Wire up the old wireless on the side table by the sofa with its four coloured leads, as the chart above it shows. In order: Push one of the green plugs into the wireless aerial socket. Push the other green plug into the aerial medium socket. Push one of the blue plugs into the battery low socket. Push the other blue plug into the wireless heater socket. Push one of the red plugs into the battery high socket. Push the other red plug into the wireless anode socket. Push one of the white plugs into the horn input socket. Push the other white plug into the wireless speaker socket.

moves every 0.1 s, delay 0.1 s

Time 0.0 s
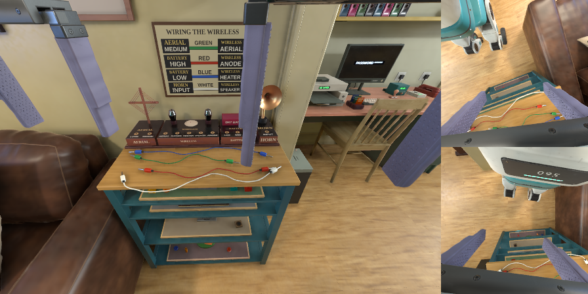C536 R525529282500600500402500519128e589476245 L444532307500600500402500519128e391485257

hold
B504500504
B514500514
B527501527
B539501539
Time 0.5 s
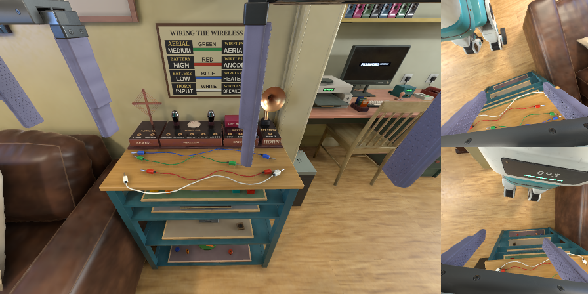C536 R525529282500600501402500519128e589476244 L444532307500600501402500519128e391485257

R499501503 L499501502 B550502549
B557503556
L499501501 B560503560
B561503561
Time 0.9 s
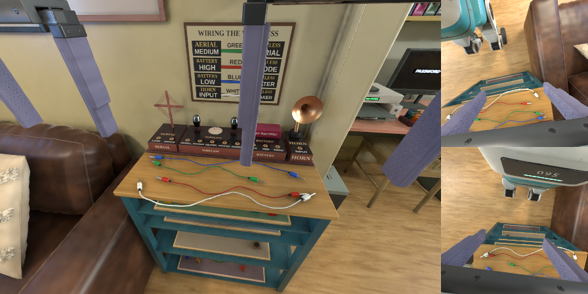C536 R525529282500600500402500519128e589476240 L444532307500600500402500519128e391485256

B559504559
B553503553
B544502545
B533501534
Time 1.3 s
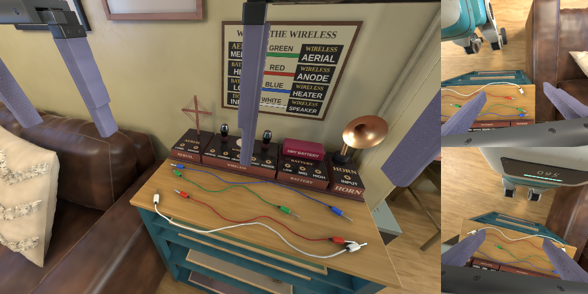C536 R525529282500600500402500519128e589476241 L444532307500600500402500519128e391485256

B521501522
B508500509
L501499499
R501499497
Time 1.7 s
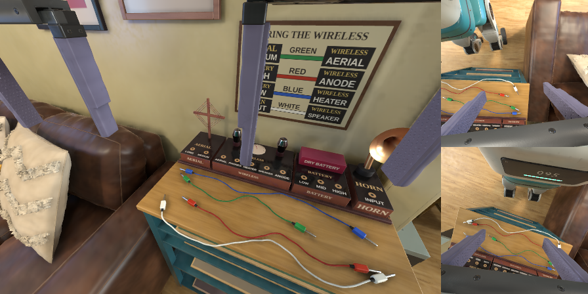C536 R525529282500600500402500519128e589476245 L444532307500600500402500519128e391485256

hold
hold
hold
R500500500
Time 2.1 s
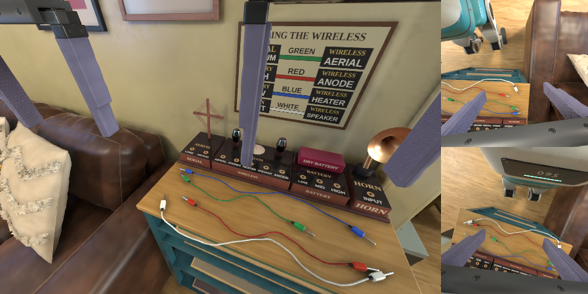C536 R525529282500600500402500519128e589476245 L444532307500600500402500519128e391484257

hold
hold
hold
R497504502498504502460 L504504502498498496460
R494509505496508505460 L508509504495495491460
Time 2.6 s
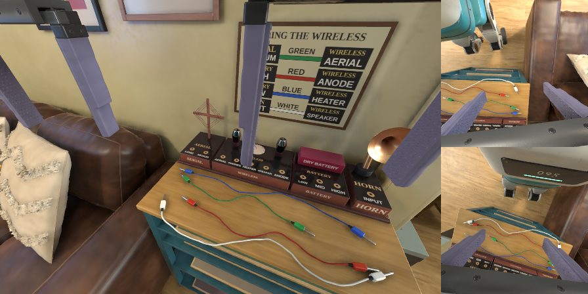C536 R525529282500600500402500520128e589476245 L444532307501600500402501519128e391485257

R491514509494513509460 L513513509493491486460
R489516511492517512460 L517515512492487483500
R489515513492519514460 L520515514491485482460
R489514515493519515460e517513505 L521515515491485482460
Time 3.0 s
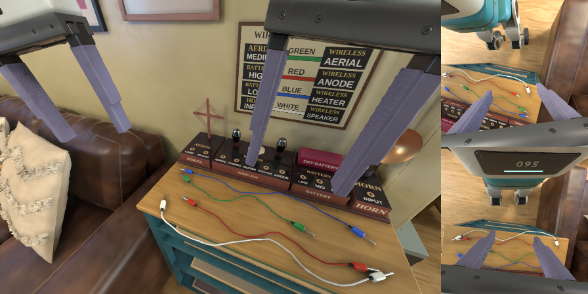C536 R521536286484598491410489541074e592480249 L451538311523597491403524502088e388489261

R491514516493519515464e518514503 L522514515491485482460
R493514517493519515500e520516503 L522514515491485481469
R494514519493520515500e521518502 L521515514490486481500
R494515520494520515500e521519500 L521515511490487481500
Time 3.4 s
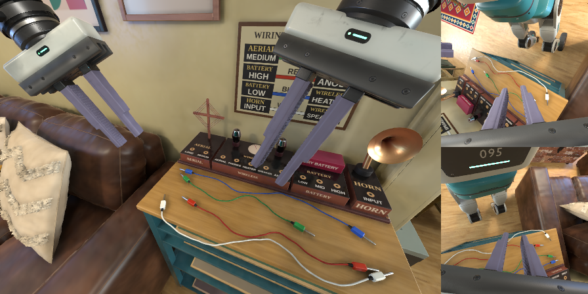C536 R517542293459591489430476567028e600487251 L460545318552584486416548476028e383498265

R495517519494519515500e521519499 L519514509490487480500
R496518519493519515500 L518513508490487480500
R496519520493520514500 L516513507490488480500
R497521520494520513500 L513513505490488480500
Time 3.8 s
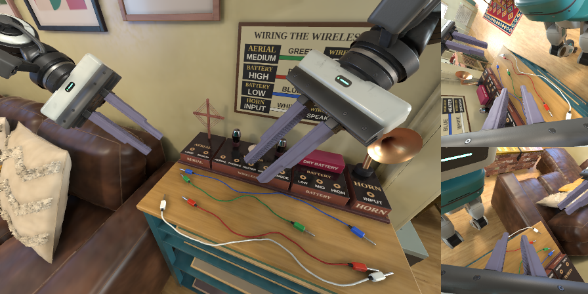C536 R515550302437578496460472587028e609495252 L469551322577563487440564452028e377509267

R498521519494520513500 L510512504490487480500
R498521518493521514500 L507511504490487480500
R499521518493521514500e513517495 L505510504490487481500
R499520518493520513500 L502510504489486482500
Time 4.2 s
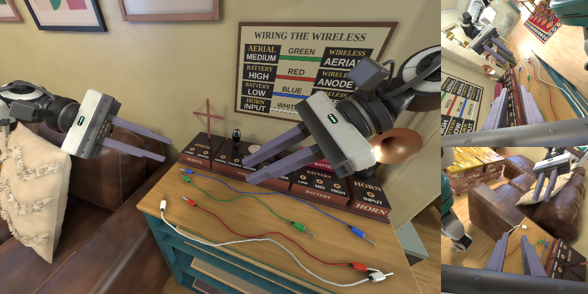C536 R514559310423564510495478597028e617504251 L473556324594535496472569433028e371525264

R499518517493520512500 L499510504489486482500
R500517517493521512500 L497510504489485483500
R502516518493521512500 L495509504488485484500
R503514518493521512500 L493508505488485484500
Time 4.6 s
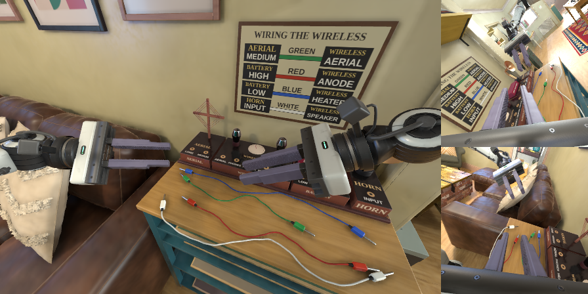C536 R513566317419552526524489596028e621511249 L472560325599512512502561421028e366540255

R505513519492522512500 L493508507487484485500
R506512520492522511500 L492507508486484485500e500527474
R508510521492522510500 L492506509486485485500
R509510522492522510500 L493506510485486486500
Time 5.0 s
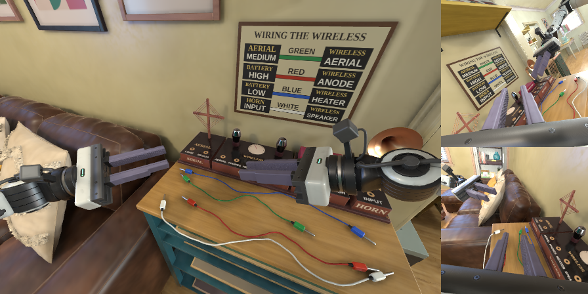C536 R515572326423542547555507583028e622515250 L469563328594493535534539415028e365554243

R511511522492522509500 L495505513483488486500
R513511522492522508500 L496503515482489486500
R514511522492522508500 L498502517482490486500
R516513521492523507500 L500501519481491486500
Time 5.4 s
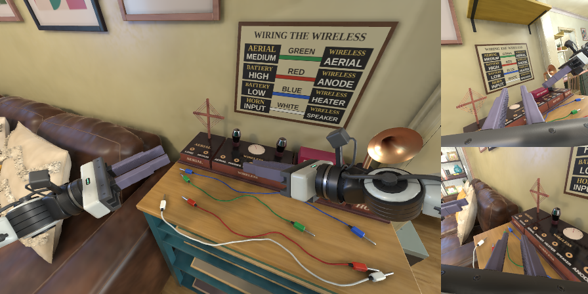C536 R521577336438539568579528555028e619514255 L466566335581485557558503419028e368564236

R517513520492523506500 L502499521480493487500
R517513518491523506500e488502515 L503498522479494487500
R518513516491524505500e489506515 L505498524478494488500
R519514512491524504500 L506498524478495489500
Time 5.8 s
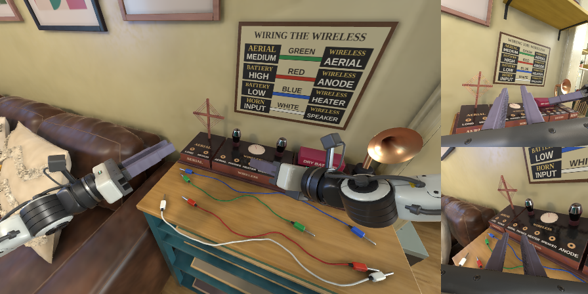C536 R529583345461544580589542520028e614514261 L468565344571489569563466430028e371573239

R518514509491523503500 L505497523478495491500
R518513507491523503500 L504497523477495492500
R519514502491524502500 L502498521476494493500e506499528
R519514497491524502500 L500500519476494494500e507498528
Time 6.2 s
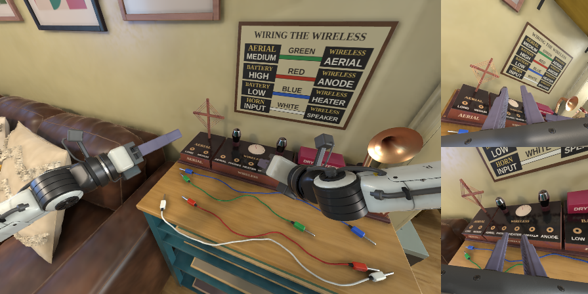C536 R536589348484553583588546487028e606514268 L470564354566502575561440449028e374575250

R518513493491524501500 L498501515476493496500e507496528
R518512490490523501500 L495503512476492498500e508493529
R518511486489523502500 L493506509476491500500e508492529
R519510483489523502500 L492508506476491501500e511492530
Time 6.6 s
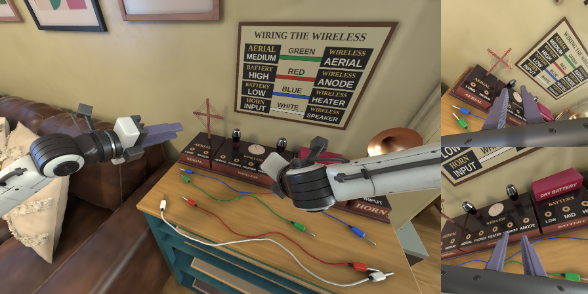C536 R544595346512565575575544451028e597513274 L469564360558526577560422481028e377574262

R519508481489523501500 L491510503476491502500e514493531
R519507481489523502500 L492514501477490504500
R519506481489523503500 L494518501477490507500
R519506481489523503500 L496521502477491509500
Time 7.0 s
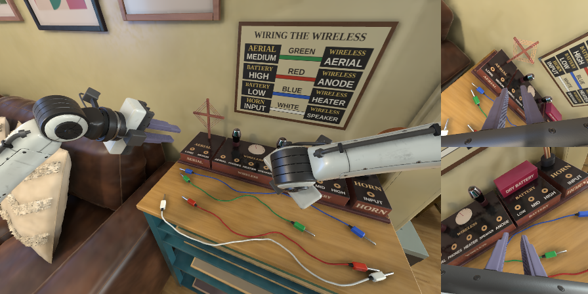C536 R552598338533576555551535421028e593513276 L465569362546554570562424519028e383570276

R520506483489523503500 L500526504479491511500
R520505485490523504500 L503530505481490513500
R520506487491523504500 L506534507483489515500
R518508489491523503500e497507504 L508537508485488517500
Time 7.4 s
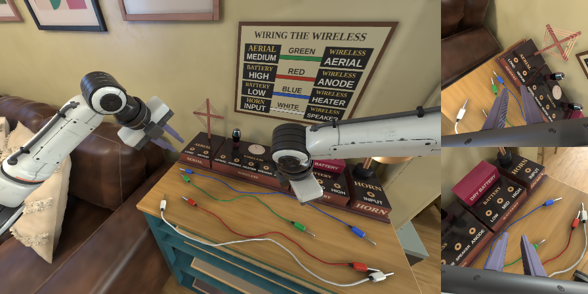C536 R562601329544586525514521403028e593515277 L466582364523583551567449553028e396567292

R514511491491523501500 L509540508488487519500
R510513493491523500500 L508540506491487520500e544495521
R502518493491523498500 L505539503495487521500e540493517
R492521493492522495500e467521517 L503538501497487521500
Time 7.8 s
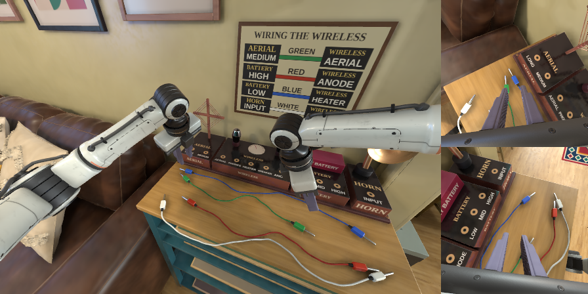C536 R567606326546588496478507403028e590520280 L469600367489593536565480573028e416565304

R483520492493517494500e463521516 L501534497499488520500
R479516493495512495500e466518512 L501529494501489518500
R483512494497507496500 L501520494502492514500
R487507496499504497500 L500512495502496508500
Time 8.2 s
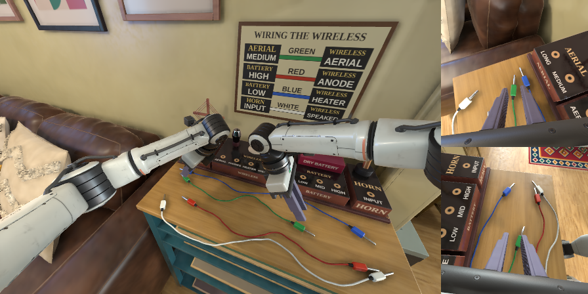C536 R560614322550583475456500410028e575529287 L470614366456585530554498584028e434566307

R493504498 L500505497501498504500
R498501499 L500502499
hold
hold
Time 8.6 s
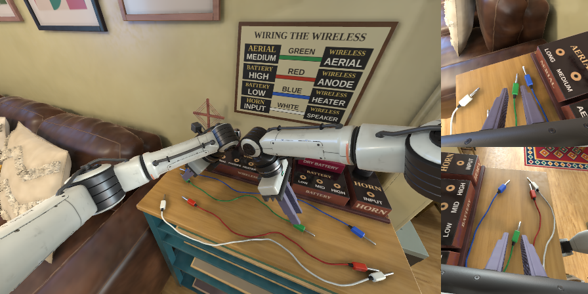C536 R558616321551582474453500411028e571532288 L470616365450581530552500586028e439567307

R502504498499500500500 L498504502500499499500
R504509495 L495508504500498499500
R505514495 L494513505500497500500
R505515495 L494515504
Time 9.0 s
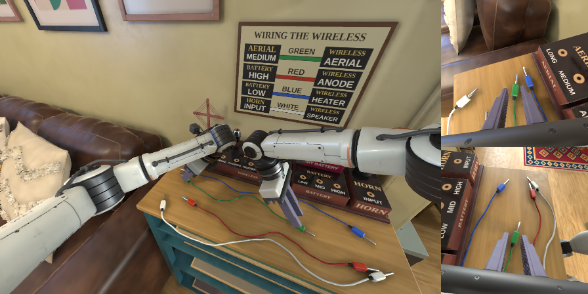C536 R559618320551582473453500411028e571533288 L468618366450582529550500587028e438568307

R504513497 L496513503500499500500
R502509498500500500472 L497508502500499500472
R501504499 L500504501500500500500
hold
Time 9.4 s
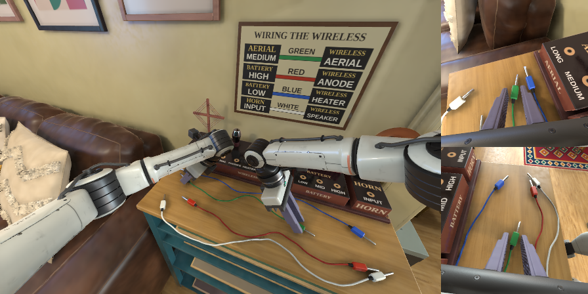C536 R560623319551582473453500411028e573536288 L467623367450582528548500588028e439570306

R500500501
hold
hold
hold
hold
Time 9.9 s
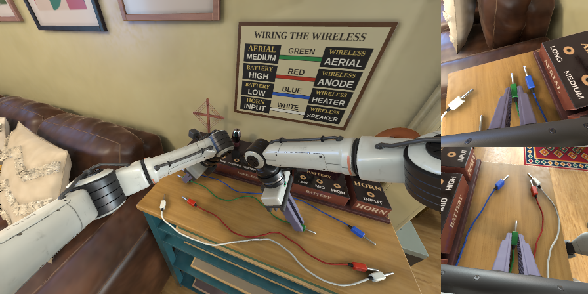C536 R560623319551582473453500411014e573536288 L467623367450582528548500587014e439570306

R500499500
R500495500 L499495500
R499489500 L499489499
R497476501502501502500 L500476498500498497500
R494465503505503504500e512472494 L499465497500496493500
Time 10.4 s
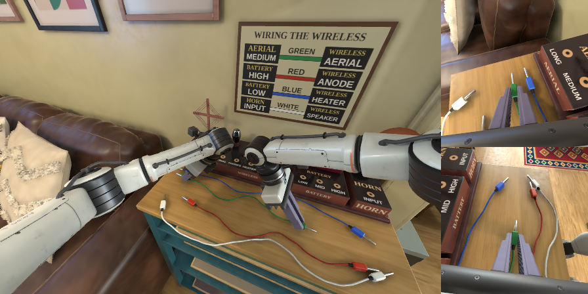C536 R560620319551582473454500411014e573535288 L467620367450582528548500588014e438569306

R487465507510505508500 L499464496501493487500e480482505
R480471510514507512500 L499471495501490482500e473480504
R475478513516508514500 L501478496500489479500e470481501
R472482516516509514500 L502482497500489478500e470485498
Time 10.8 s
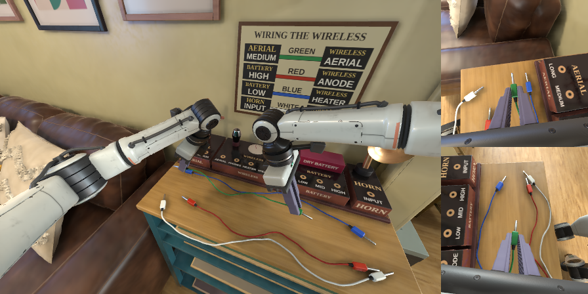C536 R553605322536592485446508416014e581523284 L467605365466591524536489593014e430562308

R468486519516509513500 L502485498501488478500e468487495
R464488522516508513500 L503488499501488478500e470493493
R461490525516508514500 L504490500500489478500
R459491527516508514500 L505492502500489479500
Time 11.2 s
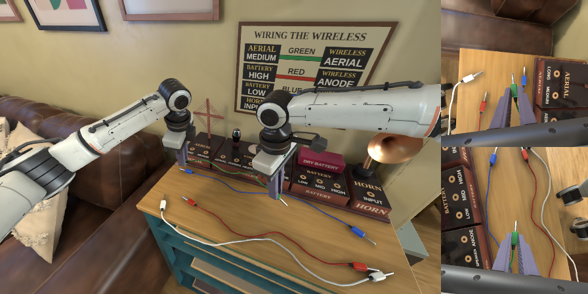C536 R538599331516599505433515427014e585518282 L468599364494597522514479597014e416556306

R458493529517508514500 L506493504501489479500
R458494531517508513500e492500503 L507494505501489478500
R459494532517508514500e491499503 L507495508501489478500
R461495533517508514500 L508496510501489479500e487517487
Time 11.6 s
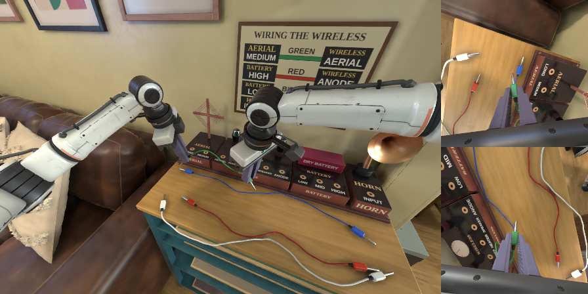C536 R522597342500597526423517439014e582518282 L470596366519595524492477597014e407561301

R466497533517508513500 L509497512501489479500e490519487
R470498534517508513500 L509498514501489478500
R475499534517508514500 L510499517501488478500
R481501534517508514500 L511500520501488479500
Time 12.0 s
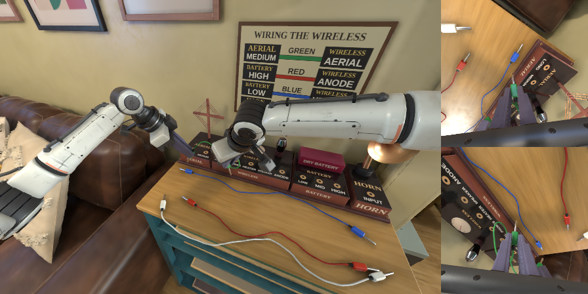C536 R505595359485584553411512455014e578520284 L474594372547582532466483593014e402568296

R488502535517508513500 L512501524502489479500
R493502537516508513500 L513502527502489479500
R501504537513506511500e499524504 L513504531501491483500
R507506535510505507500e498520502 L513505532501493488500
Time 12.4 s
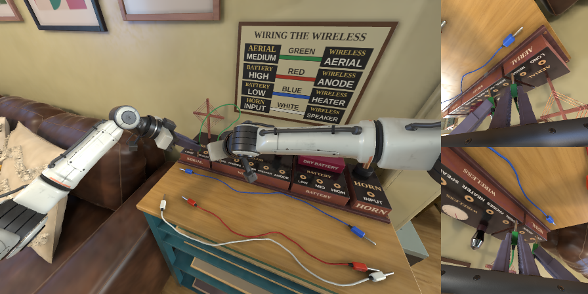C536 R500595374477565573405503468014e576529287 L480595383564564543448496585014e403576291

R509506528506503504500 L511504526501496493500
R508504519503501502500 L508503518
R505501512 L505501511
R504501507 L503501505500499500500
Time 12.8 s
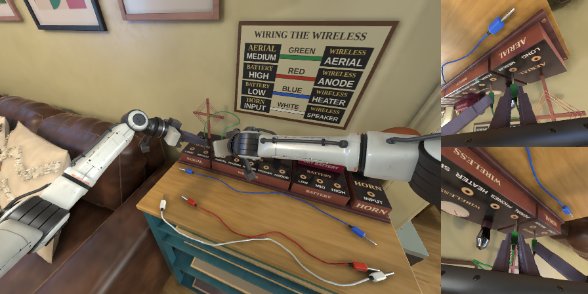C536 R503597385476558578404499471014e575535287 L484597393568558546444500583014e410578295

L501500502
hold
hold
hold
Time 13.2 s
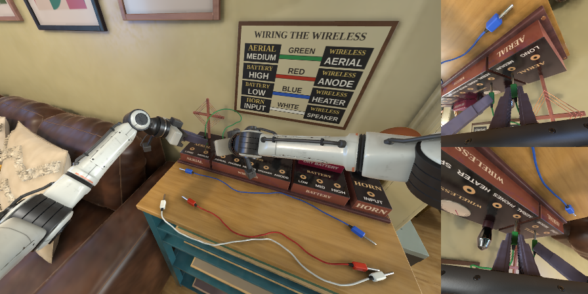C536 R503597386476558578404499471014e574536288 L484597394567557547443500582014e412578295

hold
R500503500501500500500 L499503499
R500505500 L499505499501500500500
R500507500 L499506500
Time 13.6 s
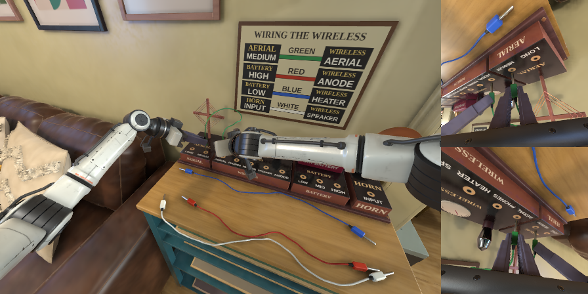C536 R503598386476557578404500471014e575536288 L484597394567558547443500582014e412578295

R500506500 L500506500
R500507500 L500507500
R500509500 L500509500
R500511500 L500511500
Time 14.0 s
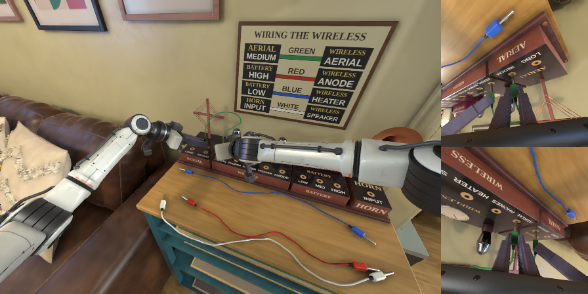C536 R504601386476557579404500471014e574539288 L484600394567557547443499582014e412580294

R500512500 L500513500
R500513499 L499513499
R500516500e497505500 L500518500
R500516500498500499500 L500519500498500502500
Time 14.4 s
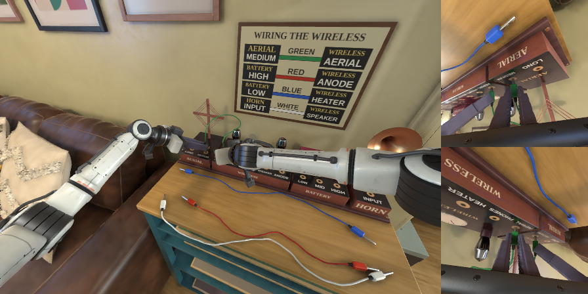C536 R503605387476556579404500471014e574543288 L484604394568556548443499582014e412581294

R500520500497500499500 L500522500497500503500
R500525500495500499500 L500527500496500504500
R500523499 L499529500
R501520499496500499500 L499521499
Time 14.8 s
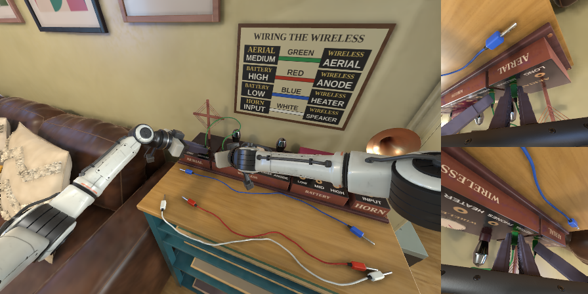C536 R503609388476556579404500471014e572544289 L484608395567556548443499582014e413583294

R501521499
L499521499496501504500
hold
hold
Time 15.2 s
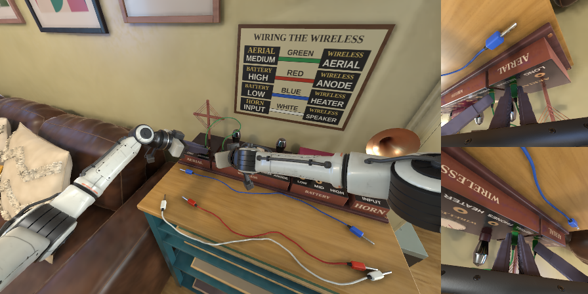C536 R503609388476556579404500471014e572545289 L484608395567556548443499582014e413583294

R500512499498500499500 L499512500498500502500
R500504499500500500514 L499504500499500500514
R500502500 L499503500500500500500
L499502500
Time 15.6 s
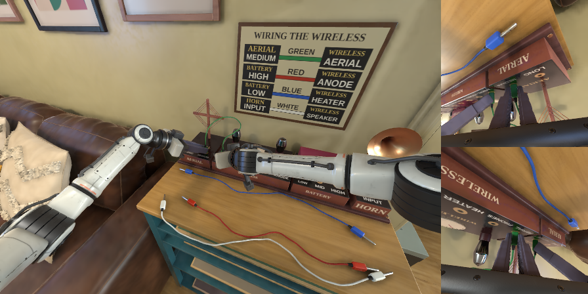C536 R503608387476555580404500471014e574545288 L484607394568556548443499582014e412583293

hold
R500501500
hold
R501499499
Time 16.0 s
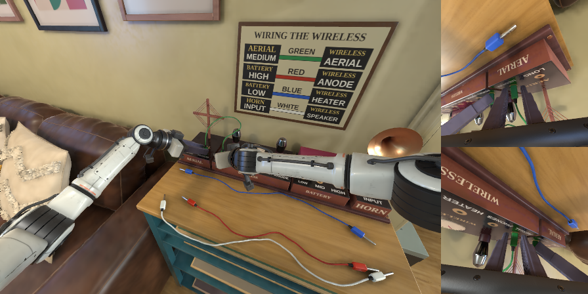C536 R503609386476556579404500471028e574545288 L484608394567556548443499582028e412583292

R502498497 L497499498
R503496492 L493496495
R506490481e517490497 L485490489
R511485471499500499500e526482494 L477485483500501501500
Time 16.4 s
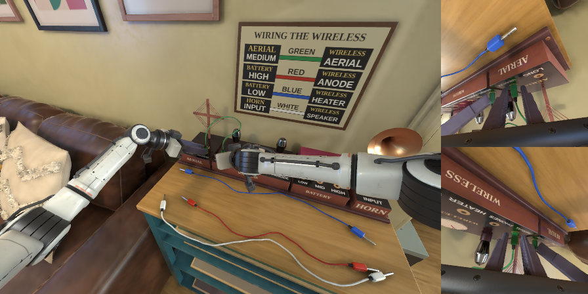C536 R504607383476556579404500471028e576544287 L482607392567556548442499582028e411583291

R520480462495498497500e533470489 L473479479500503506500e485498493
R529477456490496494500e535457484 L473476479499505512500e476479497
R539480456485494489500e531449480 L479478481499507518500
R544484458482493486500e525450477 L482481485498508522500
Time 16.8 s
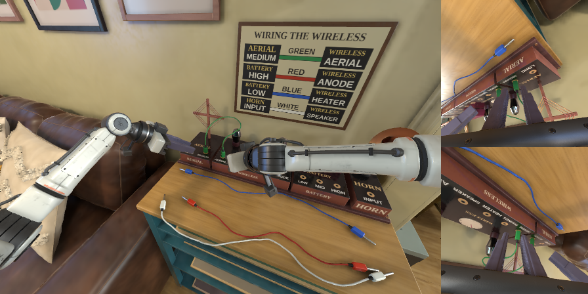C536 R515598366477565573406504467028e589531283 L470597384562565545447492584028e401579288

R548487460480493486500e523458475 L488485488498509523500
R552489461480493487500 L491487490499509523500
R553492462480493487500 L494490491499509522500
R555495463481493487500 L496492493498509522500
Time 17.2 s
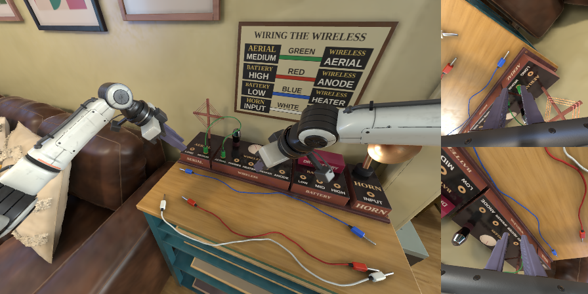C536 R537592349486586550411512455028e601514272 L465590378541584536464478591028e400567295

R557498465481493487500e518492481 L498494495498508521500
R558500466481493488500e515495484 L500497496499508521500
R559502466481493487500e512498487 L501500496499508522500
R559505467481493487500e508500492 L501503497499508522500
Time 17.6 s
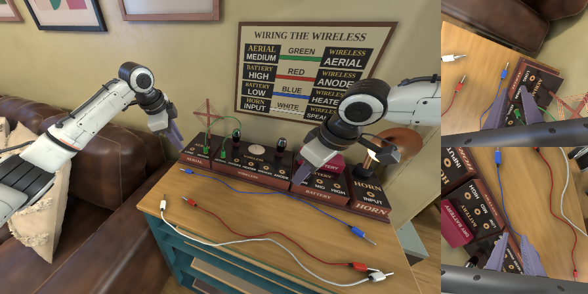C536 R561591334499597524419514443028e609511263 L465588376516594530484472595028e408558303

R559509470480493486500e504501497 L502506498499509523500
R557512472480493485500e499503503 L503510499499509524500
R551517476479492485500e492506511 L503514500499509524500
R544520480479492485500 L503518501499510525500
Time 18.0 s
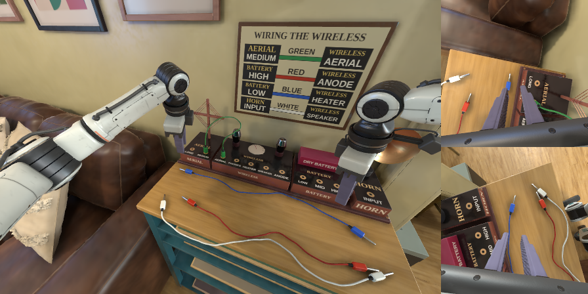C536 R586595321519598497429511431028e612511261 L466592375486595528507472596028e420552308

R535524485479492485500 L503523502499510525500
R528529490480492485500 L503527502499509523500
R518533495484494488500e479531527 L502531502499507518500
R510533498490496492500e485532520 L502533502499505513500
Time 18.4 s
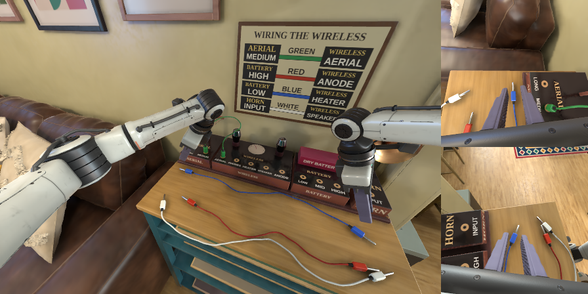C536 R600605316539588473438503421028e604518271 L467600376460586530528480594028e434553311

R504525499495498495500 L502525501500503507500
R501514500 L501514500
R500505500 L499506500
R500502500
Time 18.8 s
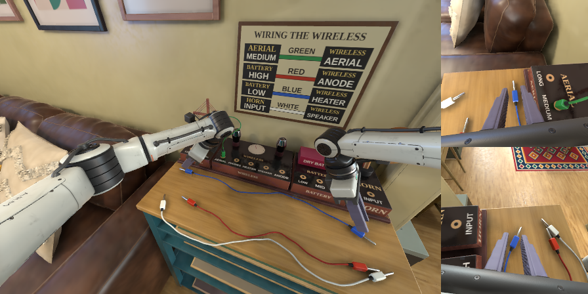C536 R602616315547582466441500419028e600528277 L467611376451581532535485593028e440557310

hold
hold
R499504499500502500500 L501506500499500500500
R499509499500504500500 L501514501499501501500
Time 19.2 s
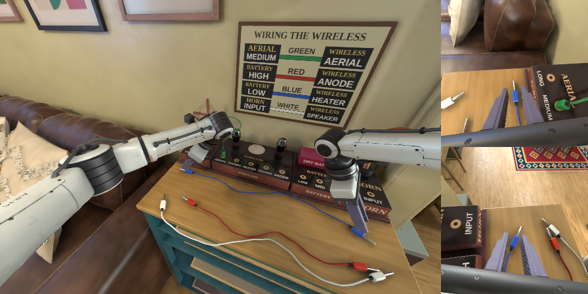C536 R602616315547582466441500419028e600528277 L467612376451581532535485593028e440557310

R499513499500504500500 L501521502499501501500
R500514499500503500500 L501522502
R500512499 L501518502
R500508500500500500472 L501512502500500500472
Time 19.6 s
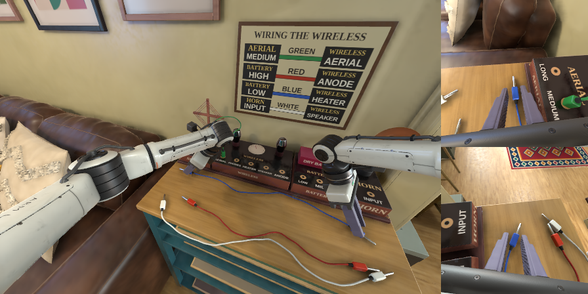C536 R602621315545582464437500422028e599532278 L468619377450581531535486592028e442560309

L501506501
hold
hold
hold
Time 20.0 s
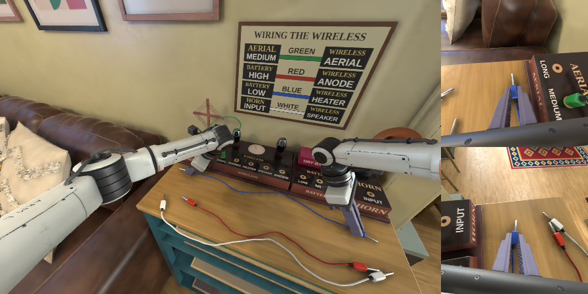C536 R602623315545582464437500422014e599533278 L468623377450581531536486592014e443562309

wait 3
L500499500
R500496500 L500495500
R500489500 L500489499
R498476499503502502500 L501476497500499497500
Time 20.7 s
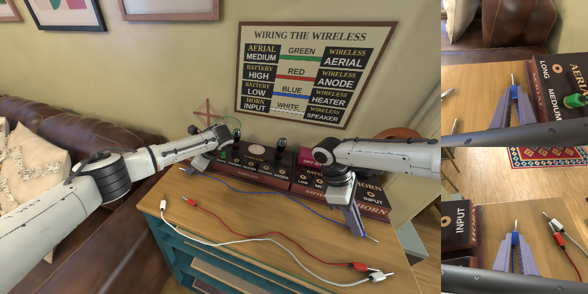C536 R602623315545582464437500422014e599533278 L468622377450581531535486592014e443561309

R495465498506503503500e514472486 L503465494501497493500
R491464498511506505500 L508465490502493487500
R487470499516508508500 L512471487502490482500
R485478501518509510500 L516477486502489479500e479496499
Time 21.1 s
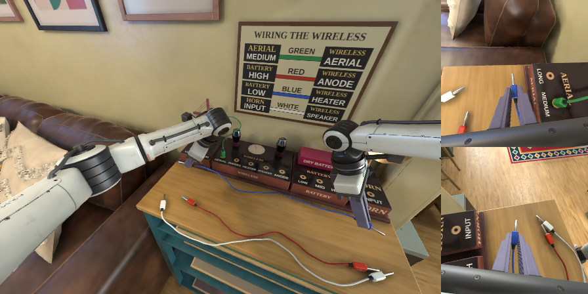C536 R600611314541586469435504424014e605523272 L469611375456584531531482593014e437557310

R483483503519509510500 L520482485503489479500
R481485506519509509500 L524486484503489479500
R480487508519510509500 L528488483503489479500
R478489510519510510500 L530490484503489479500
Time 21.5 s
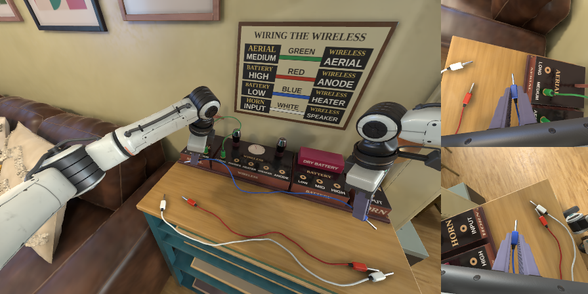C536 R592601316524597494423515438014e616517259 L478601368482594530505471595014e429558309

R477490512519509510500e513497480 L533491484503490478500
R478492514519508509500 L535491486503490478500
R478492516519509509500 L536492488503489479500
R480494519519509510500 L537494490503489479500
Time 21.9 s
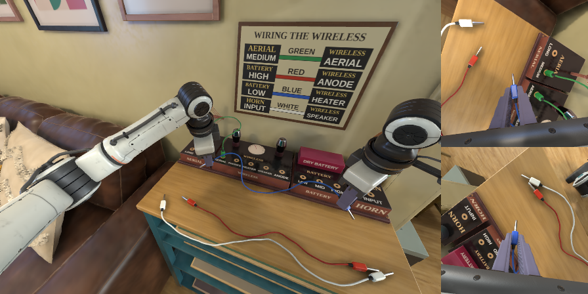C536 R583597321511597520413519455014e622516251 L493596361509594534479468592014e426564307

R482495520519509510500 L536495492503490479500
R484496521519509509500 L535496496503490478500
R486496523519509509500 L534497500503490478500
R489497525520509509500 L531498504503490478500
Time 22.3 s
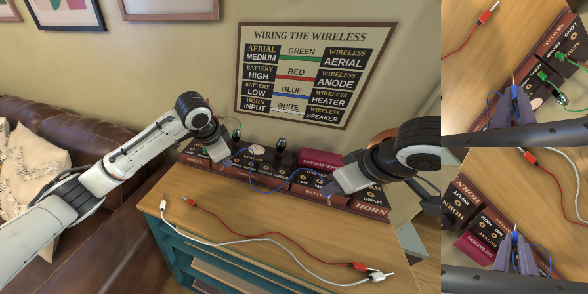C536 R574594329502588547405516473014e625519247 L508594358531585542455475586014e427573303

R493499527520509510500 L528499509503489479500
R498501530520509510500e503519502 L526501515504489479500
R502503532519509509500 L525504521504490479500
R506506534515507507500 L521507526503492483500
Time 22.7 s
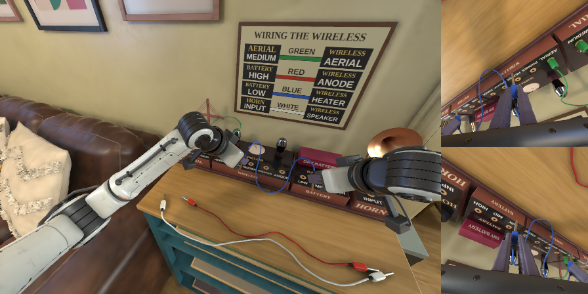C536 R571594341499571570401507491014e627526247 L521593362549570552435489576014e429583298

R509508533511505505500 L517508528502494489500
R509508526506502502500 L512508524502497494500
R507506517503501501500 L507507517501499497500
R505503510 L503504510
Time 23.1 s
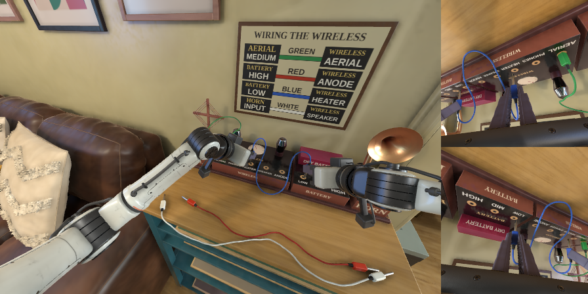C536 R573597354499559581400500499014e626534251 L529596372556559559428500569014e434588295

R503502506 L502502506
L501501503
R501500501
hold
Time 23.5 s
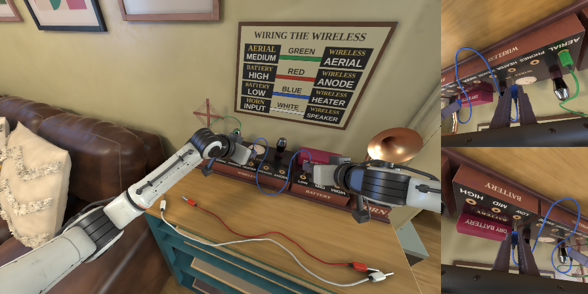C536 R575598358499558582400500499014e626536252 L530598376557557559428500569014e436588295

hold
R500501499 L500502499
R500503499501500500500e500499500 L499505499
R500504500 L499506499
R499505500 L500506500
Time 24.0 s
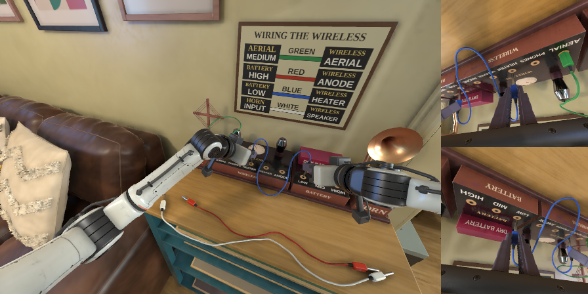C536 R575599358499557582400500500014e626535252 L530599376557557559428500569014e435588295

R500507500500499500500 L500507500501502500500
R500508500500498500500 L500509500500504500500
R500509500500496500500 L500510500500510500500
R500509500500493499500 L500510500499515501500
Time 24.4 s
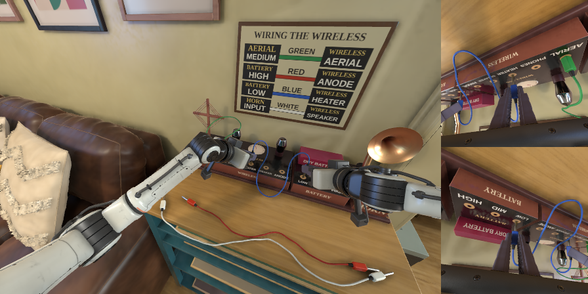C536 R575601358498557582400500498014e626537252 L530602376559557558430500571014e434589294

R501508500500492500500 L499509500499517501500
R501511500499492500500 L499512500499518501500
R501514500499492500500 L499513500500518501500
R501512499499493500500 L499513500500516501500
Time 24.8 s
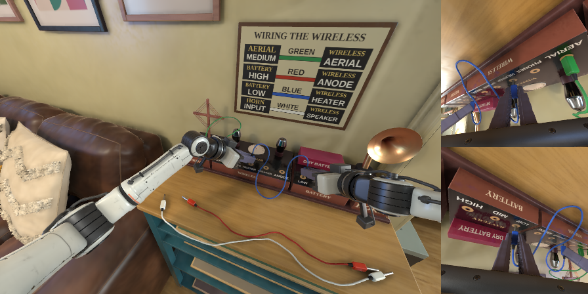C536 R575605358489556582401500486014e627538250 L530605376571557542450500586014e430585297

R501516499497495499500 L499517500499510503500e504493506
R501521500 L499521500498505504500e503496504
R501523499495500499500 L499524500498502505500
R501519498 L498520499498500505500
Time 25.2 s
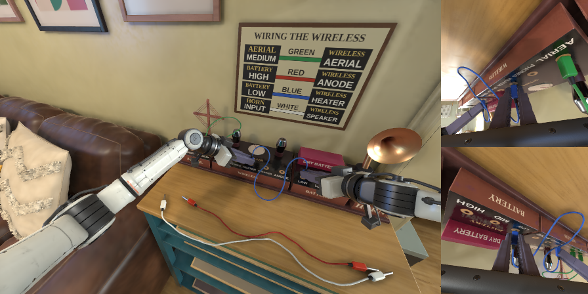C536 R575608358482556581402500478014e628538249 L530608376577556529465500594014e432582299

R501520498495500499500 L498521499
hold
hold
R501511499497500500500 L499512499498500502500
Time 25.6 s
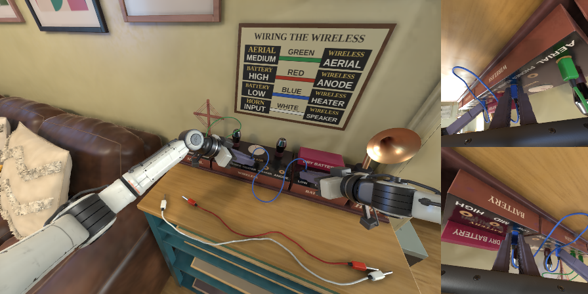C536 R576608359482556581402501478014e628539250 L531608377577556530465499594014e432582300

R501504499499500500514 L499504500500500501514
R500502499 L499503500500500501500
L499502500
R499498501500500499500
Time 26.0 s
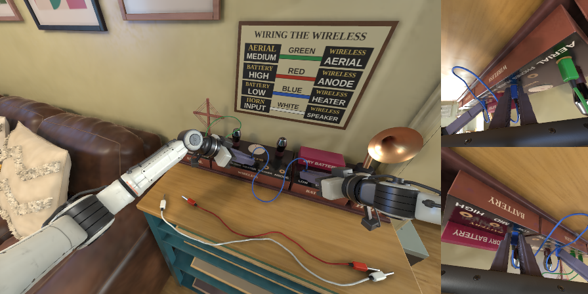C536 R575608358482556581402500478017e628539248 L530608376578556530465499594014e431583299

R500499500
R501499496500500500500 L497498498
R502497491 L492496497
R504490481e507492484 L482491493
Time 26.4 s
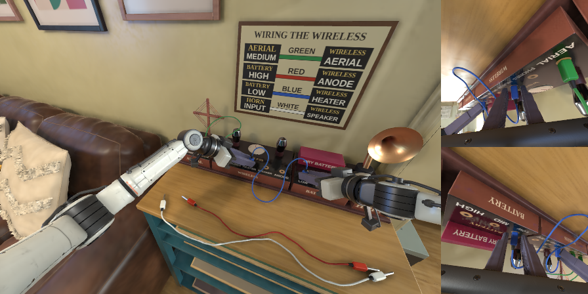C536 R575608357483556581402501478028e628539247 L529608376577556530465499593028e430582298

R506485471499499499500 L472485488500501501500
R509478461495497495500e513484464 L463479483500503507500
R511476455490494491500e511483461 L459476480500506513500
R509478457486490487500e507483469 L462477481501508518500
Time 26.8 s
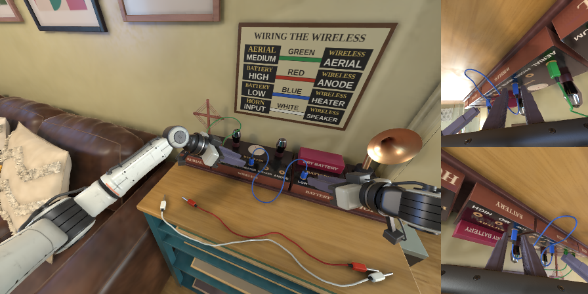C536 R578604347483558580403502477028e633535236 L520604372576558529465498594028e420581297

R507483463483488485500e502484484 L468482482501509522500
R506488466482488484500e498483496 L472487483501510524500
R506490467482488484500e496482502 L473490482501510524500
R505492467481487484500e495481507 L473492481501510524500
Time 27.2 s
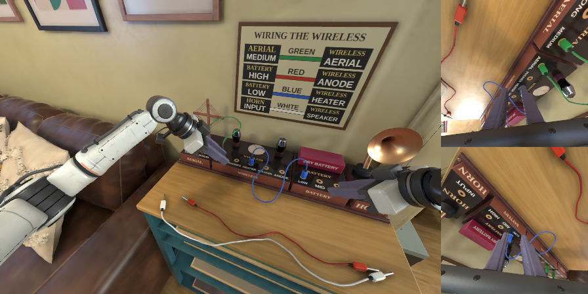C536 R582594330486576564409515462028e635527227 L505594364560577523478488597028e414568301

R506494467481487484497e493481512 L474494481501509523500
R507497469482488483500e492481515 L476497481501509523500
R507500470483489483500e490481517 L476500482501509524500
R506504472482489484500 L478503482501509524500e510481508
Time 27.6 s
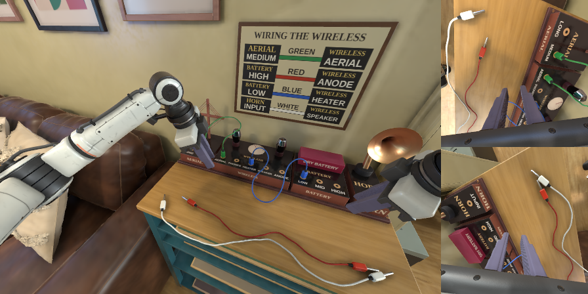C536 R585591314499593536425523438025e632520231 L492591354528594518500482598028e415558305

R505507474482488484500 L480506483501509523500e508478507
R504510476482488484500 L482510485501510523500e507476506
R504513478482488484500 L484513486501509523500e510475506
R504516482483488484500 L487516487501509523500e518476507
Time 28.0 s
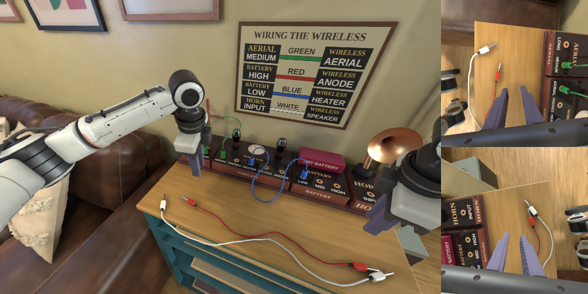C536 R587593302518598512443521420025e626512241 L482593347496598518521483596028e419549308

R504519485483489484500 L489519489501509523500
R502523488483489484500 L491523492501509523500e527485506
R501527491484489485500 L493528493500509522500
R501532494487491488500e473519537 L496531496501507517500e530488504
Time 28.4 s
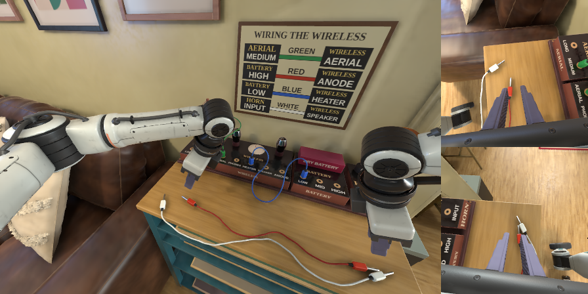C536 R589600295539592494460511409025e615510258 L478600342468592522536491593028e428541311

R501533497491493491500e484530527 L498533497501504512500e527489502
R500524499496496496500e495525514 L499523499500502506500e516496500
R500514500499499499500e498512506 L500514499
L499506499
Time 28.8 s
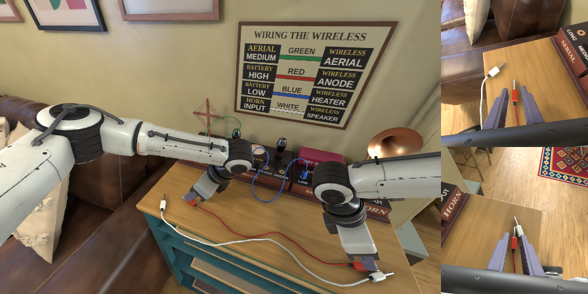C536 R589614293555582484473500404025e606520270 L476614341449582527546500589028e439538312

hold
R500500500
L501500500
R500501500 L501501500
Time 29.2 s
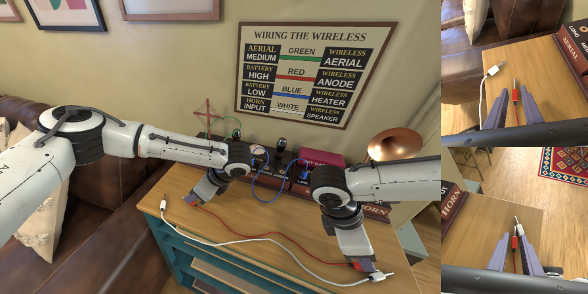C536 R589616293555582484473500404025e606521270 L476616340449582526546500589028e439539312

R499505500500497500500 L500504500
R498509500500495500500 L499508499
R498513500500495500500 L499513499
R499515500500496500500e502513502 L500515499
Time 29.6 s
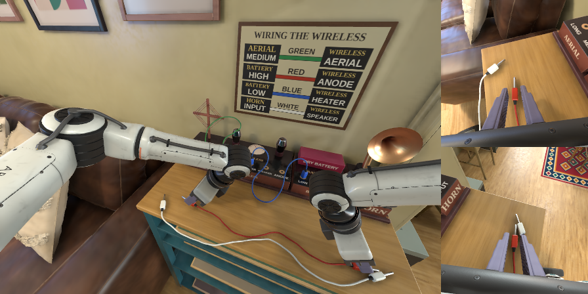C536 R589619293556582487478500403025e606522271 L476618340449582526546500589028e439540312

R499513500e504516501 L500513499
R500508500500499500475e502512501 L500508500500500500472
R500503500e502506500 L500503500
hold
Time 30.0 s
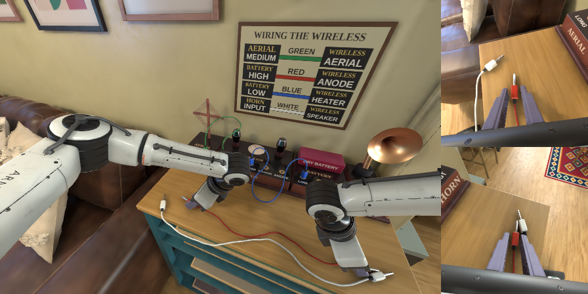C536 R588624293557582489481500402025e607528272 L476623340449582526546500589028e440543312

hold
hold
hold
hold
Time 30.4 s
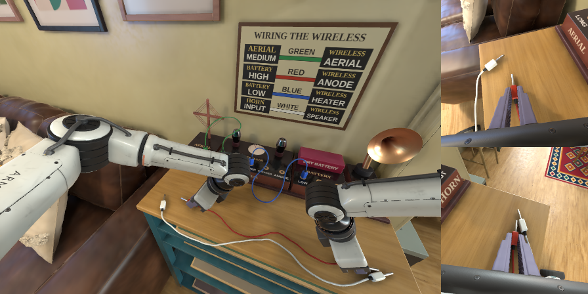C536 R588624293556582489481500402014e607528272 L476623340449582526546500589014e440543312

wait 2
R500496500 L500496500
R500489500 L501489500
R500476501502502502500 L503475500501498497500
R500466502505504504500 L505465501501496493500e489474499
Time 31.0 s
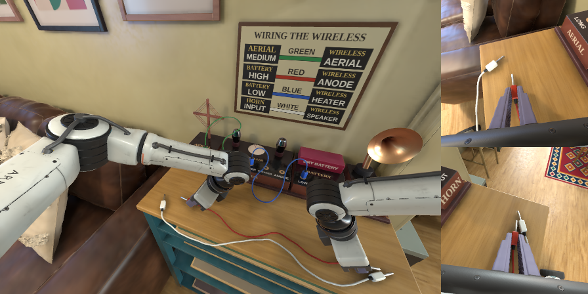C536 R588621293556582489481500402014e607527271 L476621340449582526546500589014e440542312

R500466504509508507500 L510465501501493487500e485471498
R500473505512511510500 L516471502501489481500e481479497
R500480507514512512500 L521478503502488479500
R500483509515512513500 L524481504502488479500
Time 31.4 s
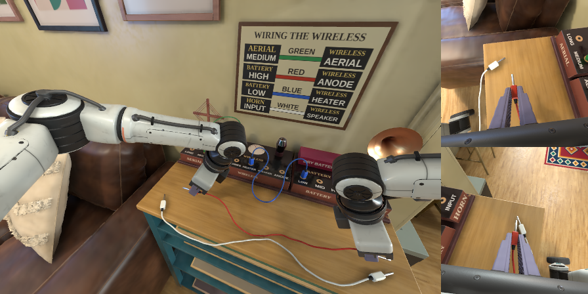C536 R588609294548587493472508404014e616519261 L479608340460588524538492592014e433531312

R501486511516512513500 L528484504502489479500
R501488513516513512500 L532486506502489478500
R501489514515513512500 L535487508502488478500
R501490516515512512500 L538488509502488478500
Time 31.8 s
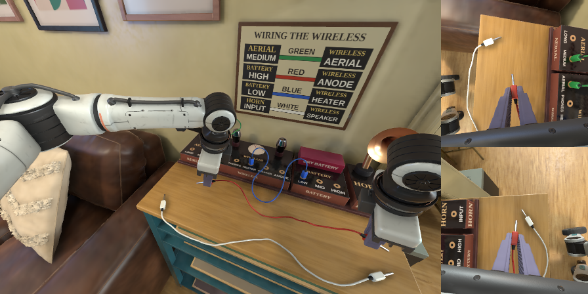C536 R588601299528595510449523417014e626520246 L493599343490597522513479597014e426531311

R502491517515512513500 L541489510502489479500
R502492518516513513500e511508473 L542490512502489479500
R502493520516513513500 L543491514502488478500
R503494521516512512500 L544492515503488478500
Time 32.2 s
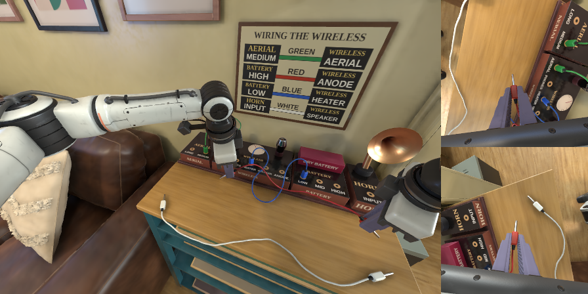C536 R589597307513595528429529436014e632524234 L510594347517595526488476596014e426534311

R504495522515512512500 L543494516503489478500
R504495524515513513500 L542496516502489478500
R504496524516513513500 L540497517502489478500
R505497524516512513500 L538498517503488478500
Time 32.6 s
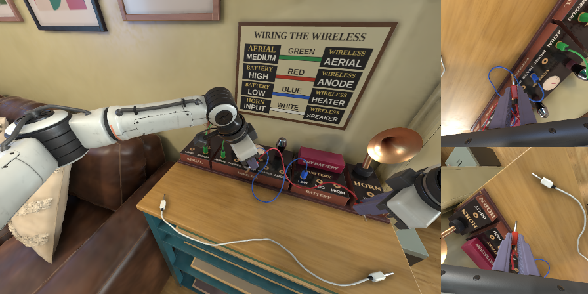C536 R591594317503588548413526458014e635529226 L529591354542584534463481591014e429541311

R506499525516512513500 L535500517503489479500
R508500527516513513500 L532502517503490480500
R510501530516513512500 L530505516502491483500
R511502532516513512500 L528507514502492487500
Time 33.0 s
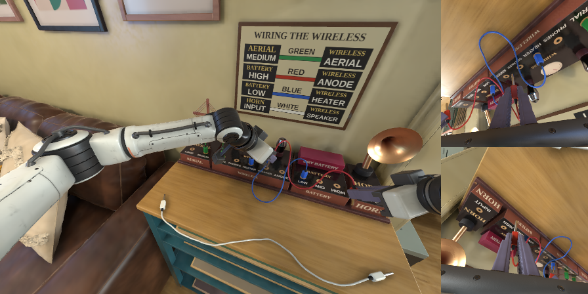C536 R593594326498576565404516478014e636534221 L543591361557569544446491584014e433551311

R511506533513510510500 L524510509501495492500
R511509531509507507500e498505516 L518513504501498496500
R509508525505504504500e497502517 L512511500
R507506518503502502500e498502512 L507508498
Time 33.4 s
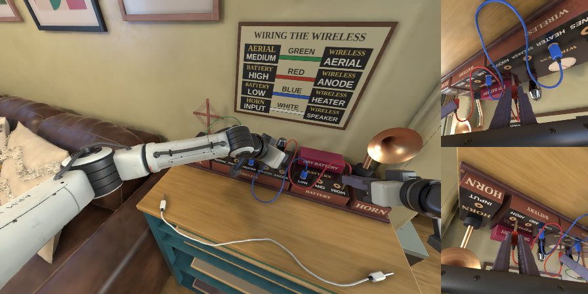C536 R598596342499559580400502498014e636537225 L555595366564558551438500578014e440559310

R505504510e498502508 L504505497
R503502506e499499504 L502504498
Re499499503 L500502499e500498501
hold
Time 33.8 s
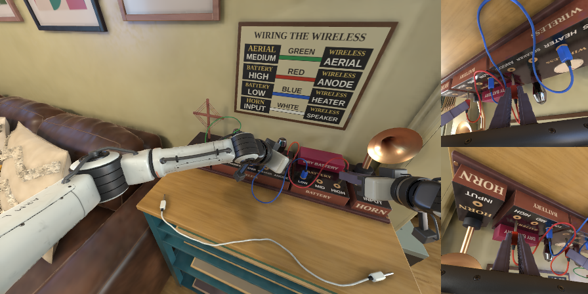C536 R600598348499557582400500499014e635538229 L558598365564557551438500578014e443561309

hold
hold
R500502500 L500503500
R499504499 L500505499
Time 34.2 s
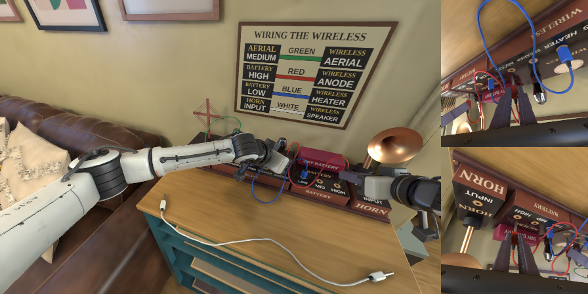C536 R600598348500557582400500499014e635538229 L558598365564557551438500578014e442560310

R499505499 L500506499500500499500
R500505500 L500506499
R500507500 L499507500
R500509500 L499509500
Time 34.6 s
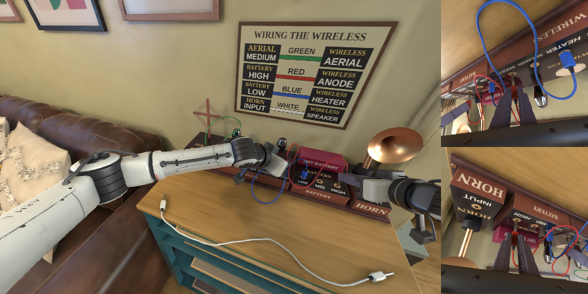C536 R600600348500557582400500499014e635538230 L558601365565557551438500578014e442562309

R500510500 L500511500
R500512500 L500513500
R500513499500500500500 L500513500500500501500
R501517499 L500517500
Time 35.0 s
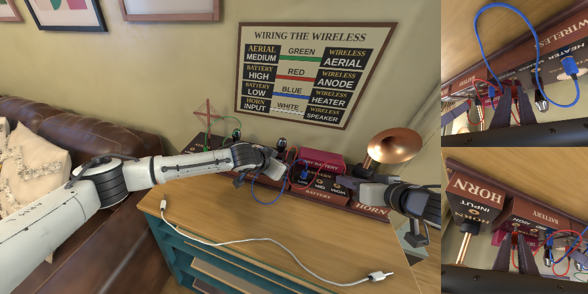C536 R600603348500556583400500500014e635540231 L558604365565556552438500578014e442564309

R501517500498500500500 L499516499499500502500
R501521500496500500500 L499521500497500503500
R501525499 L499526500496500504500
R501522499495500501500 L499526499496500504500
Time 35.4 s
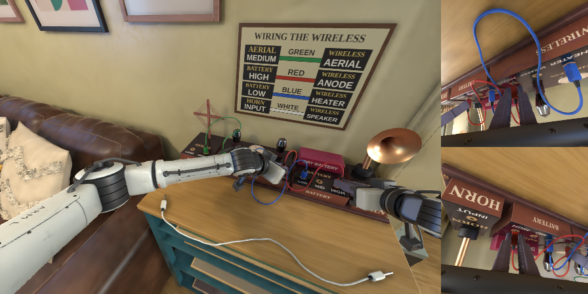C536 R601608348500556583400501499014e635542232 L558608366565556551438500578014e443566308

R501520498 L499520499
L499521499
hold
hold
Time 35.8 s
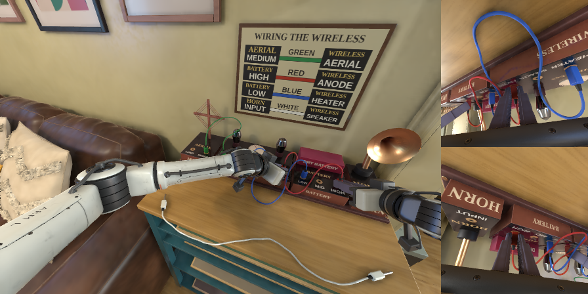C536 R601608349499556583400500499014e635543233 L558608366565556552438500578014e444567309

hold
hold
R500511499497500500500 L499512500498500502500
R500504499499500500514 L500504500500500500514
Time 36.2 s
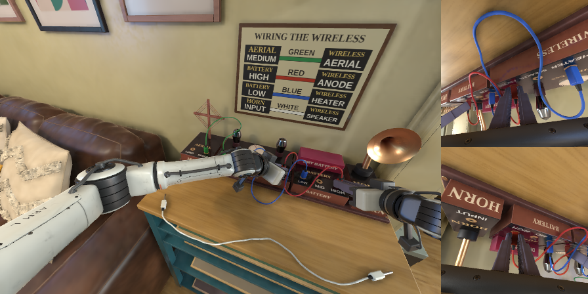C536 R601608349499556583400500499014e635543232 L558608366565556552438500578014e444567308

R500502499500500500500 L500503500
L500502500
hold
hold
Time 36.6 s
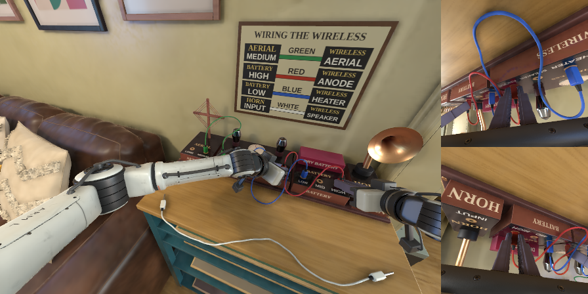C536 R600608348499555583400500499020e635543230 L558608365565556552438500578019e442567307

hold
R500499500
R500498497 L497499498e496496501
R500496491 L493496494
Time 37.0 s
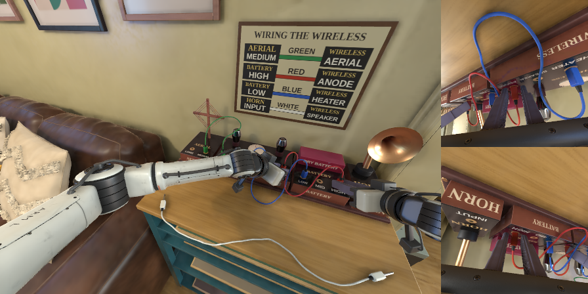C536 R600608348499556583400500499028e635543231 L558608365565556552438500578028e442567307

R500491481 L484490488
R501485471499499499500 L475486482500501501500
R501479463495496496500 L463481478502505506500
R500478459491493492500 L455477477503510512500
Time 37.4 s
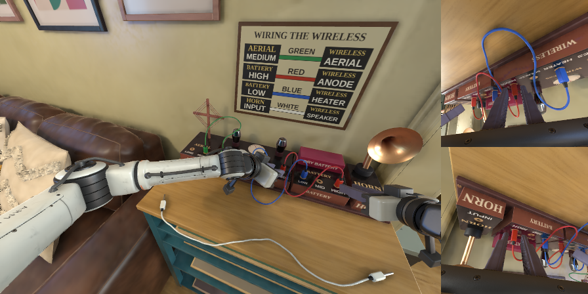C536 R601603337499557582400502498028e636542222 L549604359565557551439498579028e434566307

R498480463488490489500 L455479480504513517500
R498485469486487487500 L457485484505516519500
R498489474485486487500 L458489488505517520500
R498491476485487487500 L457490489505517521500e478463496
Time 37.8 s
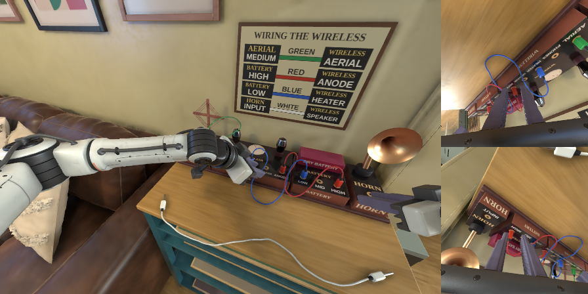C536 R600595322498571570403517480028e637539209 L529595351559569543459479589028e417552308

R498492476485487487500 L455491490505517521500
R498493476484486487500e499489510 L453492491505516521500
R498494477484487486500 L451495491505516521500
R498496478485487486500 L450497491505517521500
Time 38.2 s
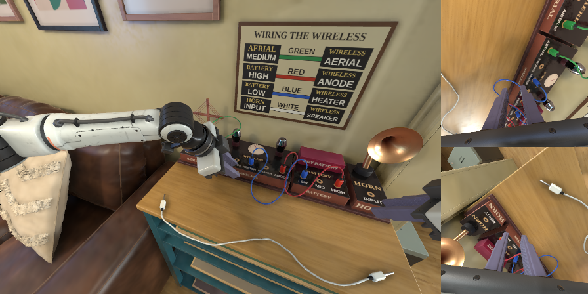C536 R599591311501585552415528456028e637536211 L509591346545582537491464593028e407538305

R497499478485487487500 L450499492505517521500
R498501479485487487500 L450500493505517521500
R498503480485487486500 L451502493505517521500
R498505481485488486500 L453505494505516521500
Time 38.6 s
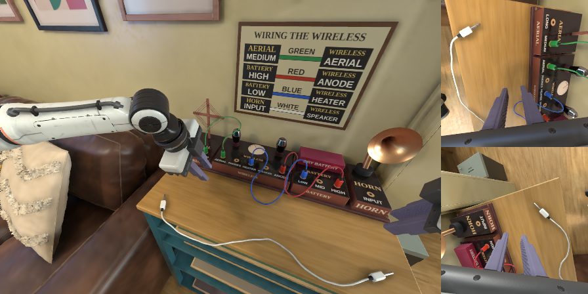C536 R598591302511594533432532434028e636531218 L487591343527590534526459587028e398533299

R498507482485488487500 L456507495505516521500
R498509484485487487500e492487526 L459508495505516520500e489494492
R498511485485487487500e490487529 L463511495505516520500e492494493
R498513487486488487500 L466513497505516520500
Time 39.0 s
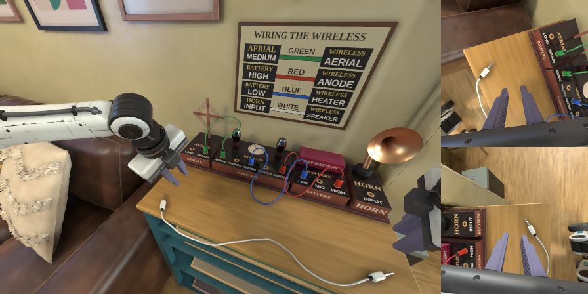C536 R597594294526595515453526416028e634526230 L468594340508592537558465573028e392531294

R499516490486488487500 L471515497505516520500
R499517492485487487500 L476517497506516520500
R499520493485487487500 L481520498506516520500
R499524494486488487500 L485524498505515520500
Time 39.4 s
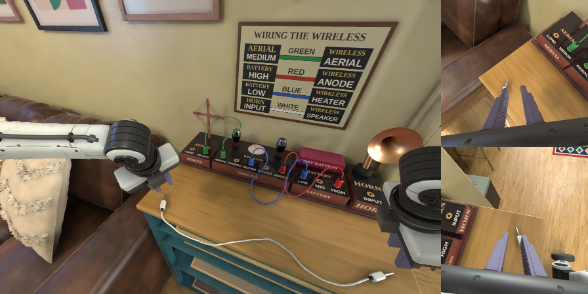C536 R597601290544590501475513404028e628523244 L456601338490588546583482553028e390531293

R499529496489490489500 L489529498504513517500
R499531498492492493500e484511526 L494531499503510512500
R500524498495495496500 L497523500502505506500
R500514499 L499513500
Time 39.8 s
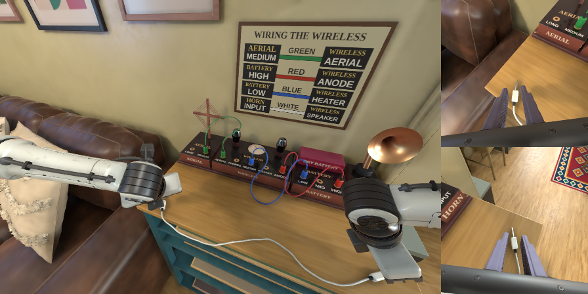C536 R597612288556583495489501401028e619526259 L452612338480583553593499538028e394535296

L500506499500500500500
hold
R500500501 L500500500
hold
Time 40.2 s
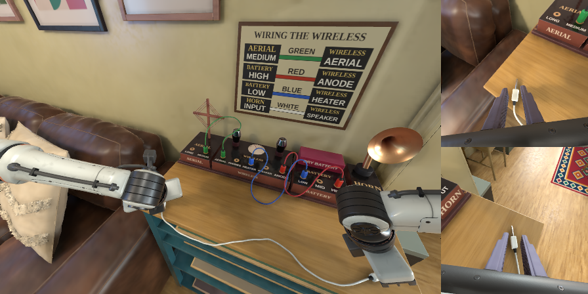C536 R597616288557582495491500400028e618528261 L452616338479582554593500536028e395537297

R500501500 L500501500
R499504499 L500504500
R499509498 L499508499
R500513499 L499513499500499500500
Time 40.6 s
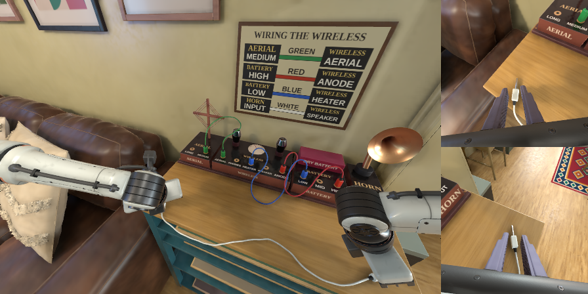C536 R596617288557582495491500400028e618528261 L452617338479582554593500536028e395537297

R500515499 L500515499
R499513500 L500512499
R499508500500500500472 L500508499500500500472
R500503500 L500504500
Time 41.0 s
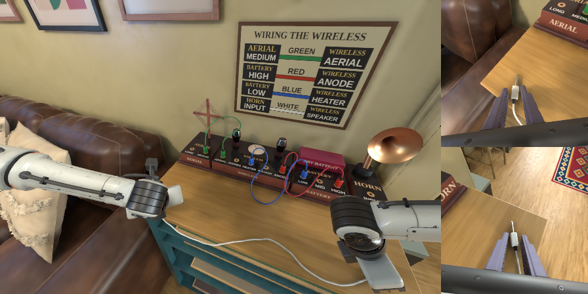C536 R596623287557582495491500400028e617532262 L452623337479582553593500537028e396540298

hold
hold
hold
hold
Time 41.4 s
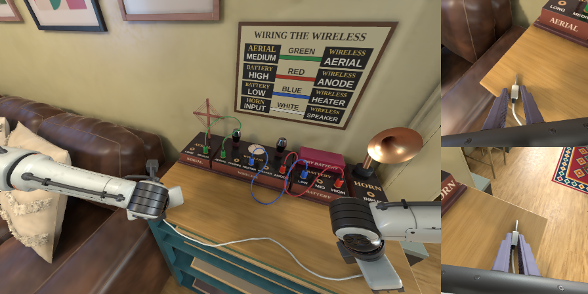C536 R596623287557582495491500400014e617532263 L452623337479582553593500537028e396541298

hold
hold
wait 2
L500499500
R500496500 L500495500e501495501
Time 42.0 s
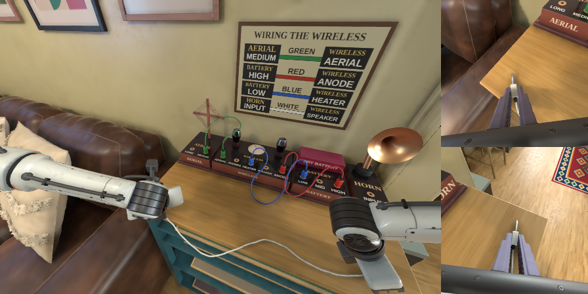C536 R596623287557582495491500400014e617532263 L452623337479582553593500537014e396541298

R500489500500501500500 L501489500e499492500
R501477501502502502500 L504477500499497497500
R501467502505504504500 L507467500498494493500
R502468502508507506500 L514468500497490488500
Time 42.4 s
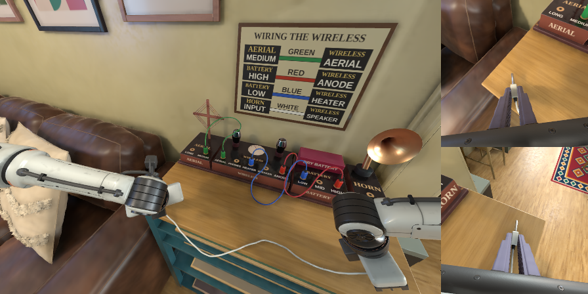C536 R596619288556583495489501401014e619530260 L453618337479582553592498539014e396538298

R503475503510510508500 L520474501496487484500
R504482505511511510500 L524480502495485482500
R504486506512511511500 L527483503495485482500
R504487507513512511500 L530486503495485482500e507494504
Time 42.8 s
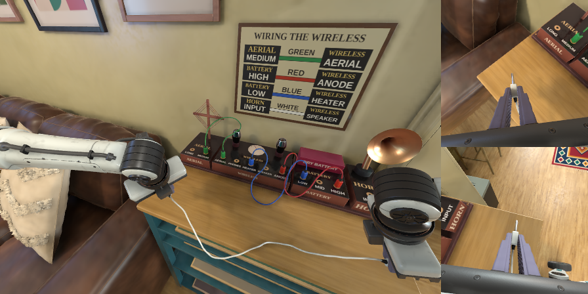C536 R598607289545589501475513404014e627526248 L461606338490589545581481556014e394534296

R505488508513512510500 L534487504495485481500
R506490508512511510500 L538488504495485481500
R506491510512511511500 L541489505495485482500
R507492511513512511500 L545490506496485482500
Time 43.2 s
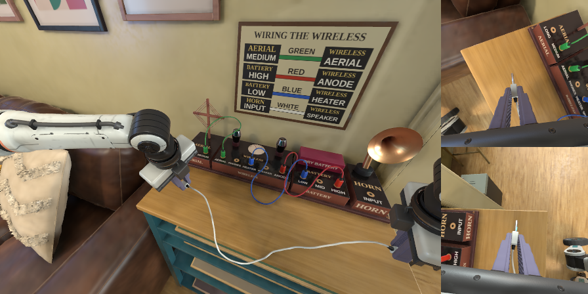C536 R599602292533594510458524413014e633527233 L473600339504593538561468572014e398532299

R508492512513512510500 L547490508496485481500
R508493513513511510500 L548490509496485481500
R508493514513511511500 L549492510495485481500e522506511
R509494514513512511500 L549493511495485481500e522507510
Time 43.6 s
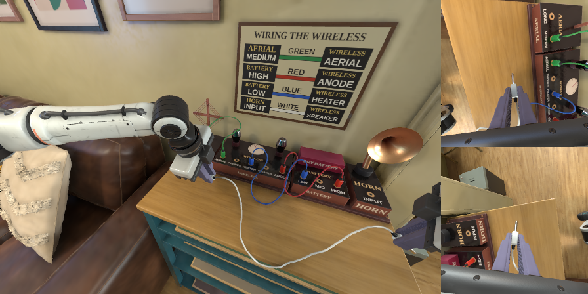C536 R603598298519595526437532429014e636531221 L496595343524591534528460587014e407535304

R510495515513512511500 L549493512496485482500e521508509
R509495517513511510500 L548494513496485482500
R510495518513511510500 L546495514496485481500
R510497518513512511500 L543496516496485481500
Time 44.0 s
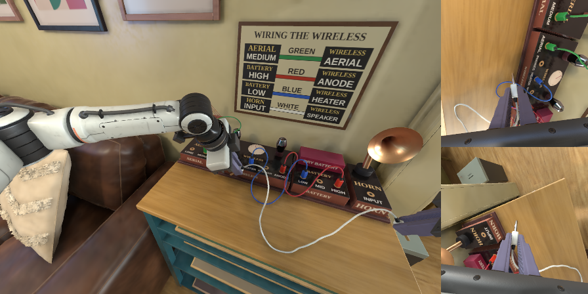C536 R607595305509590542420532449014e637535211 L518592348540585534496464593014e417538309

R509497518513512511500 L540497517496485481500
R509497518513511511500 L536498517496485481500
R510498519513511511500 L532499517496485481500
R510499520514512511500 L528501518496485482500
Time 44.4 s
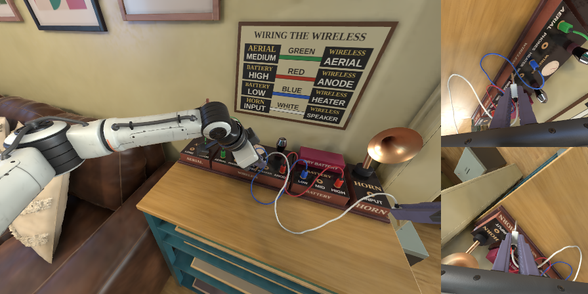C536 R611594313504582558408525470014e637538204 L536591355554574540466476591014e426546311

R511500522514513511500 L524503520496486483500e512519499
R513501527515513512500 L518505521496487484500e510518498
R513503530515513512500 L511507521497489487500
R513506532512511510500 L502510519499494492500
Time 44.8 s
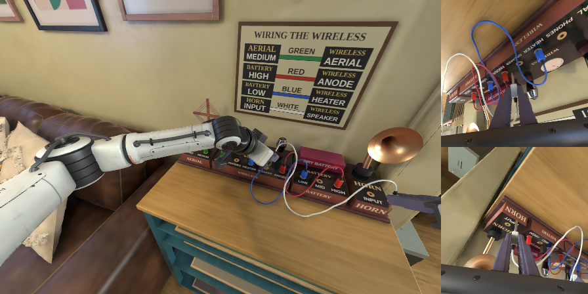C536 R616593321503570571402514490014e637540202 L546591363562563547445492583014e432554310

R512508531509508507500 L495512515500497496500
R509507525505504504500 L492510509
R507506517502502502500e500496517 L492508503
R505504510e500496512 L494505501
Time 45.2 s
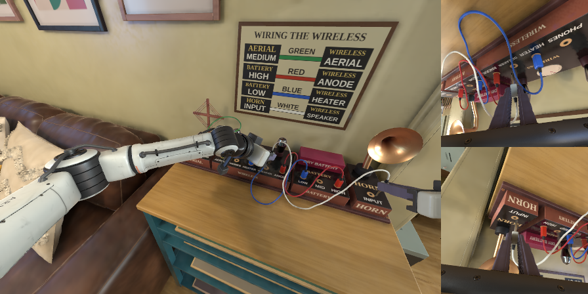C536 R621597336505558581400501505014e637539210 L546597370564557551438500578014e432559309

R502502506 L497503500
R501501503
hold
hold
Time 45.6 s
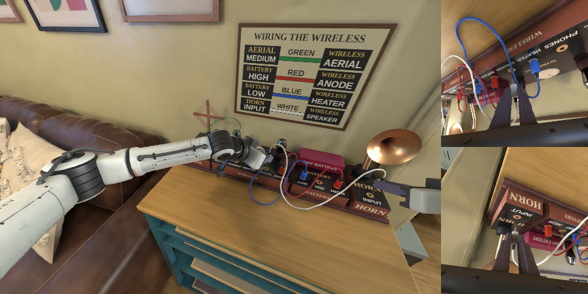C536 R623599339505558582400500506014e637539214 L544599371564557551438500578014e431561309

L495501502
L490502505
L488502506
L490502505
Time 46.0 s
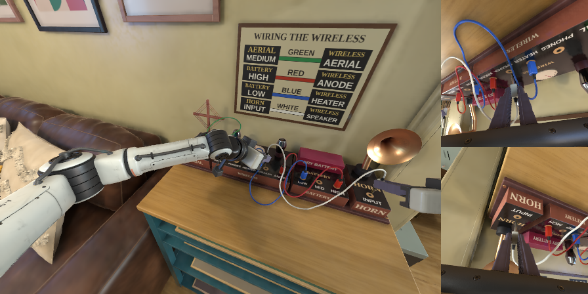C536 R623599339505558582400500506014e637539214 L542599372564557551438500578014e429561308

L499500501
L507499497
L511498494
L511498494
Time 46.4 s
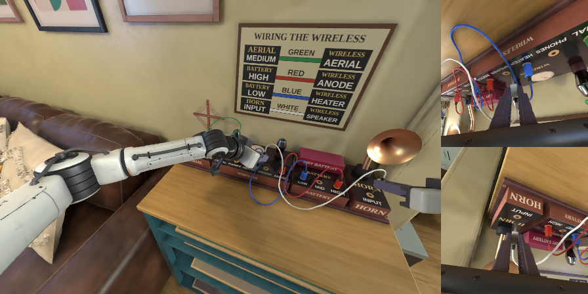C536 R623599339505558582400500506014e637539214 L540600373564557551438500578014e429561308

L507498496
L502499499
hold
hold
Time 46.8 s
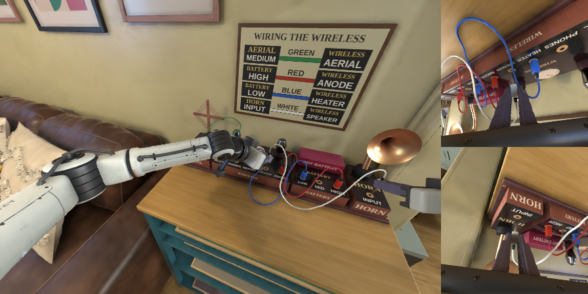C536 R623599339505558582400500506014e637539214 L544599371564557551437500578014e431561309

R500501500 L500501500500494500500
L500501500500487500500
R500501499501500500500 L501500499500484500500
L500500500500484500500
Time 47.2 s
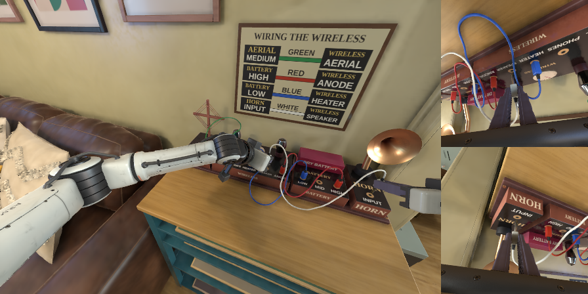C536 R623599339505557582400500506014e637539214 L544599371557557559428500570014e433563308

L500500500500485500500e518504501
R499501500e499501500 L500501500501486500500
R499502500e499499501 L500501500501491500500
R499502500e499499502 L500503500
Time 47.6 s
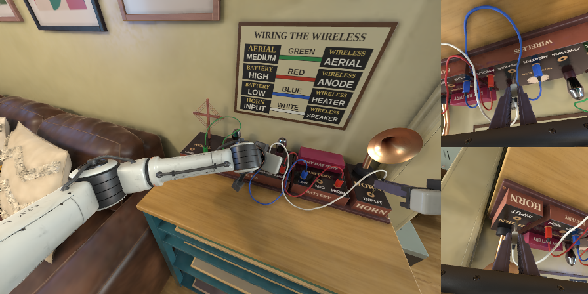C536 R623599339505557582400500507014e637539214 L544599370545557569416500554014e441565308

R500503500e499500501 L499505500
R500504500e500500501 L500504500
R500506500 L500506500
R500509500 L500509500
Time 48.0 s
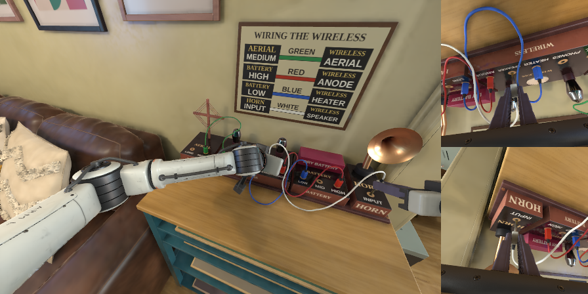C536 R622601339505557582400500506014e637539214 L544600371543557571414500552014e442566308

R500511500 L500511500
R500512500 L500511499
R500513500 L500513499
R500515500 L500517500
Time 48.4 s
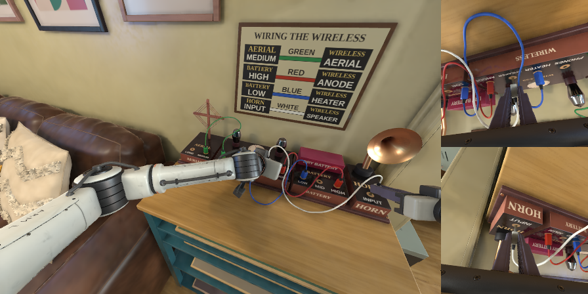C536 R623605339505556582400500506014e637540216 L544604371543556571415500552014e442568307

R500515500498500500500 L500516500498500501500
R500520500 L500521500496500502500
R500521500496500501500 L500525500495500503500
R500519499495500501500 L499520499496500502500
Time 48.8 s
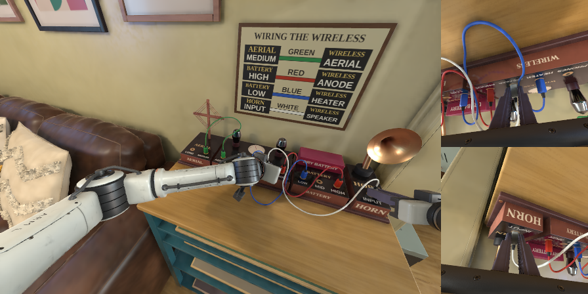C536 R623608340506556583400500506014e637541218 L544608371543556571415500552014e443570307

R500520499 L499521499
hold
hold
R500511499497500500500 L500512499498500502500
R500504499500500500514 L500505500499500500514
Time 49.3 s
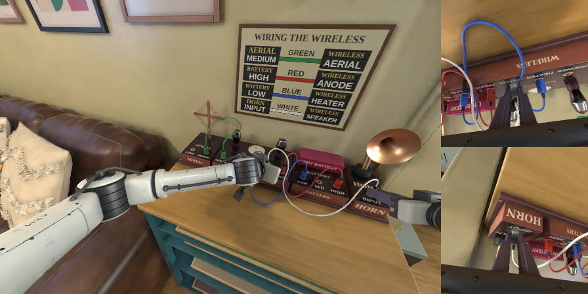C536 R623608340505556583400500506014e638541219 L545608372543556571415500552014e443571307

R500502500 L500503500499500500500
hold
hold
hold
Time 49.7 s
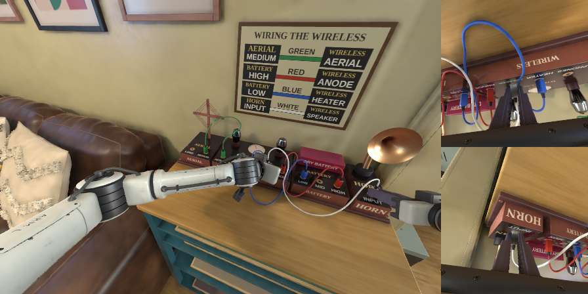C536 R623608339505556583400500506022e637541216 L544607371543555571415500552014e442571306

L500501500500500500500
R500499499
R500498497 L498498498
R500496493 L496496494
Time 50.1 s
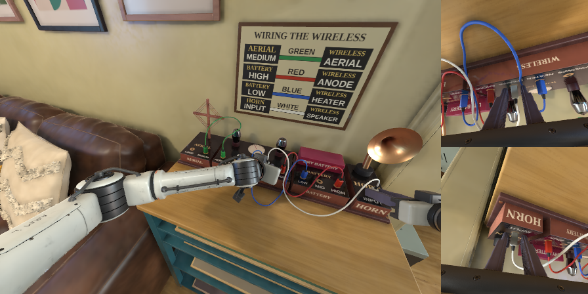C536 R622608339505556583400500506028e637541216 L544608370543556571415500552028e442571306

R498490484 L492490486e490496502
R497484475 L487484478e484493503
R495479465 L483479469
R493476458 L480477462
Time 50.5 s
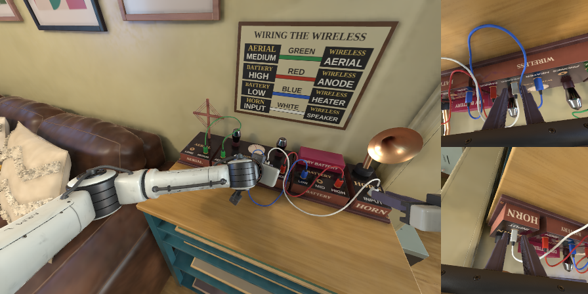C536 R622604332506556583400500506028e637541208 L540604364543556571415500552028e437569306

R490478454e488507445 L478477458
R488481454e484510447 L478480457
R487485458 L481484459
R488489463 L484488465
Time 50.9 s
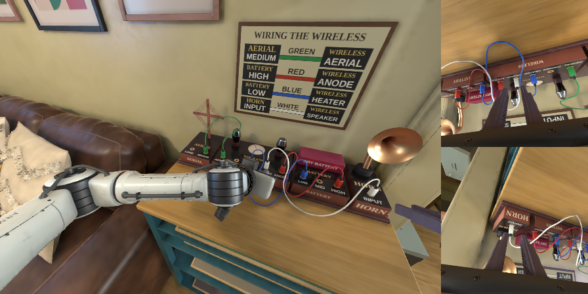C536 R618594312506556583400500507028e632544185 L531594347543555571415500552028e428569306

R491494475 L490494476e497497501
R495497487 L495497487e500498501
R498500495 L498499495
hold
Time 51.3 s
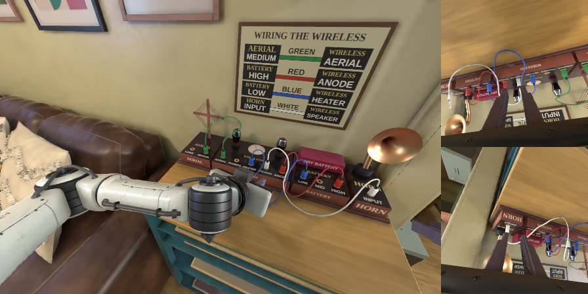C536 R614591301506556583400501506028e626545172 L526590335543555571415500552028e426568305

hold
hold
hold
hold
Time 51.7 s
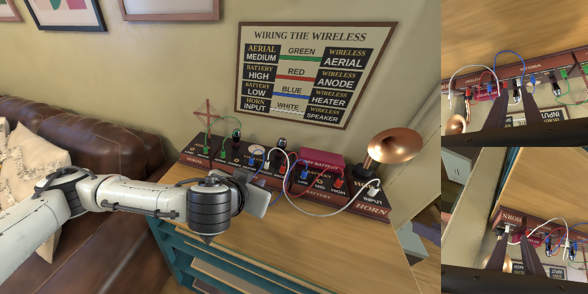C536 R614591300505556583400500506028e626545172 L526590335543556571415500552028e426568305

hold
hold
hold
hold
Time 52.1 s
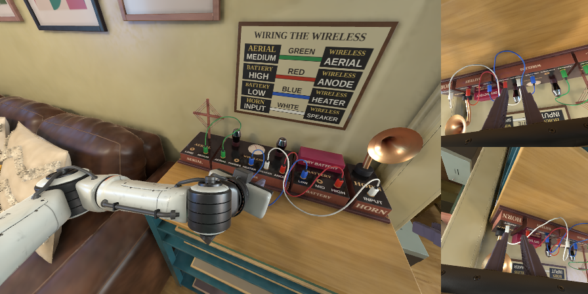C536 R614591300505556583400500506028e626545172 L526590335543556571415500552028e426568305

done
